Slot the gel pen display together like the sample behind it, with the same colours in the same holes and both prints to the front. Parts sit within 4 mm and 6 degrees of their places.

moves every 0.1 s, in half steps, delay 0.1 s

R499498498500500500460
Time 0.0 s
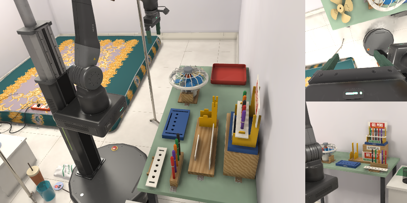C536 R486639584500600500460500408110e423540530

R505498489500500498460
R517496473502500499460
R530494452503498497460
R541490432504498493460
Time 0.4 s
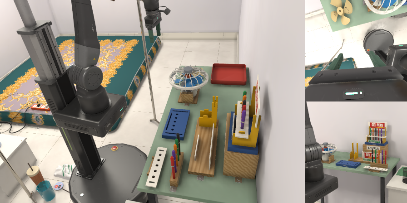C536 R489639580501600501461501408072e423539529

R549488417504498491460
R553490408502496490460
R554492404502496490477
R552494403501496488500
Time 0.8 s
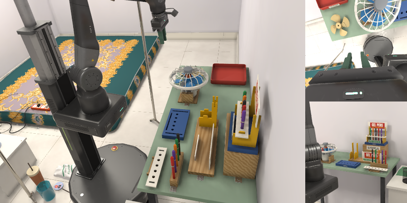C536 R500637562507600504463506407021e422538522

R550498401499496487500
R548502400498498489500
R547506398498498489500
R547510398497496487500
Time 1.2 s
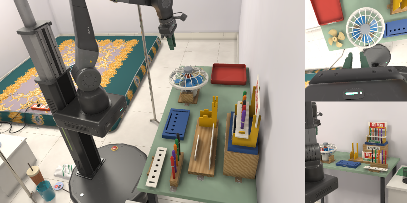C536 R511637540515599505466510406022e422537516

R544514400495496488500
R541518399495498488500
R539524398493498488500
R537526398492496490500
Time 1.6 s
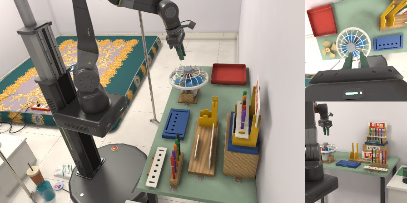C536 R521641517524597503469510405022e426538513

R537530398492496490500
R535532397490498489500
R532534399490498491500
R530534400490498491500
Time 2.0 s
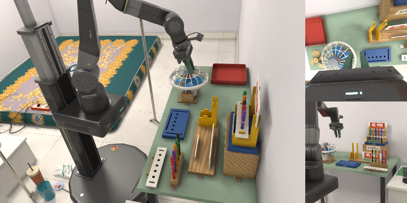C536 R529647495531595497472506404022e434539509

R525532411490498491500
R520526427489498493500
R512520447
R507512469495500497500
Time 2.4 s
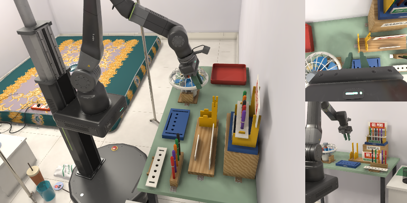C536 R534654476535593492474501403022e443542504

R501504486
hold
R498498500
hold
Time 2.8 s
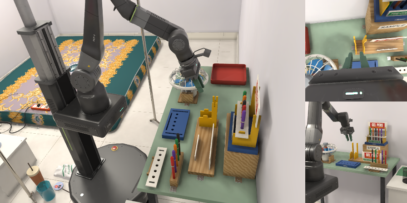C536 R535655473536593490474500403022e445543503

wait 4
R496498501
hold
hold
R500502500
R504518499
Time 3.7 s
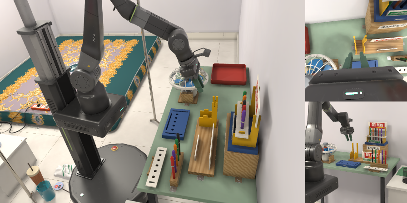C536 R534655474536593490474500403022e445543503

R511534498
R517544498
R521544497
R526542496
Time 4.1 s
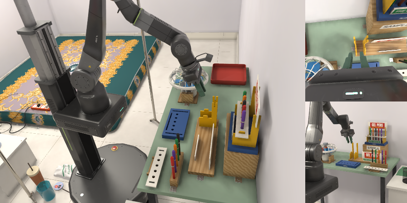C536 R537662473536593490474500403022e451546502

R528538494
R533534491
R535532490
R531526491
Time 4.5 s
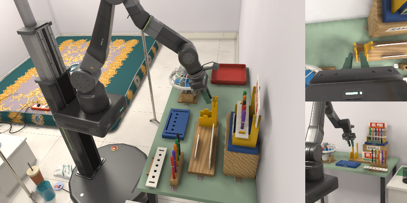C536 R544671472536593490474500403022e461552501

R524518493
R511508496
hold
hold
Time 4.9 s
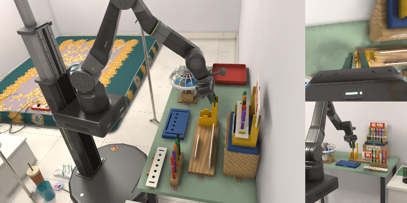C536 R550676470536593490474500403022e467556500

R498500501500500500478
hold
R498498500
hold
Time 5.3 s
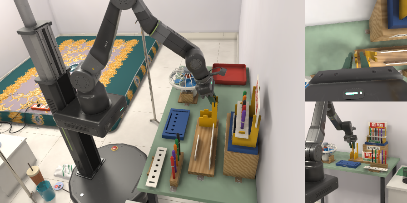C536 R550676470536593490474500403022e467556500

hold
hold
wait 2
R498486500
R498470501
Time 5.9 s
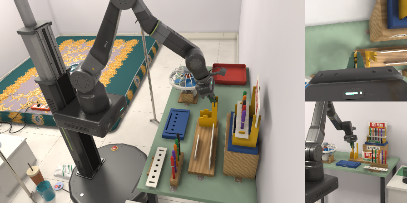C536 R549676470536593490474500403004e467556500

R496458501
R491452504
R484456508
R474464516
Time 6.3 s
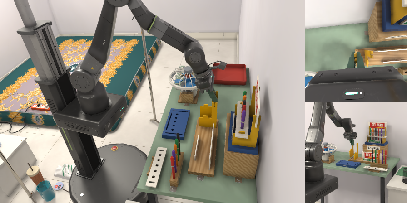C536 R549668471536593490474500403004e462552500

R460476523
R447484531
R435494538
R428502544
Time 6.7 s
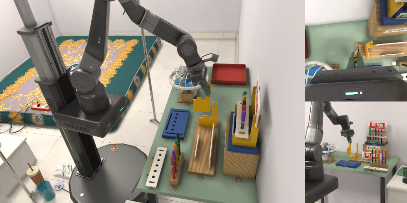C536 R541662476536593490474500403004e453547503

R423510546
R424514544
R438520537
R457524525
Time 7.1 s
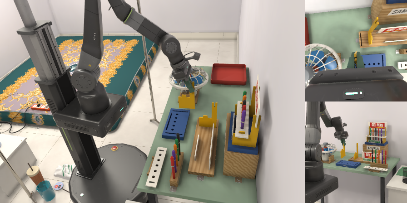C536 R524664486536593490474500403004e442542507

R478526513502502500500
R490522506
R498512501
hold
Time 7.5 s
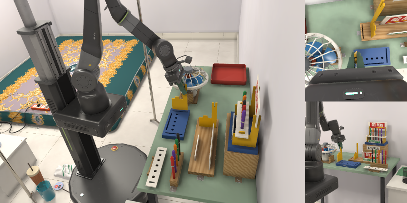C536 R518669489536593490473500404004e443542509

hold
R499504498
R499508498
R499512498
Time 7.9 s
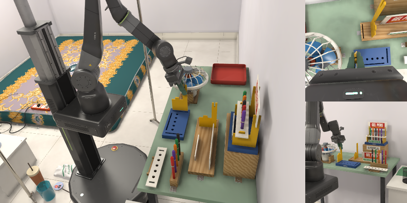C536 R518670489536593490473500404004e443543509

R498514500
R498518500
R498520500
R500512500
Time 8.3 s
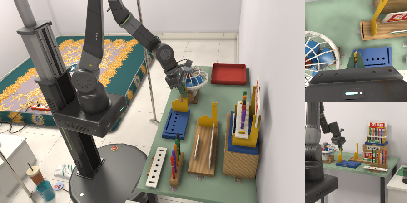C536 R518674489536593490473500404004e447544509

R500502500
hold
hold
R498502500500500500510
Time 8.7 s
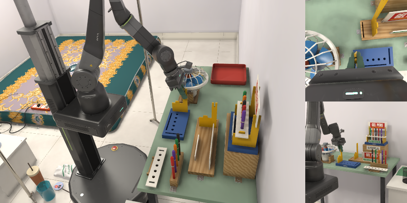C536 R518675489536593490473500404004e448545508

R498502500500500500508
hold
R500500500
hold
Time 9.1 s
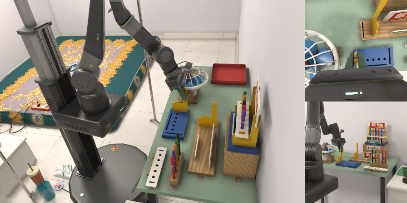C536 R518676489536593490473500404012e448545508

hold
hold
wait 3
R483486504500500500509
R465472508
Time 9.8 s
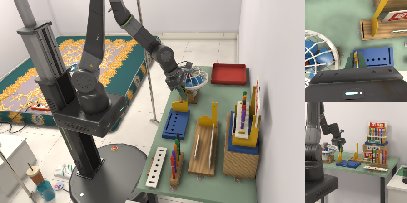C536 R519675489536593490473500404012e448545509

R450460511
R448454510
R459456500
R477462484498500500500
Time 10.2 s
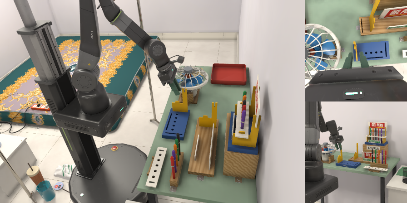C536 R509667491536593490473500404021e434540509

R502466464499500498500
R523468446
R538474435499500498500
R549482432499498496500
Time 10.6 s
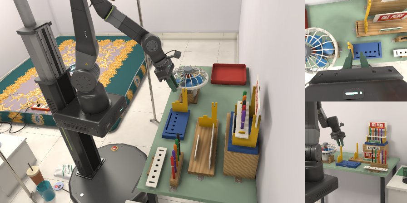C536 R509659484538592490473500404021e427538507

R555496435499498496500
R559508440497500495500
R565520450497500495500
R567532458499500496500
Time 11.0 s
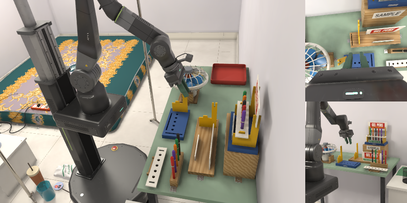C536 R521658470541591489475500403021e437540502

R569544467499500496500
R572552474499500496500
R566552481
R553544486
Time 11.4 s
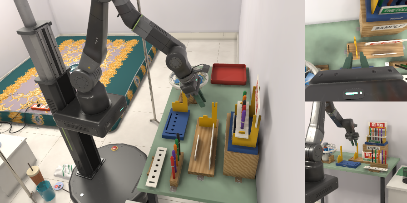C536 R537668462543590489475500403021e455548497

R535530492
R520518494
R509506498
hold
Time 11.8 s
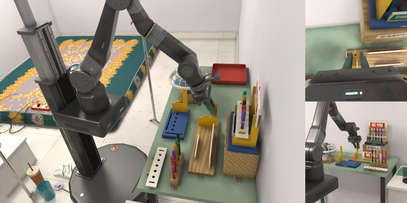C536 R546676459543590489475500403021e465555494

hold
hold
R498500500500500500478
hold
hold
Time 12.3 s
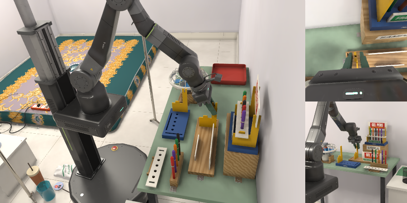C536 R547676459543589489475500403021e465555494

hold
hold
hold
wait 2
R498482501
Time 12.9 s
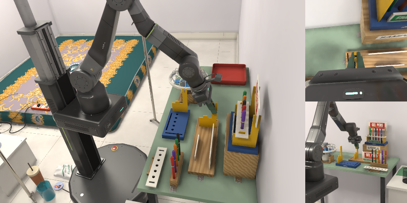C536 R547676459543590489475500403004e465555494

R498466501
R490460498
R479464495
R457468492
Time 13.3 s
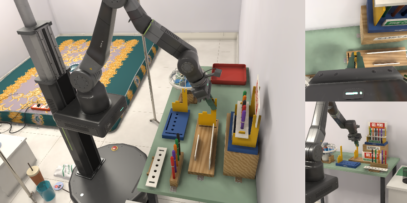C536 R545669459543589489475500403004e462552495

R435476489
R415484484500502500500
R402490479
R398496480
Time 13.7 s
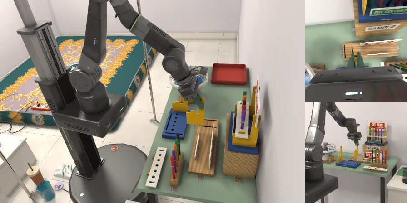C536 R530665456543589488474500403004e450546495

R402502481
R421510485
R443518489
R469524493
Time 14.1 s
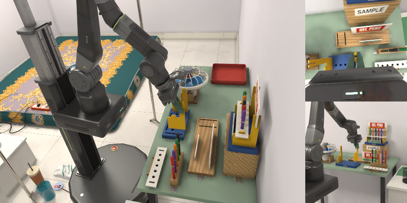C536 R511666452544589488474500403004e439542494

R488522497
R496514501
hold
hold
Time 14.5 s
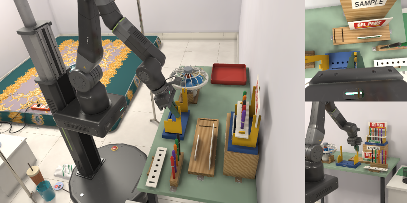C536 R508670451543589488474500403004e440542493

R500498500
hold
hold
R500502502
R500508502
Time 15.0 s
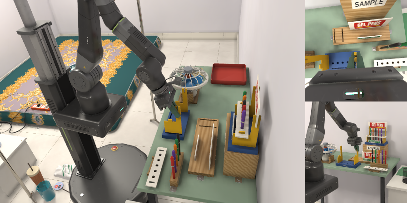C536 R508670451543589488474500403004e440542493

R500512502
R500514500
R498518500
R498518500
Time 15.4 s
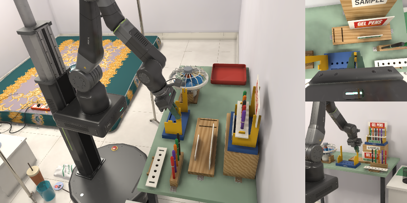C536 R508673452543590488474500403004e442543492

R498512501
R498504501498500501500
hold
hold
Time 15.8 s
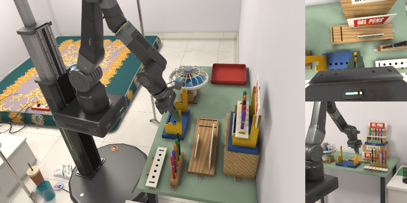C536 R508675452543589488474500404004e445544491

hold
R498500500500500500510
R498500500500500500508
hold
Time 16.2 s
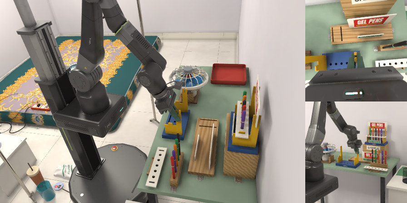C536 R508675452543589488474500404007e445544491

hold
hold
hold
hold
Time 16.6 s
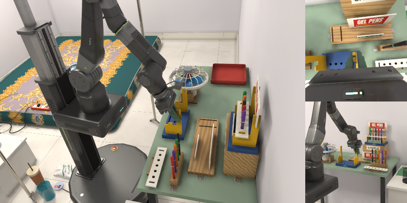C536 R508676452543590488474499404012e445545491

hold
hold
R483484504500500500509
R465470510
R456462512
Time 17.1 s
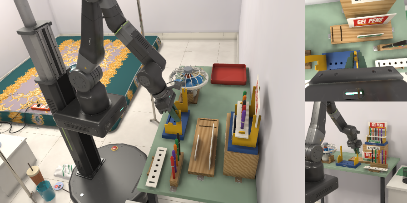C536 R507674452543590488474499404012e443544492

R455464508501496502500
R466478496503488507500
R480492481504482511500
R492504471503476515500
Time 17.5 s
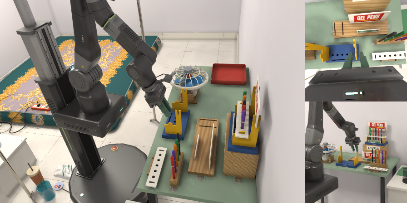C536 R498667453541590490478500402021e432540495

R502510467502470519500
R506514466501468521500
R505514468499468520500
R507514471498470518500
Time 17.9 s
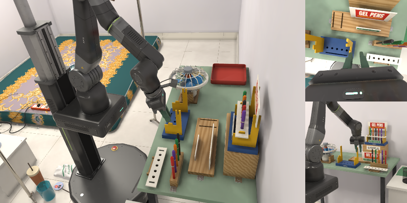C536 R498669446530595500500500400021e437542489

R508514473498470518500
R510512476495468519500
R511512478493468519500
R513512480494470517500
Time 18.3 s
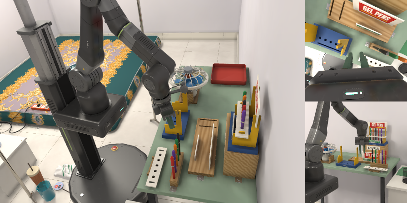C536 R500672440515599503524500403021e446547483

R515512481494470517500
R517510481492468517500
R516510483490468516500
R518510486488468516500
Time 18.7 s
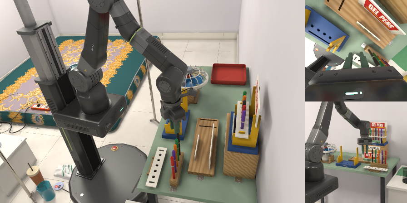C536 R503675435501600501547500412021e454552480

R520510486488470516500
R522510487489470514500
R522510487487468513500
R522510487485468513500
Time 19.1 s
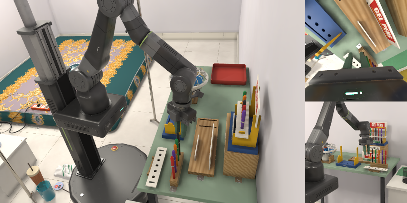C536 R508678431490599491567500426021e462556480

R523510489485468511500
R525512490485468511500
R526512488483470510500
R526516486482470508500
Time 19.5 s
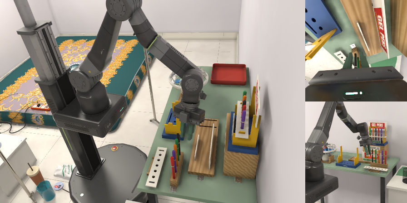C536 R513680429484596477583500445021e469560481

R528518488482468506500
R526522488484470506500
R521524489485474505500
R512534495489482504500
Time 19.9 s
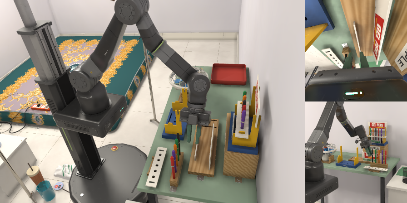C536 R520685425486591461594500466021e475565482

R504542499494490501500
R502538499
R498528500
R498514500
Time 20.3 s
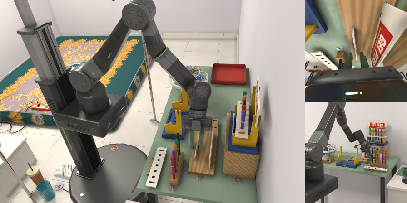C536 R522693424488588454597500475021e480570481

hold
hold
R498498501
hold
hold
R498498500500500500478
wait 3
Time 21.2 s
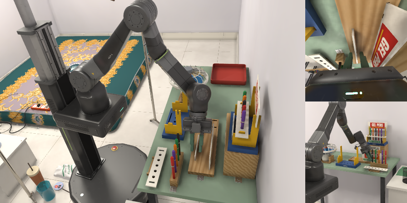C536 R522695424488588454597500474021e481571481

hold
hold
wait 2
R500484502
R500464502
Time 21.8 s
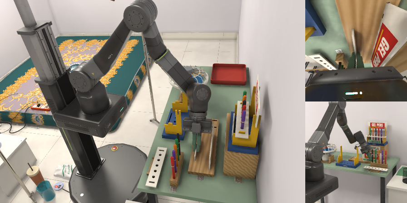C536 R522695424488588454597500474003e481571481

R498442501
R496426501
R494412509
R490406516502500500500
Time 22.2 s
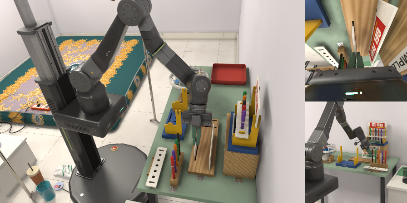C536 R522683425489588454597499475003e475565483

R483410527
R477420536
R472430547502500500500
R466440558
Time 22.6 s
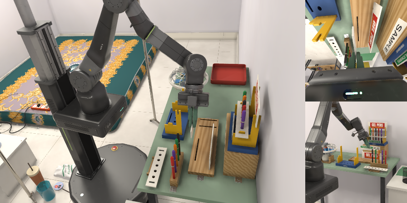C536 R518664430489589455597499475003e462554490

R460452566502502500500
R456464574
R453476577502500500500
R453488575504500499500
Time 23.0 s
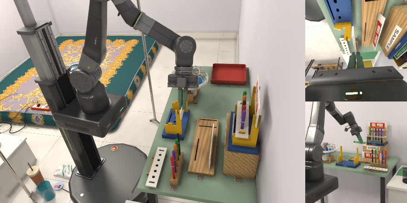C536 R510653445489589456597500474003e449545498

R457502570
R463518561
R469536552502502500500
R473550545
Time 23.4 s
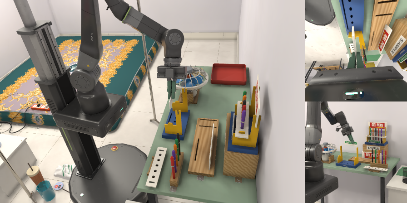C536 R501653460489590458597499474003e440541504

R479564536502500500500
R483576527
R488588516502500499500
R493592511502500499500
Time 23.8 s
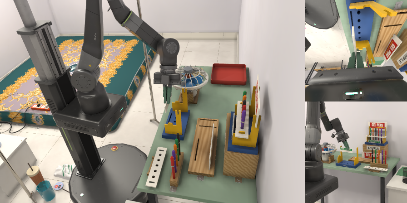C536 R496667468489590458596500474003e447544507

R497582505
R498566501
R498544500502500499500
R498524501
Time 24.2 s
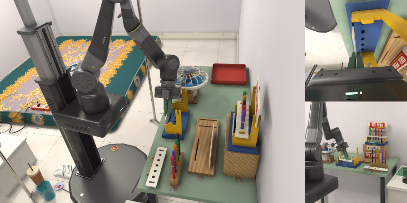C536 R496686470489591459596500473003e462552507

R498508501
hold
hold
R497502497
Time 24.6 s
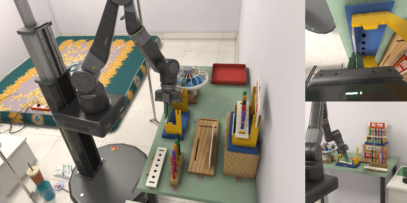C536 R496689470489591460596500474003e465554507

R497506497
R499508498
R499510498
R499510498
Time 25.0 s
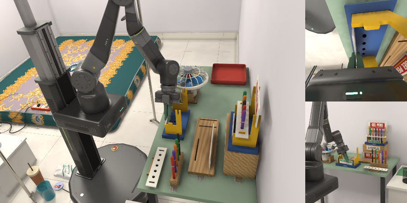C536 R495691470489591460596500473003e466554506

R499508498
R498506500498500500500
R498508500494500501500
R498510500491500502500
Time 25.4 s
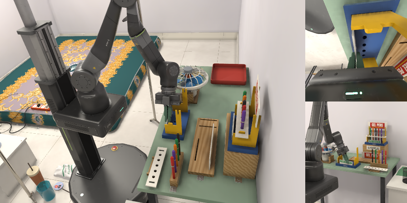C536 R495693469489591459596500474003e468556506

R500510502491500502500
R500506502
hold
R498500500
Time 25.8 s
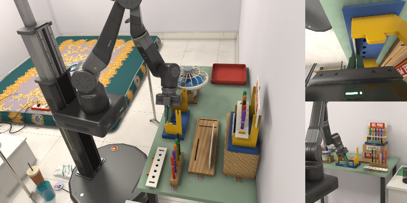C536 R495695470488588455596500474003e471558507

hold
hold
R498500500500500500519
hold
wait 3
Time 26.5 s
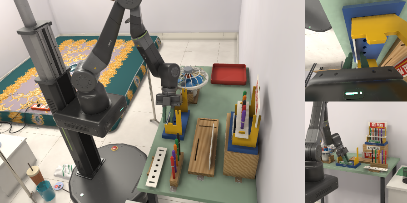C536 R495695470488588455596500474022e471558507

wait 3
R498480500
R498458500
R497438497
R495428495
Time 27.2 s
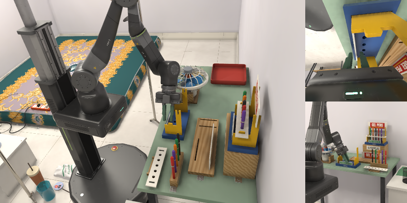C536 R495690470488588455596500474022e467555508

R487432485502500500500
R482444471
R475462457502500499500
R466480445504500499536
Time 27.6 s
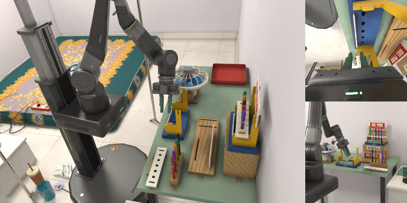C536 R493676466488589456597500474022e453547506

R459496431504500499500
R457510422504500499500
R461518415504500499500
R468520410504500499500
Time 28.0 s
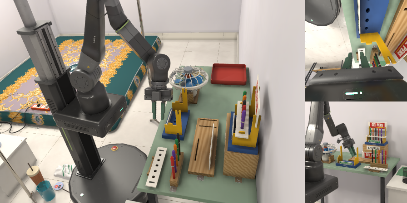C536 R485675451489591459597500474034e448545498

R475520408505500497500
R483520406505498497500
R492520404504498499500
R500522403504500499500
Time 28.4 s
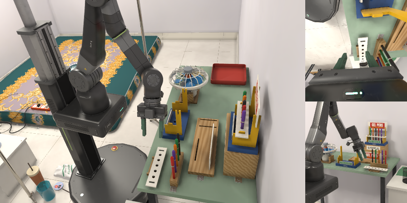C536 R479679431491593463597500474058e449548484

R505526409504500499500
R507530419502500499500
R506534442502500499500
R502536464
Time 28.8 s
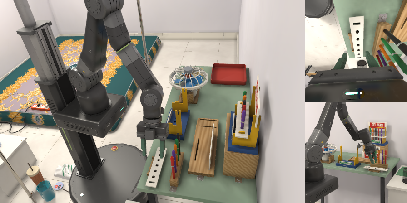C536 R480685411491594467597500474058e453554470

R502530484
R500520498
R497510503
hold
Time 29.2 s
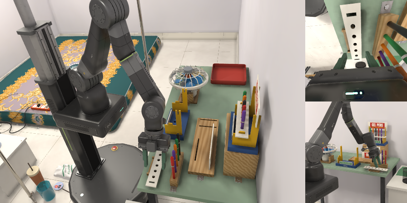C536 R480692405491594468597500474058e457559464

hold
hold
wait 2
R501498502
hold
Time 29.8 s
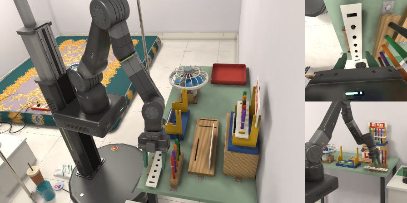C536 R480693406492594468597500474058e457560464

hold
hold
R498512501
R498526501
R498528501500498500500
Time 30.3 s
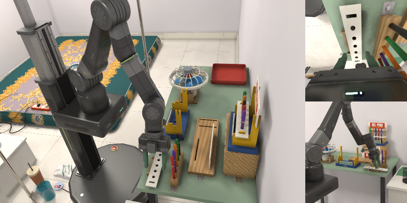C536 R480695406492594468597500474058e458560463

R500522502
R500512502
hold
hold
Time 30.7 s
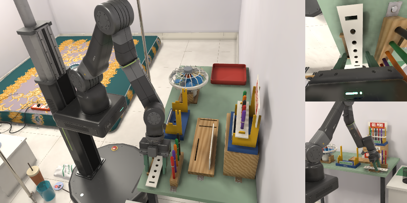C536 R480699406492594468597500475058e461564461

R500498502500500500478
hold
hold
hold
hold
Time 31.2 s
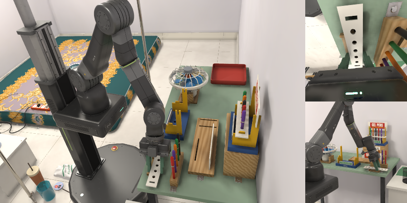C536 R480699406492594468597500475039e461564461

hold
R498500501500500500495
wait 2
R500478502
R499460504
R495456511
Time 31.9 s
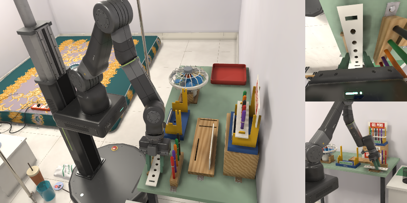C536 R480696406492594468597500475039e460562462

R493462523
R486468548
R479470573
R475472589502500499500
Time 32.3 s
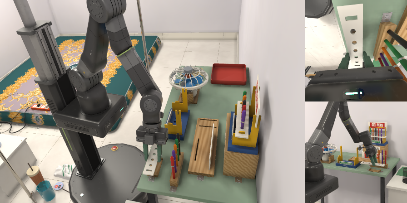C536 R478688414492594468597500475039e455556469

R477474597
R485476597504502499500
R495478591
R510478587504500499500
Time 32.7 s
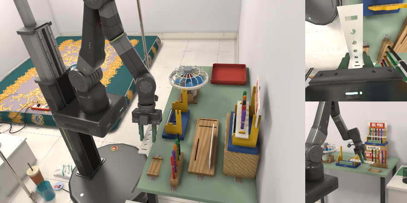C536 R474682434493595469597499474039e448548482

R528478583
R546478575504502501500
R561478570504502499500
R573480567504500499500
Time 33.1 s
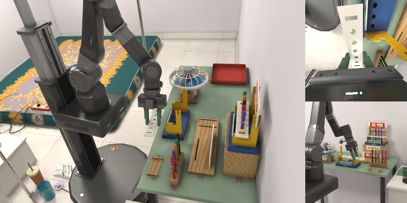C536 R482677452492595471597500474039e445544494

R578480562
R574488553504500499500
R558496543
R537508525
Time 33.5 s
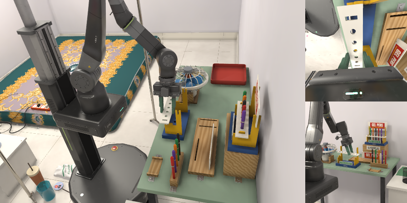C536 R498674464493596473597500474039e449545501

R520518513
R507524506
R501522502
R498512500
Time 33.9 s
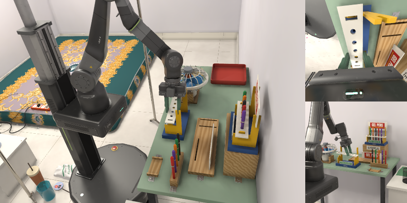C536 R502679467493596474597500474039e455548503

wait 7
R498500500
hold
hold
R498498500
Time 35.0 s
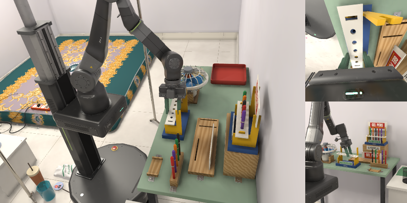C536 R502680467493596474597500474039e456549502

hold
R498500500
R498504500
R498508500
R498512501
R498510501
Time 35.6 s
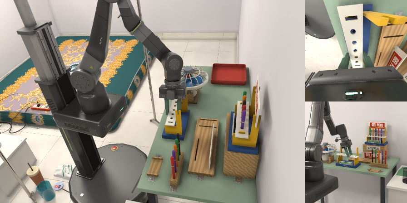C536 R502681467493596474597500474039e457549502

R498508501
R498510500500500502500
R498510500498500501500
R498510500494500501500
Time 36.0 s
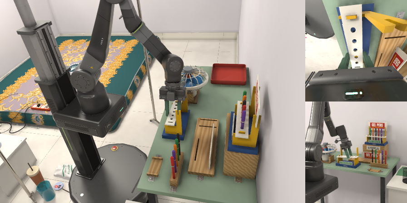C536 R502683467492596472597500474039e459550502

R498508500489500502500
R500504500
hold
hold
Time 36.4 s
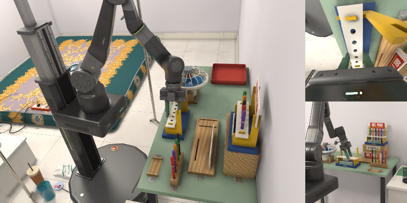C536 R502685467492594468597500474039e462552503

R498500500500500500518
hold
hold
hold
hold
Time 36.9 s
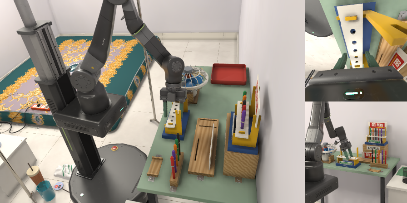C536 R502685467492594468597500474057e462552503

hold
R498476500
R498452500500502500500
R498434500502508499500
R499424498507516497500
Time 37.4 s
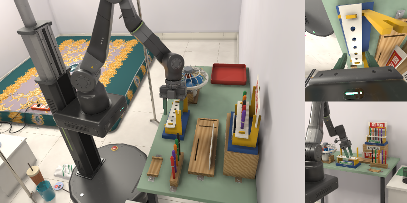C536 R502680467491594468596500473057e458549503

R497426493511524496500
R499436487514530495500
R500444482514532493500
R499450477514534493460
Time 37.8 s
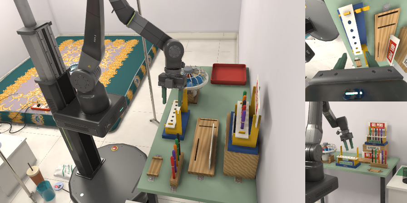C536 R502664465490597477591500457057e446544502

R498456473514534493500
R500464467513534491500
R501470463511534490500
R499476461511532490500
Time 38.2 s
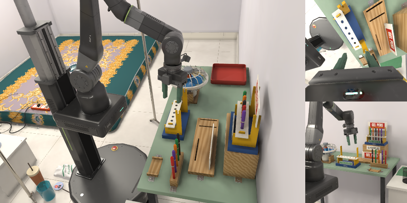C536 R502654459492599490576500435056e440542498

R501484459511532488500
R500490457509534488500
R500494457509534488500
R500496457508532485500
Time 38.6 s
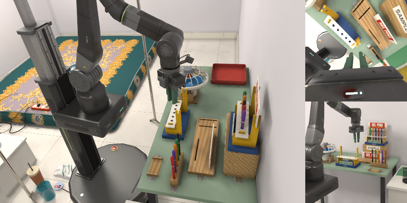C536 R503651450499600500557500418017e438542494

R500500455506532485500
R500502455506534485500
R500504457506534485500
R500506457504532484500
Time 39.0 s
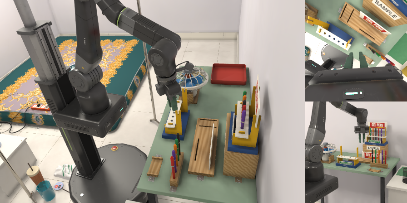C536 R503651440511599504534500406017e438542489

R500506455502532484500
R501508453502534484500
R501510451502534484500
R502510449499532485500
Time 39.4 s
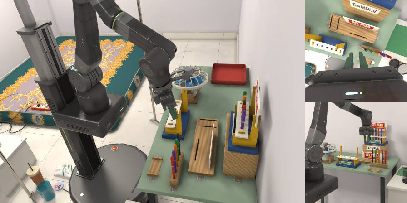C536 R503653429524597502509500400017e437543484

R500514449497532485500
R500518449497532485500
R500522455497526487500
R502524467498518491500
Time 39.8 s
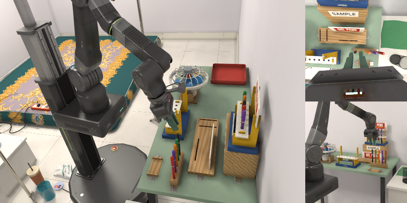C536 R504656418535594494484500401017e438545479

R500524484499510496500
R499522496
R498512501
R500502502498500500500
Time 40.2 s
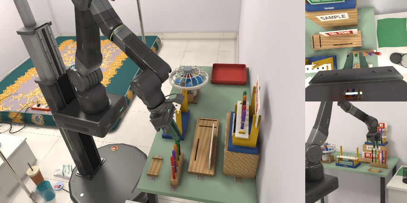C536 R504662413538592491475500403017e441547476

hold
hold
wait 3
R497498503
hold
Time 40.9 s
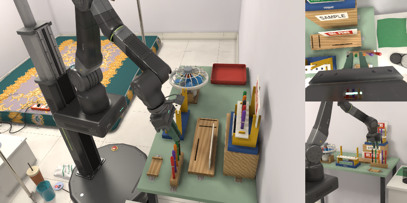C536 R504662413538592490475500403017e441547475

hold
R500500502
hold
R500502502
R499518504
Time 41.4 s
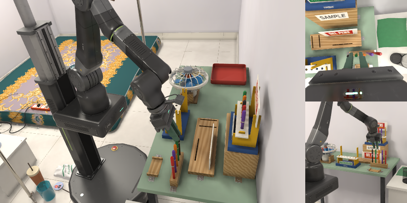C536 R504662413538592490475500403017e441547476

R499536504
R500538502
R500530500
R498516501
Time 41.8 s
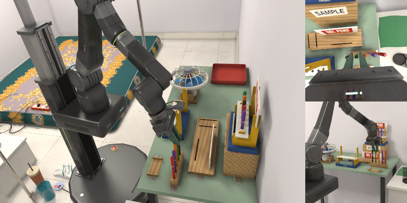C536 R504670413538592490475500403017e444549473

R498504501
hold
hold
R500498502500500500482
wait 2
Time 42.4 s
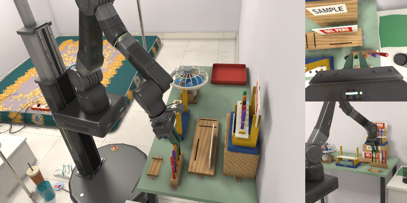C536 R504671413538592490475500403017e445550472

hold
hold
hold
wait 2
R498484501
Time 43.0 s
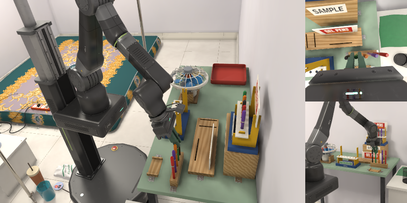C536 R504671413538592490475500403010e445550472

R498470501
R498458501
R500448502
R500428502
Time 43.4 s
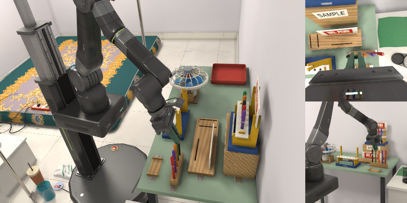C536 R504664413538592490475500403010e442548474

R499410504
R499398504
R499394504
R500398510
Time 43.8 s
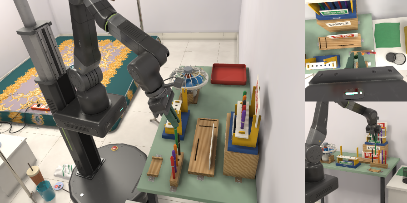C536 R504644414538592490475500403010e434543482

R501408521
R502424533
R501440546
R501458558
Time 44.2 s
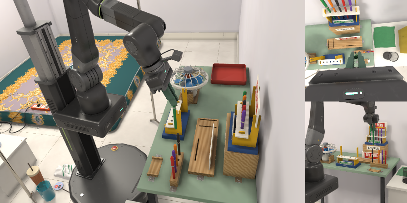C536 R505625419538592490475500403010e426539490

R502476568
R503496581
R505512590
R504528596
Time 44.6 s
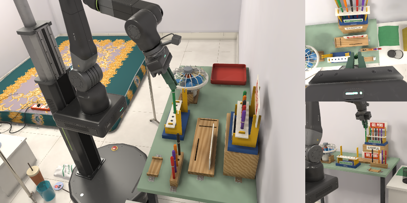C536 R506622435538592489475499403010e419537498

R504538597
R504542597502502499500
R504544597
R504548596
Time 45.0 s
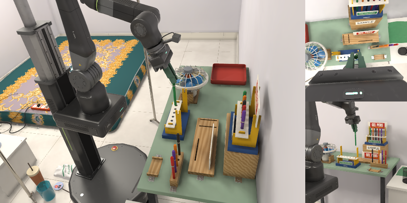C536 R507630457538592489474500404010e413536504

R504548594
R505550592
R502552585
R503552566
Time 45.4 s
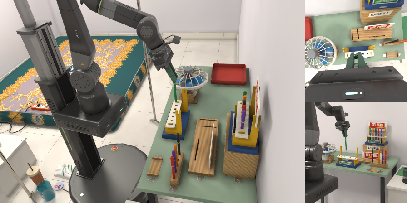C536 R508641478538592489474500404010e412536506

R502546544
R501536521
R499522506
R498510500
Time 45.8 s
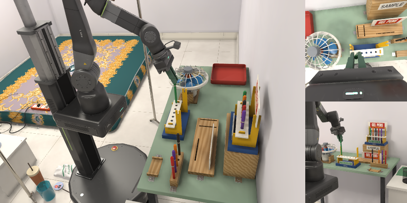C536 R508651486538592490474500404010e418536507

hold
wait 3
R500500500
R500500498
hold
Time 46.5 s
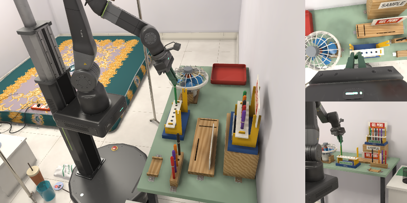C536 R508651486538592490474500403010e419536507

hold
hold
R500504500
R500508500500500502500
R500512498
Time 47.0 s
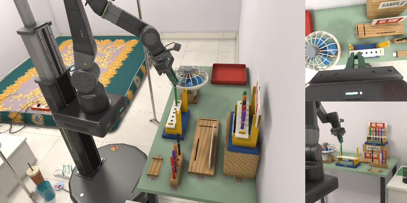C536 R508652485538592490474500403010e419536507

R500516500
R498530500
R498542500
R500550500
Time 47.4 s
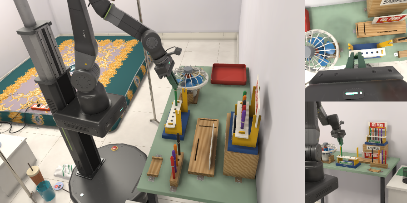C536 R508658485537592490474500403010e424537507

R500550500
R498538500
R498526500
R498520500
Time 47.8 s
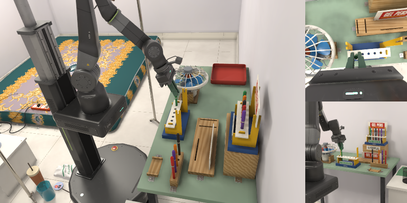C536 R509667485537592490474500403010e433539507

R498520501
R500512500
hold
hold
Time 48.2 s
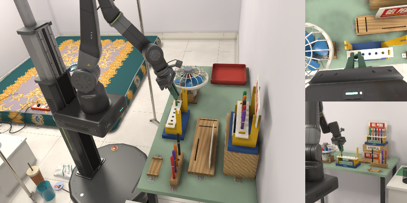C536 R509671486537592490474500403010e438541507

hold
hold
R498500500500500500510
R498500500500500500507
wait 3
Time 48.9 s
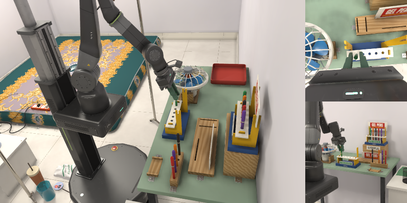C536 R508671485537592490474500403017e438541507

hold
hold
hold
hold
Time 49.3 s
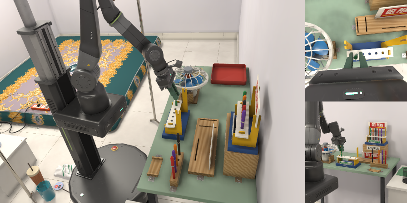C536 R508671485537592490474500403017e438541507

R500478500
R500456500
R499448498
R498450491
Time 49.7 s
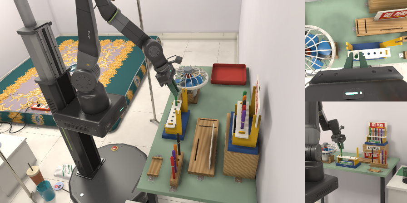C536 R509665485537592490474500403017e433539507

R496458472
R496468450
R495478425
R494484406
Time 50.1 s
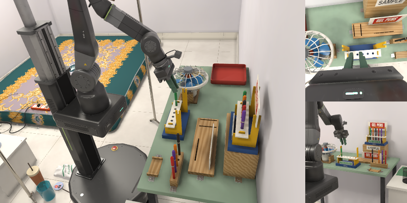C536 R508656477537592490474500403017e425537506

R492490397
R490494395
R492496395499500498500
R492498395
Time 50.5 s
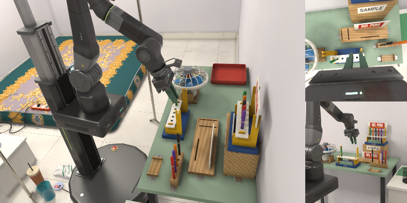C536 R506654455538592491474501403017e426538500

R490498395
R490500395
R490502395
R492506395
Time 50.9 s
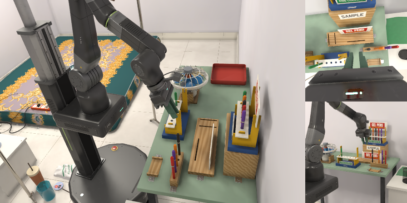C536 R504654431539592491474501403017e432540490

R493510402
R492514414
R492520437
R497524460498500500500
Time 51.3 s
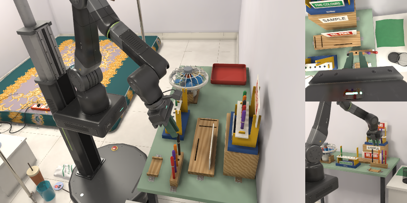C536 R503657410538592490474501403017e438545477

R498524481
R499520496
R498510501
R497502503
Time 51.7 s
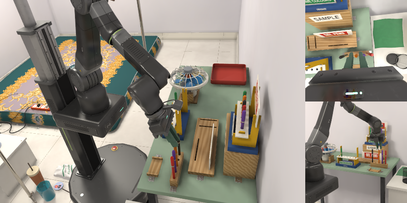C536 R503662406538592490474500403017e441548472

hold
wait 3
R499498504
hold
hold
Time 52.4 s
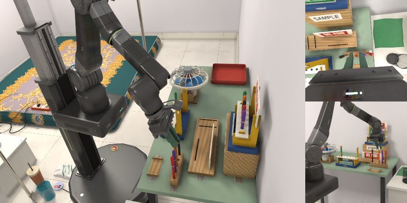C536 R503662406538592490474500403017e441548472

hold
R498516501
R498536501
R500540502
R500530502
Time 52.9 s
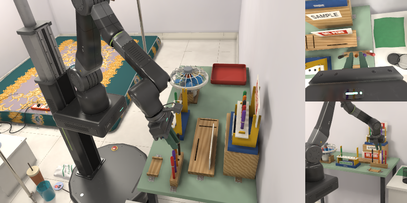C536 R502667406538592490474500403017e443549470

R497516503
hold
hold
hold
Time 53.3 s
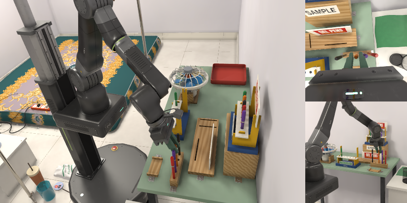C536 R502671406538592490474500403017e445551468

R500498502500500500483
hold
hold
hold
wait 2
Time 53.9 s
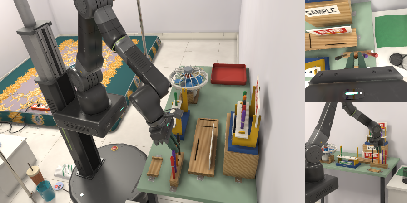C536 R502671407538592490474500403010e445551468

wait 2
R498486501
R498472501
R500458502
R499452504
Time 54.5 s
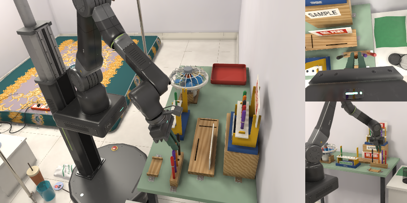C536 R502667406538592490474500403010e443550470

R495448513
R488448526
R476450550
R468456573
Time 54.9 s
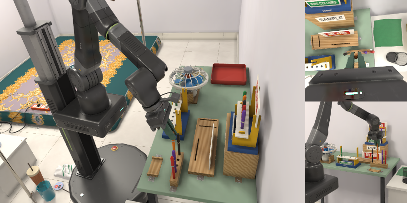C536 R501656410538592490474500403010e437545476

R469462587
R475468595
R489470600
R502468603
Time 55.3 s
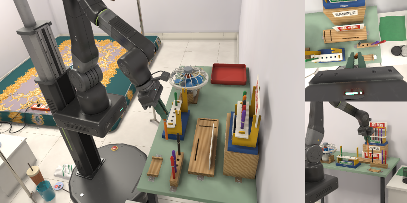C536 R495648430539592489474500403010e425539491

R513468602
R519470601
R525472601
R528474597
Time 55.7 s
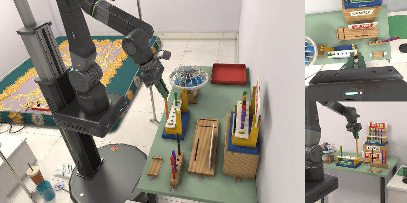C536 R498641453538592489474499403010e414536503

R529484593
R527496587
R524514572
R518532554
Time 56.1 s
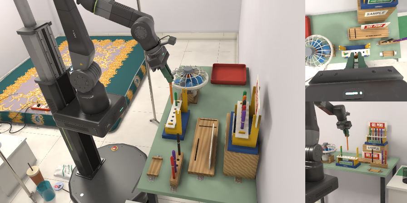C536 R504639473538592489474499403010e409535506

R511546533
R506554518
R503542507
R500526502500502500500
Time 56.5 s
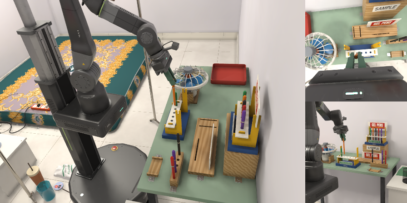C536 R506649479538592490474500403010e415536506

R498512500
hold
hold
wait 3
R500500498
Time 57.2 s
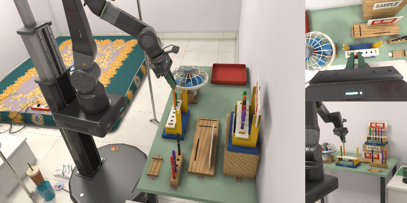C536 R506651479538592489473500404010e418536506

hold
hold
hold
R500504500
R500508498502500500500
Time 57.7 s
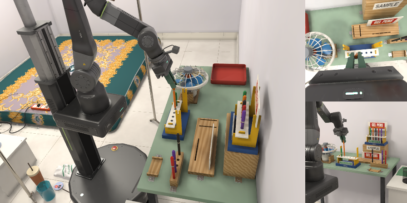C536 R507651479538592489473500404010e419536506

R500510498
R498516500
R498530500
R500542500
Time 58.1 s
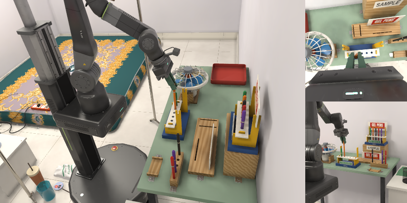C536 R507654479538592490473501404010e421537506

R500548500
R498550500
R498538500
R498526500
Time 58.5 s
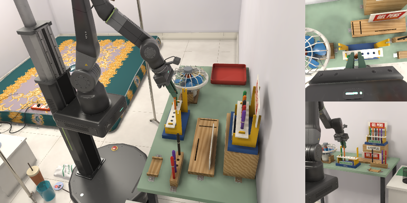C536 R507665479538592490473501404010e431539505

R500520500
R500520500
R498512500
hold
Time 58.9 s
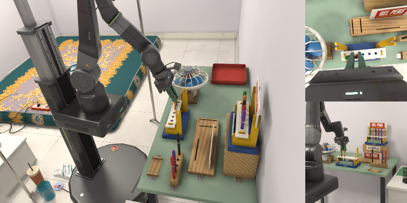C536 R507670479538592490473501404010e436540505

hold
hold
R500500500500500500510
R500500500500500500507
hold
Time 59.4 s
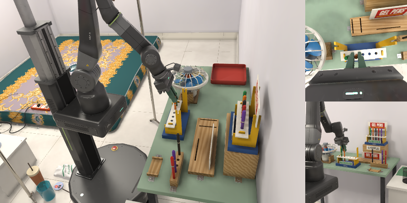C536 R507670479538592490473501404010e437540504

hold
R498500500
hold
hold
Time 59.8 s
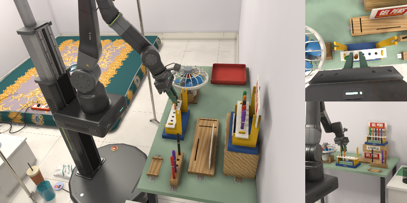C536 R507671479538592490473501404017e437540504

hold
hold
hold
hold
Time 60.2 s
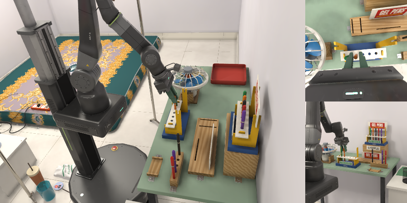C536 R507671479538592490473501404017e437540504

R500478500
R500456500
R499448498
R498450489
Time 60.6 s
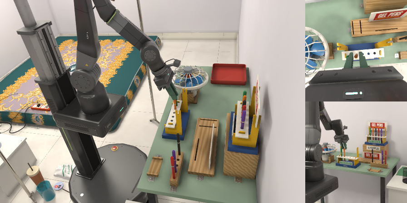C536 R507664479538592490473501404017e432539505

R497460469
R499470444
R501480420
R498486403498498500500
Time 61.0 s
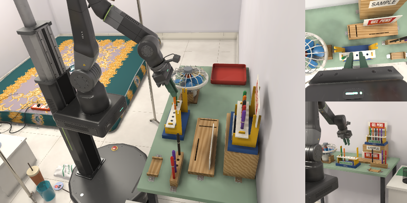C536 R507656470538592490474501404017e425537504

R498492395
R499496393499500498500
R499500393
R496502394
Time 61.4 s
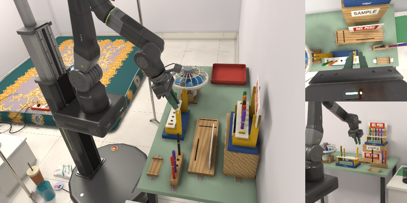C536 R506655446540591490475501403017e429539496

R497506399
R499512407498500500500
R499518428
R497522452
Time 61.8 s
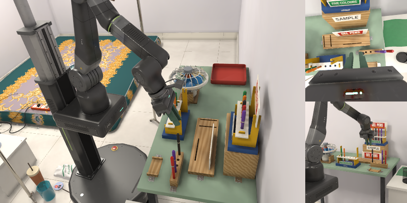C536 R506657424540591490475501403017e436542485

R497524477
R499522496
R500512502
hold
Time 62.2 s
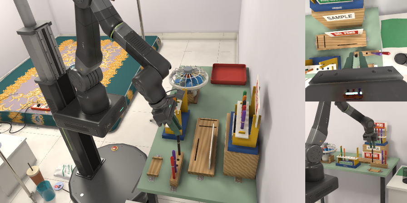C536 R506662420540591490475500403017e440545479

hold
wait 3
R499498504
hold
hold
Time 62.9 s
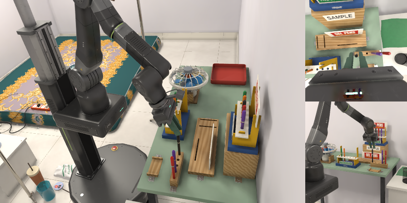C536 R506662420540591490475500403017e440545479

R498498501
hold
R498502501
R498518501
R500536502
R500538502
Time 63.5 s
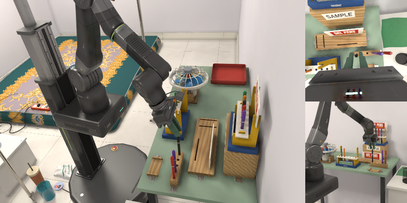C536 R506665420540591490475500403017e441546479

R500530502
R498516501
R498504501
hold
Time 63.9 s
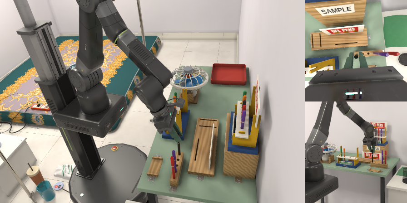C536 R506671420540591490475500403017e445548476

R500498502498500500483
hold
hold
hold
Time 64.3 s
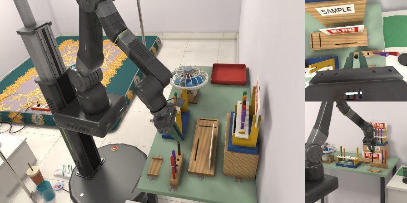C536 R506671420540591489475500403017e445548476

hold
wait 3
R498486501
R498472501
R498460501
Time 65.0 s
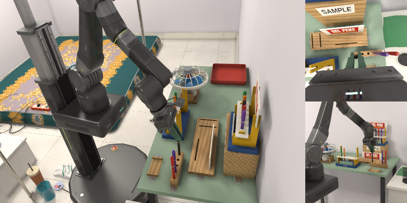C536 R506670420540591489475500403010e444548476

R500452502
R496442507
R492438517
R486444534
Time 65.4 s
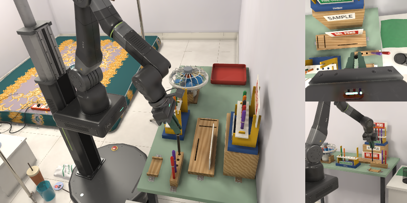C536 R506660421540591489475500403010e438544481

R480456551
R474470568
R468480583
R474484592
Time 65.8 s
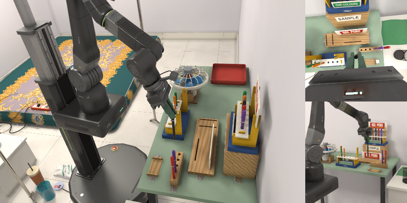C536 R502650431540591489474499403010e428539491

R485486597
R501488601502500500500
R516490598
R523494592
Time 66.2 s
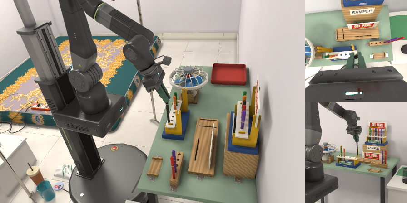C536 R499647452540591489474499403010e416536502

R526500582
R521510560
R515520541
R508524520
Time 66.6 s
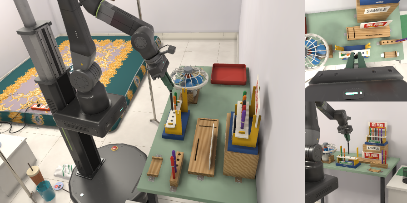C536 R504647470540591489474499403010e414536505

R503522507
R500512500
R500504500500502500500
hold
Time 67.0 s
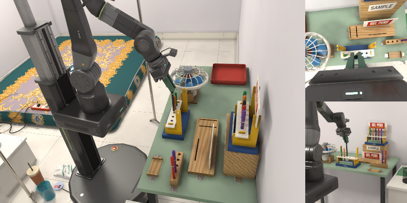C536 R505651473540591489474500403010e418536505

R498500500
hold
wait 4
R500500498
hold
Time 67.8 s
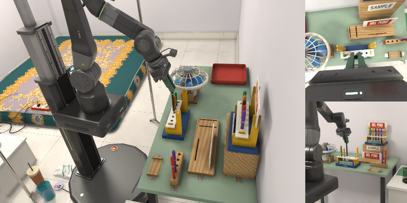C536 R505652473540591489474500404010e418536505

hold
hold
R500502500
R500506500
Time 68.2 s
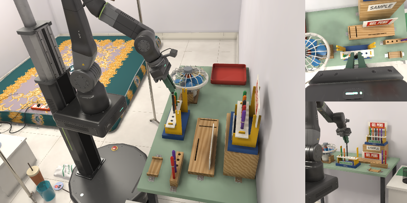C536 R505652472540591489474500404010e418536505

R500512500
R500516500
R500528500
R500542500
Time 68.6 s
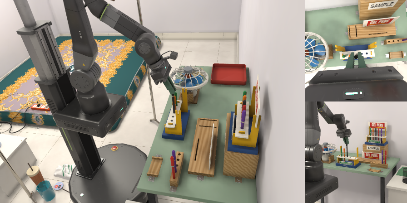C536 R505655472540591489473500404010e421537505

R498550500
R498550500
R500538500
R498526500
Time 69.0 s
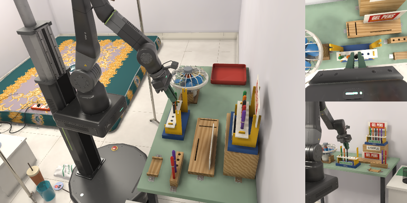C536 R505666472540591489474500404010e430539503

R498522501
R498520501
R500512500
hold
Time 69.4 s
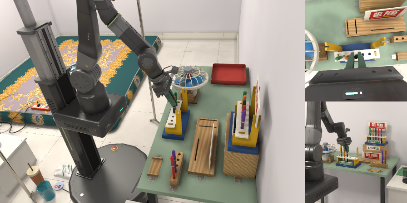C536 R505671472540591489474500404010e436540502

hold
R498500500500500500510
R498500500500500500507
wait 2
R500500500
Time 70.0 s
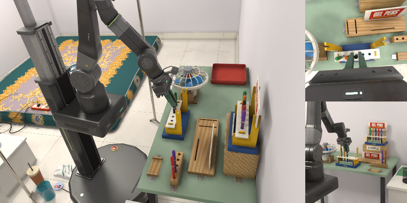C536 R505671472540591489474500404017e436540502

hold
hold
hold
hold
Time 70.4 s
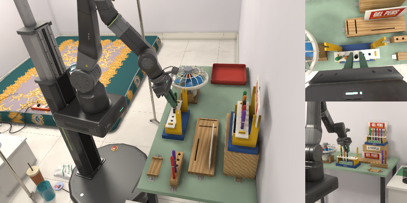C536 R505671472540591489473500404017e437540502

R498478500
R498456500
R499448498
R498450491
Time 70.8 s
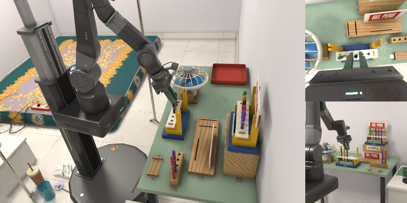C536 R505665472540591489474500404017e432539503

R498458473
R497468450
R493478424
R492484406
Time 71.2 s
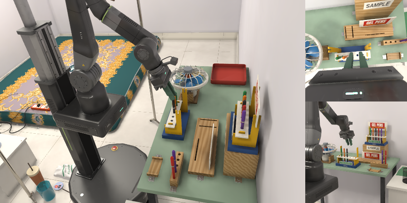C536 R504656464540591489474500404017e424537503

R492490397
R492494395
R492496393498500501500
R492498393
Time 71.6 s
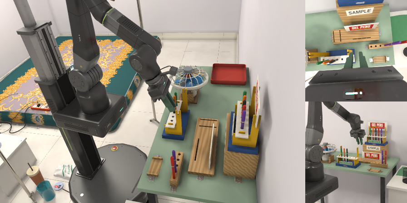C536 R503654441540591490474500403017e427538495

R490500395
R490500397
R492502397
R492506397500498500500
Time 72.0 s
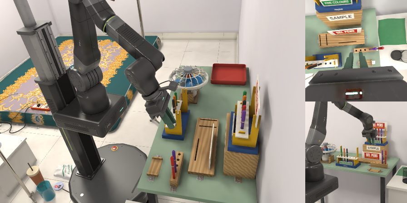C536 R501654417539591489474500403017e433542484

R492510404
R492514412
R493520435
R495524460
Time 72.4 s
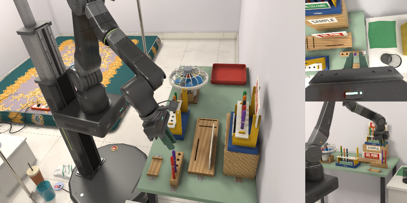C536 R499657396540591490475500403017e438548470

R498522483
R499518498
R499510504
R499502504
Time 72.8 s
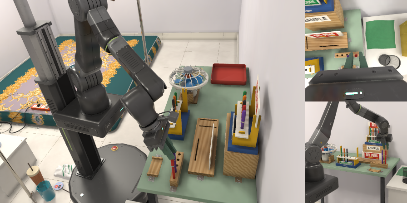C536 R499662393540591490475500403017e441551464

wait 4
R497496503
hold
R499498504
hold
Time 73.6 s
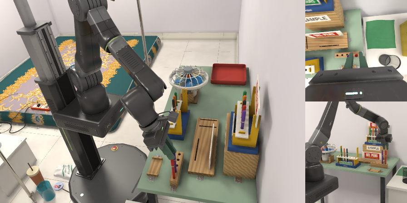C536 R499662393540591490475500403017e441551464

hold
R497518503
R497536503
R500540502
R500530502
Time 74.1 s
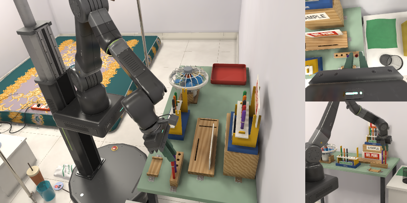C536 R499667393540591490475500403017e442553462

R500516502
hold
hold
R498496501500500500483
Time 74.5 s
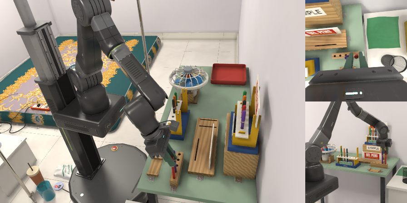C536 R499671393540591490475500403017e444554460

hold
R500498502
hold
hold
hold
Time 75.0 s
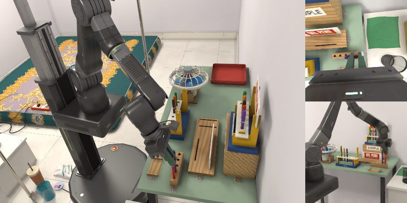C536 R499671393539591490475500403010e444554460

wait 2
R500484502
R500470502
R497458503
R497450503
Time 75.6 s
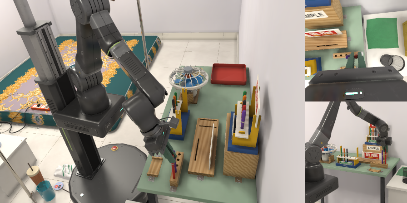C536 R499667393539591490475500403010e443553462

R500430502
R500410502
R497398505
R495396511
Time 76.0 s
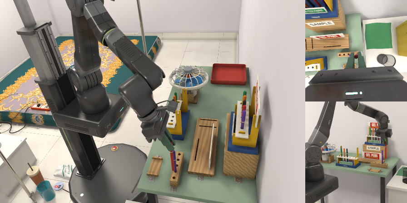C536 R499650393539591490475500403010e438548468

R494398517
R490404524
R486424534
R482450543
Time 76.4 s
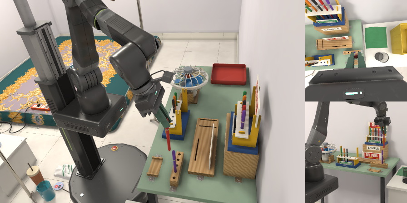C536 R497628397539591490475500403010e430543477

R477478554
R475500564500502500500
R479518579
R488528596
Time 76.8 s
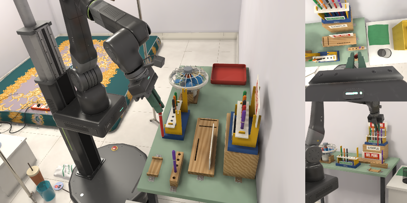C536 R492625410540591489474500403010e423539488

R499530600
R509530601
R517532601
R522532600
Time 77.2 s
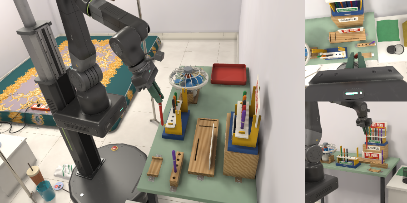C536 R493632432539591489474499404010e415536499

R526532597
R529534595
R527538593
R525540586
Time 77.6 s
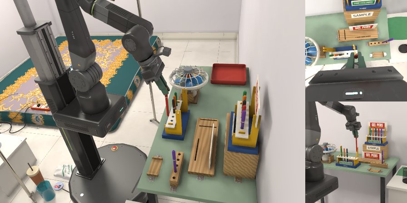C536 R499640453539591489474499404010e412536504

R520542564
R513542542
R506534520
R501522506
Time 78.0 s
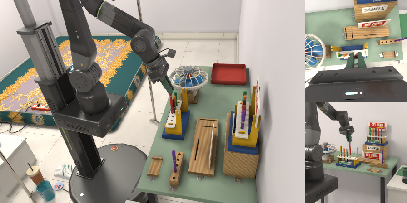C536 R503649466539591489474500403010e416536504

hold
R500502500
hold
hold
hold
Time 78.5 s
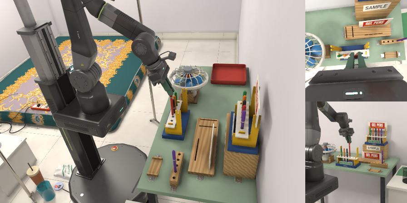C536 R503651466539591489474500403010e418536504

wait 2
R499500498
hold
R500500498
hold
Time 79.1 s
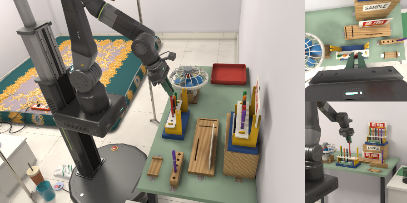C536 R503652466539591489474500403010e418536504

hold
R498502500
R498506500502500500500
R500512500
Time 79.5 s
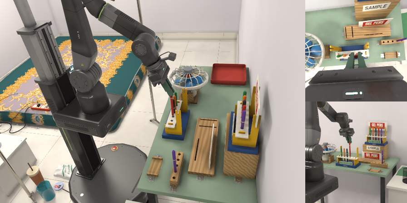C536 R503652466539591489474500403010e419536504

R500516500
R500530502
R500542500
R498550500
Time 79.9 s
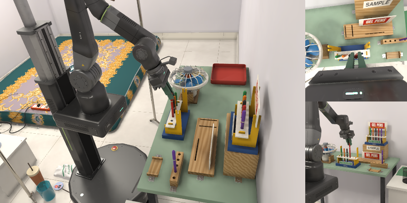C536 R503658466539592490474501403010e423537503

R498550500
R500538500
R498526500
R498520501
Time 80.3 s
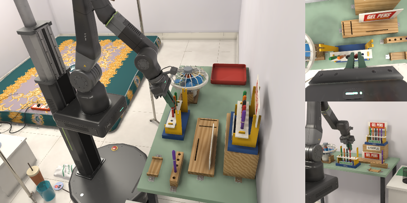C536 R503667466539592490474501403010e432539500

R498520501
R500512500
hold
hold
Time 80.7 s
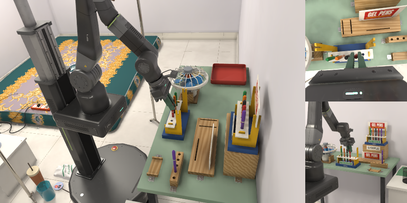C536 R503671466539592490474501403010e436540499

R498500500500500500510
R498500500500500500507
hold
hold
hold
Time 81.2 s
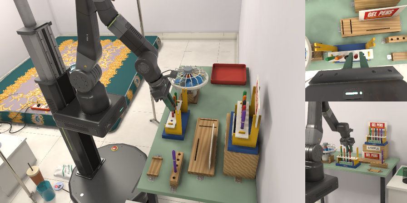C536 R503671466539592490474501403020e436540499

hold
hold
hold
hold
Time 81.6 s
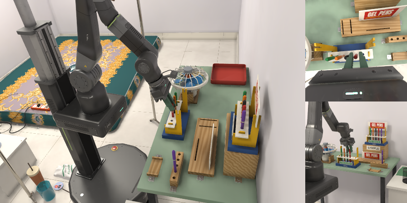C536 R503671466539592490474501403017e436540499

hold
R500478500
R500458500
R498448500
R497450493
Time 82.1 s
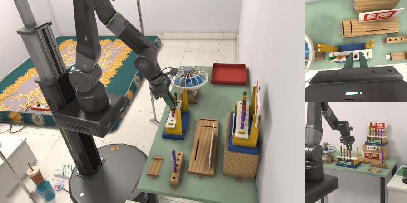C536 R503666466539592490474501403017e432539500

R498460475
R499470452
R497480427
R497484409499500498500
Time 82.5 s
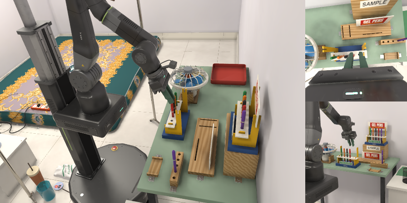C536 R503657460539591490474501403017e425538501

R497490401
R495494398
R496496396
R496498396498500500500
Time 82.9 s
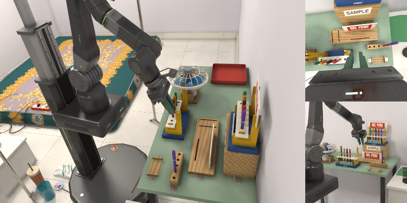C536 R502655439540591490474501403017e429539493

R495502398
R495504400
R496508404
R496514413499500498500
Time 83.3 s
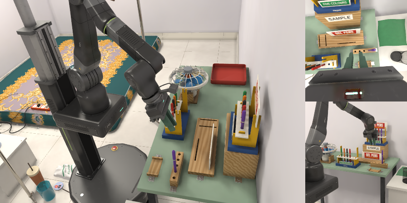C536 R501655415540591490474501403017e435543480

R497518436
R497522460498500500500
R498522483
R499520498
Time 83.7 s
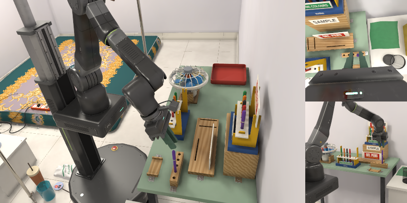C536 R501659400541591490475501403017e439548469

R498510501
R498502501
hold
hold
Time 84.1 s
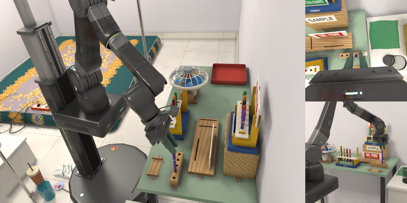C536 R501663399541590489475500403017e440549468

hold
hold
hold
R499496504
R499496506
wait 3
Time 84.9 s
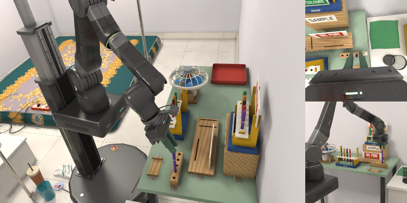C536 R501662400541590489475500403017e440549468

R500518502
R500538502
R498540501
R498530501
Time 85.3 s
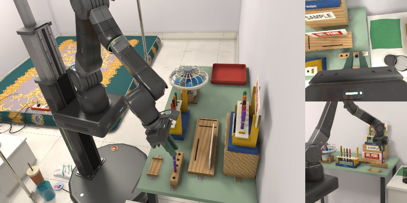C536 R501668400541591489475500403017e442551466

R500516502
hold
hold
R498498501500500500483
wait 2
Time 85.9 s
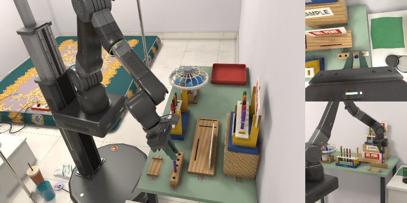C536 R501671400541591489475500403017e444552464

hold
hold
hold
hold
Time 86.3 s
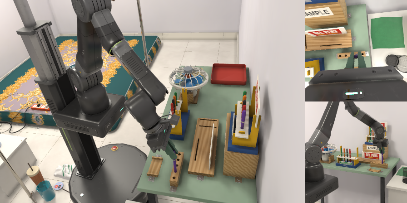C536 R501671400541591490475500403010e444552464

hold
R500484502
R500470502
R497458503
R499452504
R497450514
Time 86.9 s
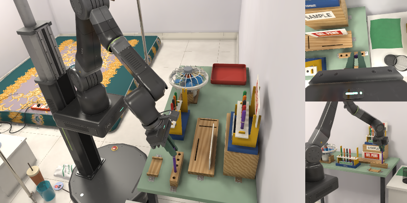C536 R501666400541591489475500403010e442550467

R492454527
R482460551
R476464574
R472470590
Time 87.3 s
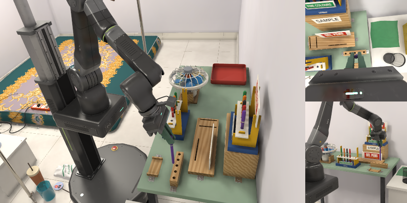C536 R499656406541590489475500403010e436545475

R474476599
R484480603
R496480604
R508480605
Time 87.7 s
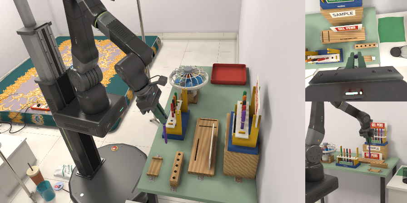C536 R494650427541590489474500403010e425539490

R519482601500500500500
R525488594
R527494585
R522506565
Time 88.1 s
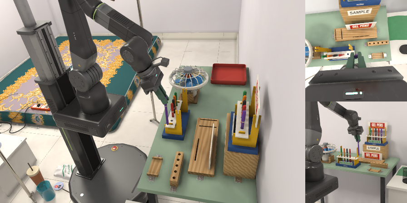C536 R497647449541591488474499403010e416536501

R515518543
R507522522
R503522507
hold
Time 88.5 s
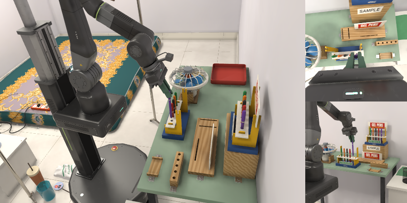C536 R501650460541590489474500403010e417536503

R500504500500502500500
hold
R498500501500500500500
R498498500
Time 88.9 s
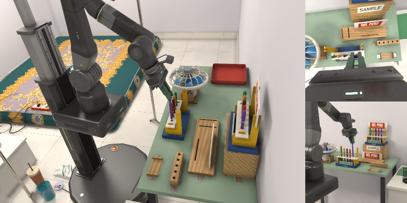C536 R501652460541591489473500404010e419536503

hold
R500500500
R500504500
R500508500
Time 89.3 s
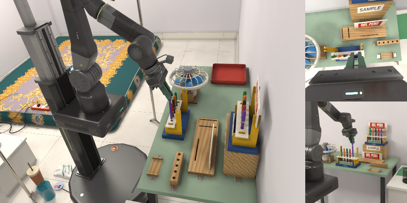C536 R501651460541590489474500404010e419536503

R500512500
R498516501
R498530501
R500542500
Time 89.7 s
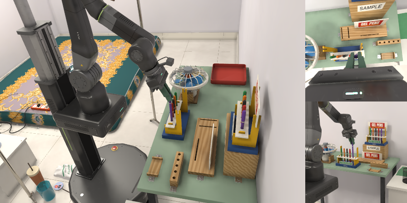C536 R501654460541591489474500404010e421537502

R500548500
R498550500
R500540500
R500526500
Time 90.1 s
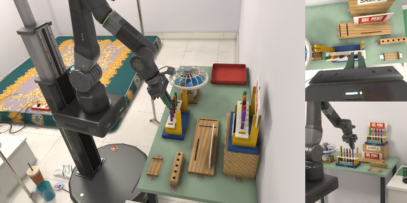C536 R501665460541591489474500404010e430539499

R498520501
R498520501
R500512500
hold
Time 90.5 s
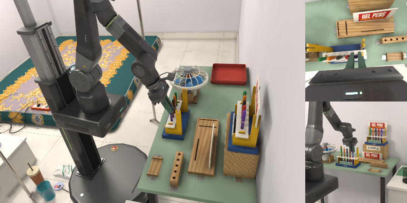C536 R501670460541591489474500404010e435540497

hold
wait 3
R499500498
hold
hold
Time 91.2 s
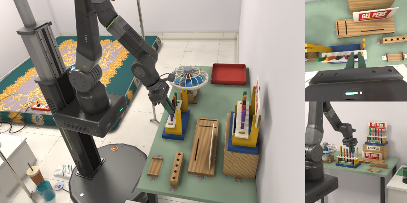C536 R501671460541591489474500404010e436541497

R500500500
hold
R500500500500500500510
R500500500500500500507
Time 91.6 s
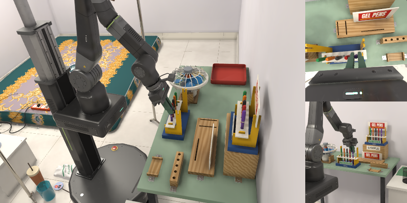C536 R501671459541591489474500404010e436541497

hold
hold
hold
hold
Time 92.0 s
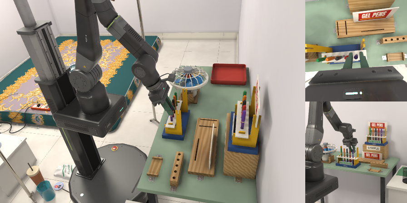C536 R501671459541591489474500404020e436541497

hold
hold
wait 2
R498478500
R498456500
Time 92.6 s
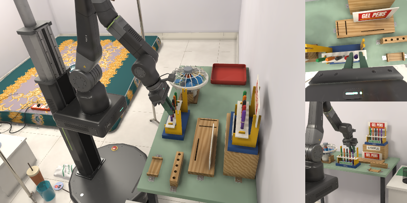C536 R501670459541591489474500404017e436541497

R500442500501496502500
R505440495501490504500
R514454485502482509500
R524472477503474513500
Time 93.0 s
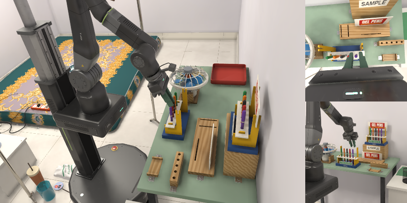C536 R502658458539592492479500402017e426538500

R531490472502470517500
R529500472500468516505
R527506473500468516500
R526506475498470518500
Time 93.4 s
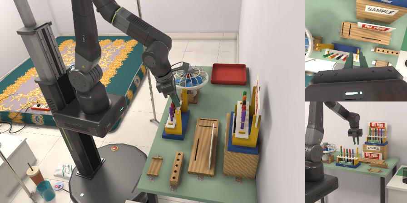C536 R509656452528596501502500400017e433540495

R526508477496470518500
R524510479496468516500
R522510478496468516500
R522510478496468516500
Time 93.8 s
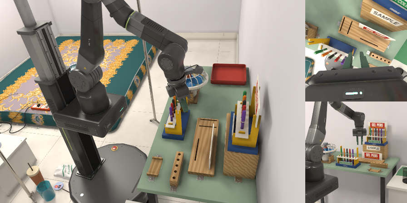C536 R514658447514599504527500404022e444545490

R521510480494468515500
R521512480492470515500
R521512480490470514500
R521512480489468514500
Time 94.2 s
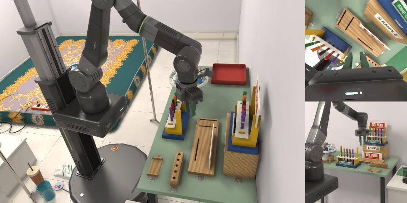C536 R520661442502600501549500413022e454550486

R521510480489468512500
R521512480489468512500
R521514480489470512500
R521514480487470511500
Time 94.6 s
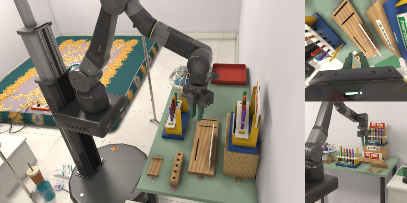C536 R525664438492599492569500428022e463555485

R520514478485468511500
R522514478486468509500
R524516479486468509500
R524518477486468509500
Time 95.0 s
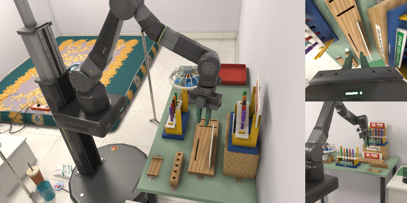C536 R530668433487597480585500447022e470560484

R524520475484470506500
R524524477485470505500
R521526482487474503500
R514526485489480502500
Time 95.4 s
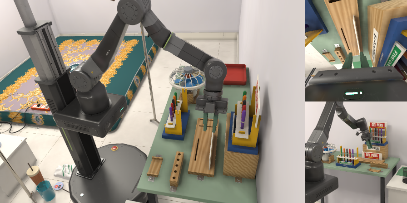C536 R536673427488593466595500468022e476565484

R506524491
R500522498498498500500
R500512500
R498502500
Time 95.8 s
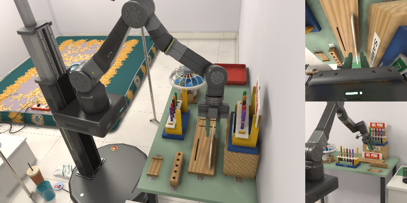C536 R537678426490592462597500475022e479569484

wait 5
R498498501
hold
hold
R498514501
R498530501
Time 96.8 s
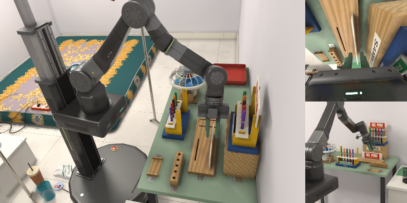C536 R537679426490592462597499474022e479569484

R498532500
R498524500
R498512501
hold
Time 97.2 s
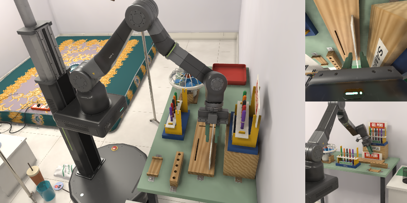C536 R537685426490592462597500474022e482572483

hold
R498498500500498500478
hold
hold
hold
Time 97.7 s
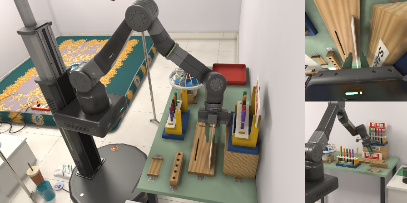C536 R537685426491592462597500475022e482572483

hold
hold
hold
hold
R500482502
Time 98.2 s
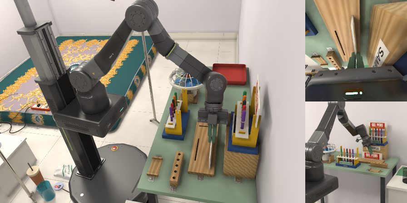C536 R537685426490592462597500475003e482572483

R498464501
R495448505
R491438512
R483432529
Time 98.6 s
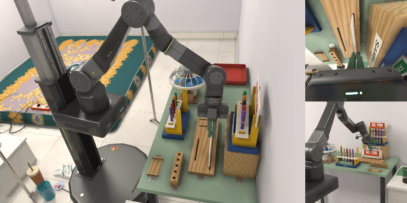C536 R537677426491592462597500475003e479568484

R475430545500502500500
R467432560
R461434569
R456436574
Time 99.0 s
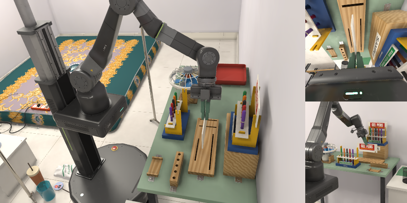C536 R531662437491592462597499475003e469558491

R455440578
R454444580
R454448582
R455456578
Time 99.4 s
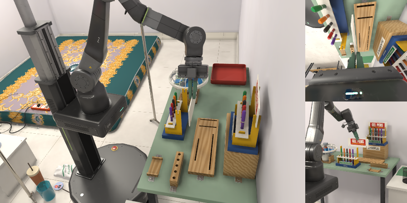C536 R521649455491592462597499475003e454548500

R459464570501502502500
R469480554
R479496538
R487510520
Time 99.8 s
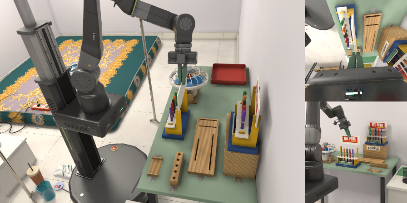C536 R513643469490592462597500474003e442542506

R494516507
R498512500
hold
hold
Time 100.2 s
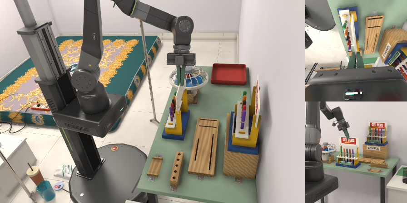C536 R512645470489592462597500474003e442542507

hold
R498502500
R499506498
R499510498
R498514500
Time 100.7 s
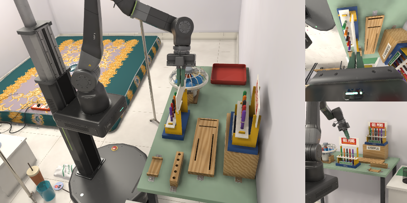C536 R512646470489592462597500474003e443542507

R498520501
R500524502
R500522500
R498518500
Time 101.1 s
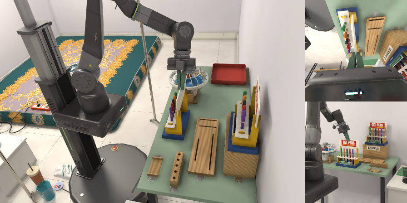C536 R513651470489592462597500474003e445543507

R498520500
R498520500
R498512500
R498502500500500498500
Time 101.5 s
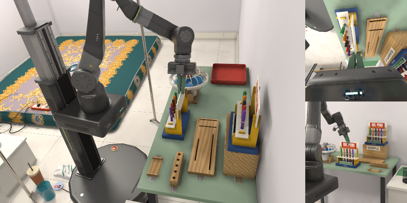C536 R512656470489592462597501474003e448545507

hold
hold
R498500500500500500519
hold
hold
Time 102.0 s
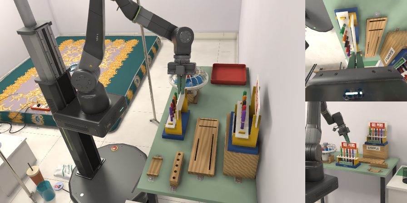C536 R512656470490592462597500474003e448545507

hold
R498488500
R498468500
R496452501
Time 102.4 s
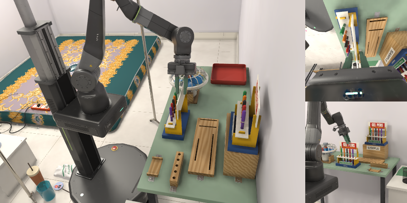C536 R512655470490592462597500474022e448544507

R491448502
R482450506
R469454509
R449454515
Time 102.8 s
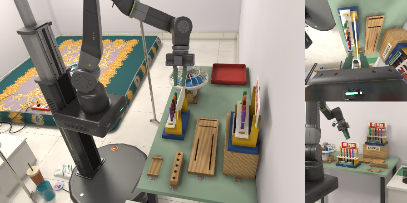C536 R511644471490592462597500474022e440541507

R432454519
R427460522
R431466521
R445474516
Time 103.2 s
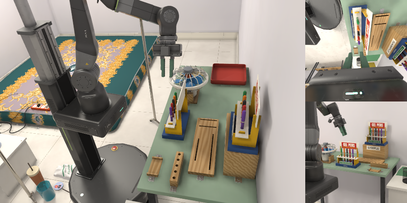C536 R497635475490592462597500474022e423537508

R463484510
R478494505
R491498502
hold
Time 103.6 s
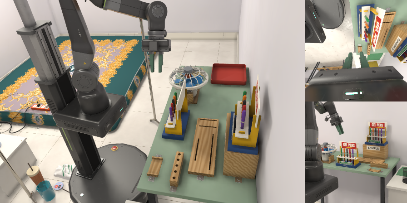C536 R488631478490592462597500474022e413536508

hold
hold
hold
hold
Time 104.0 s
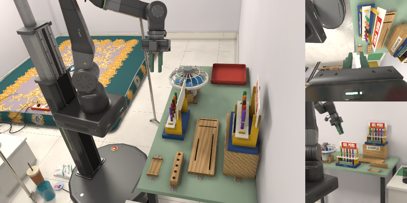C536 R488631478490592462597500474022e413536508

hold
hold
hold
hold
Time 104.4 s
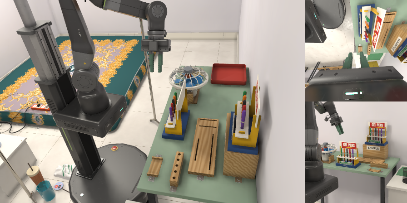C536 R488631478490592462597500474022e413536508

hold
hold
hold
hold
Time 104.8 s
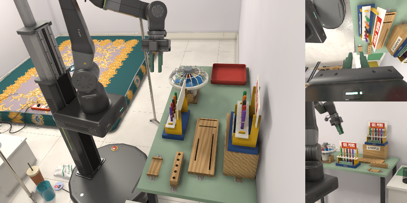C536 R488631478490592462597500474022e413536508

done
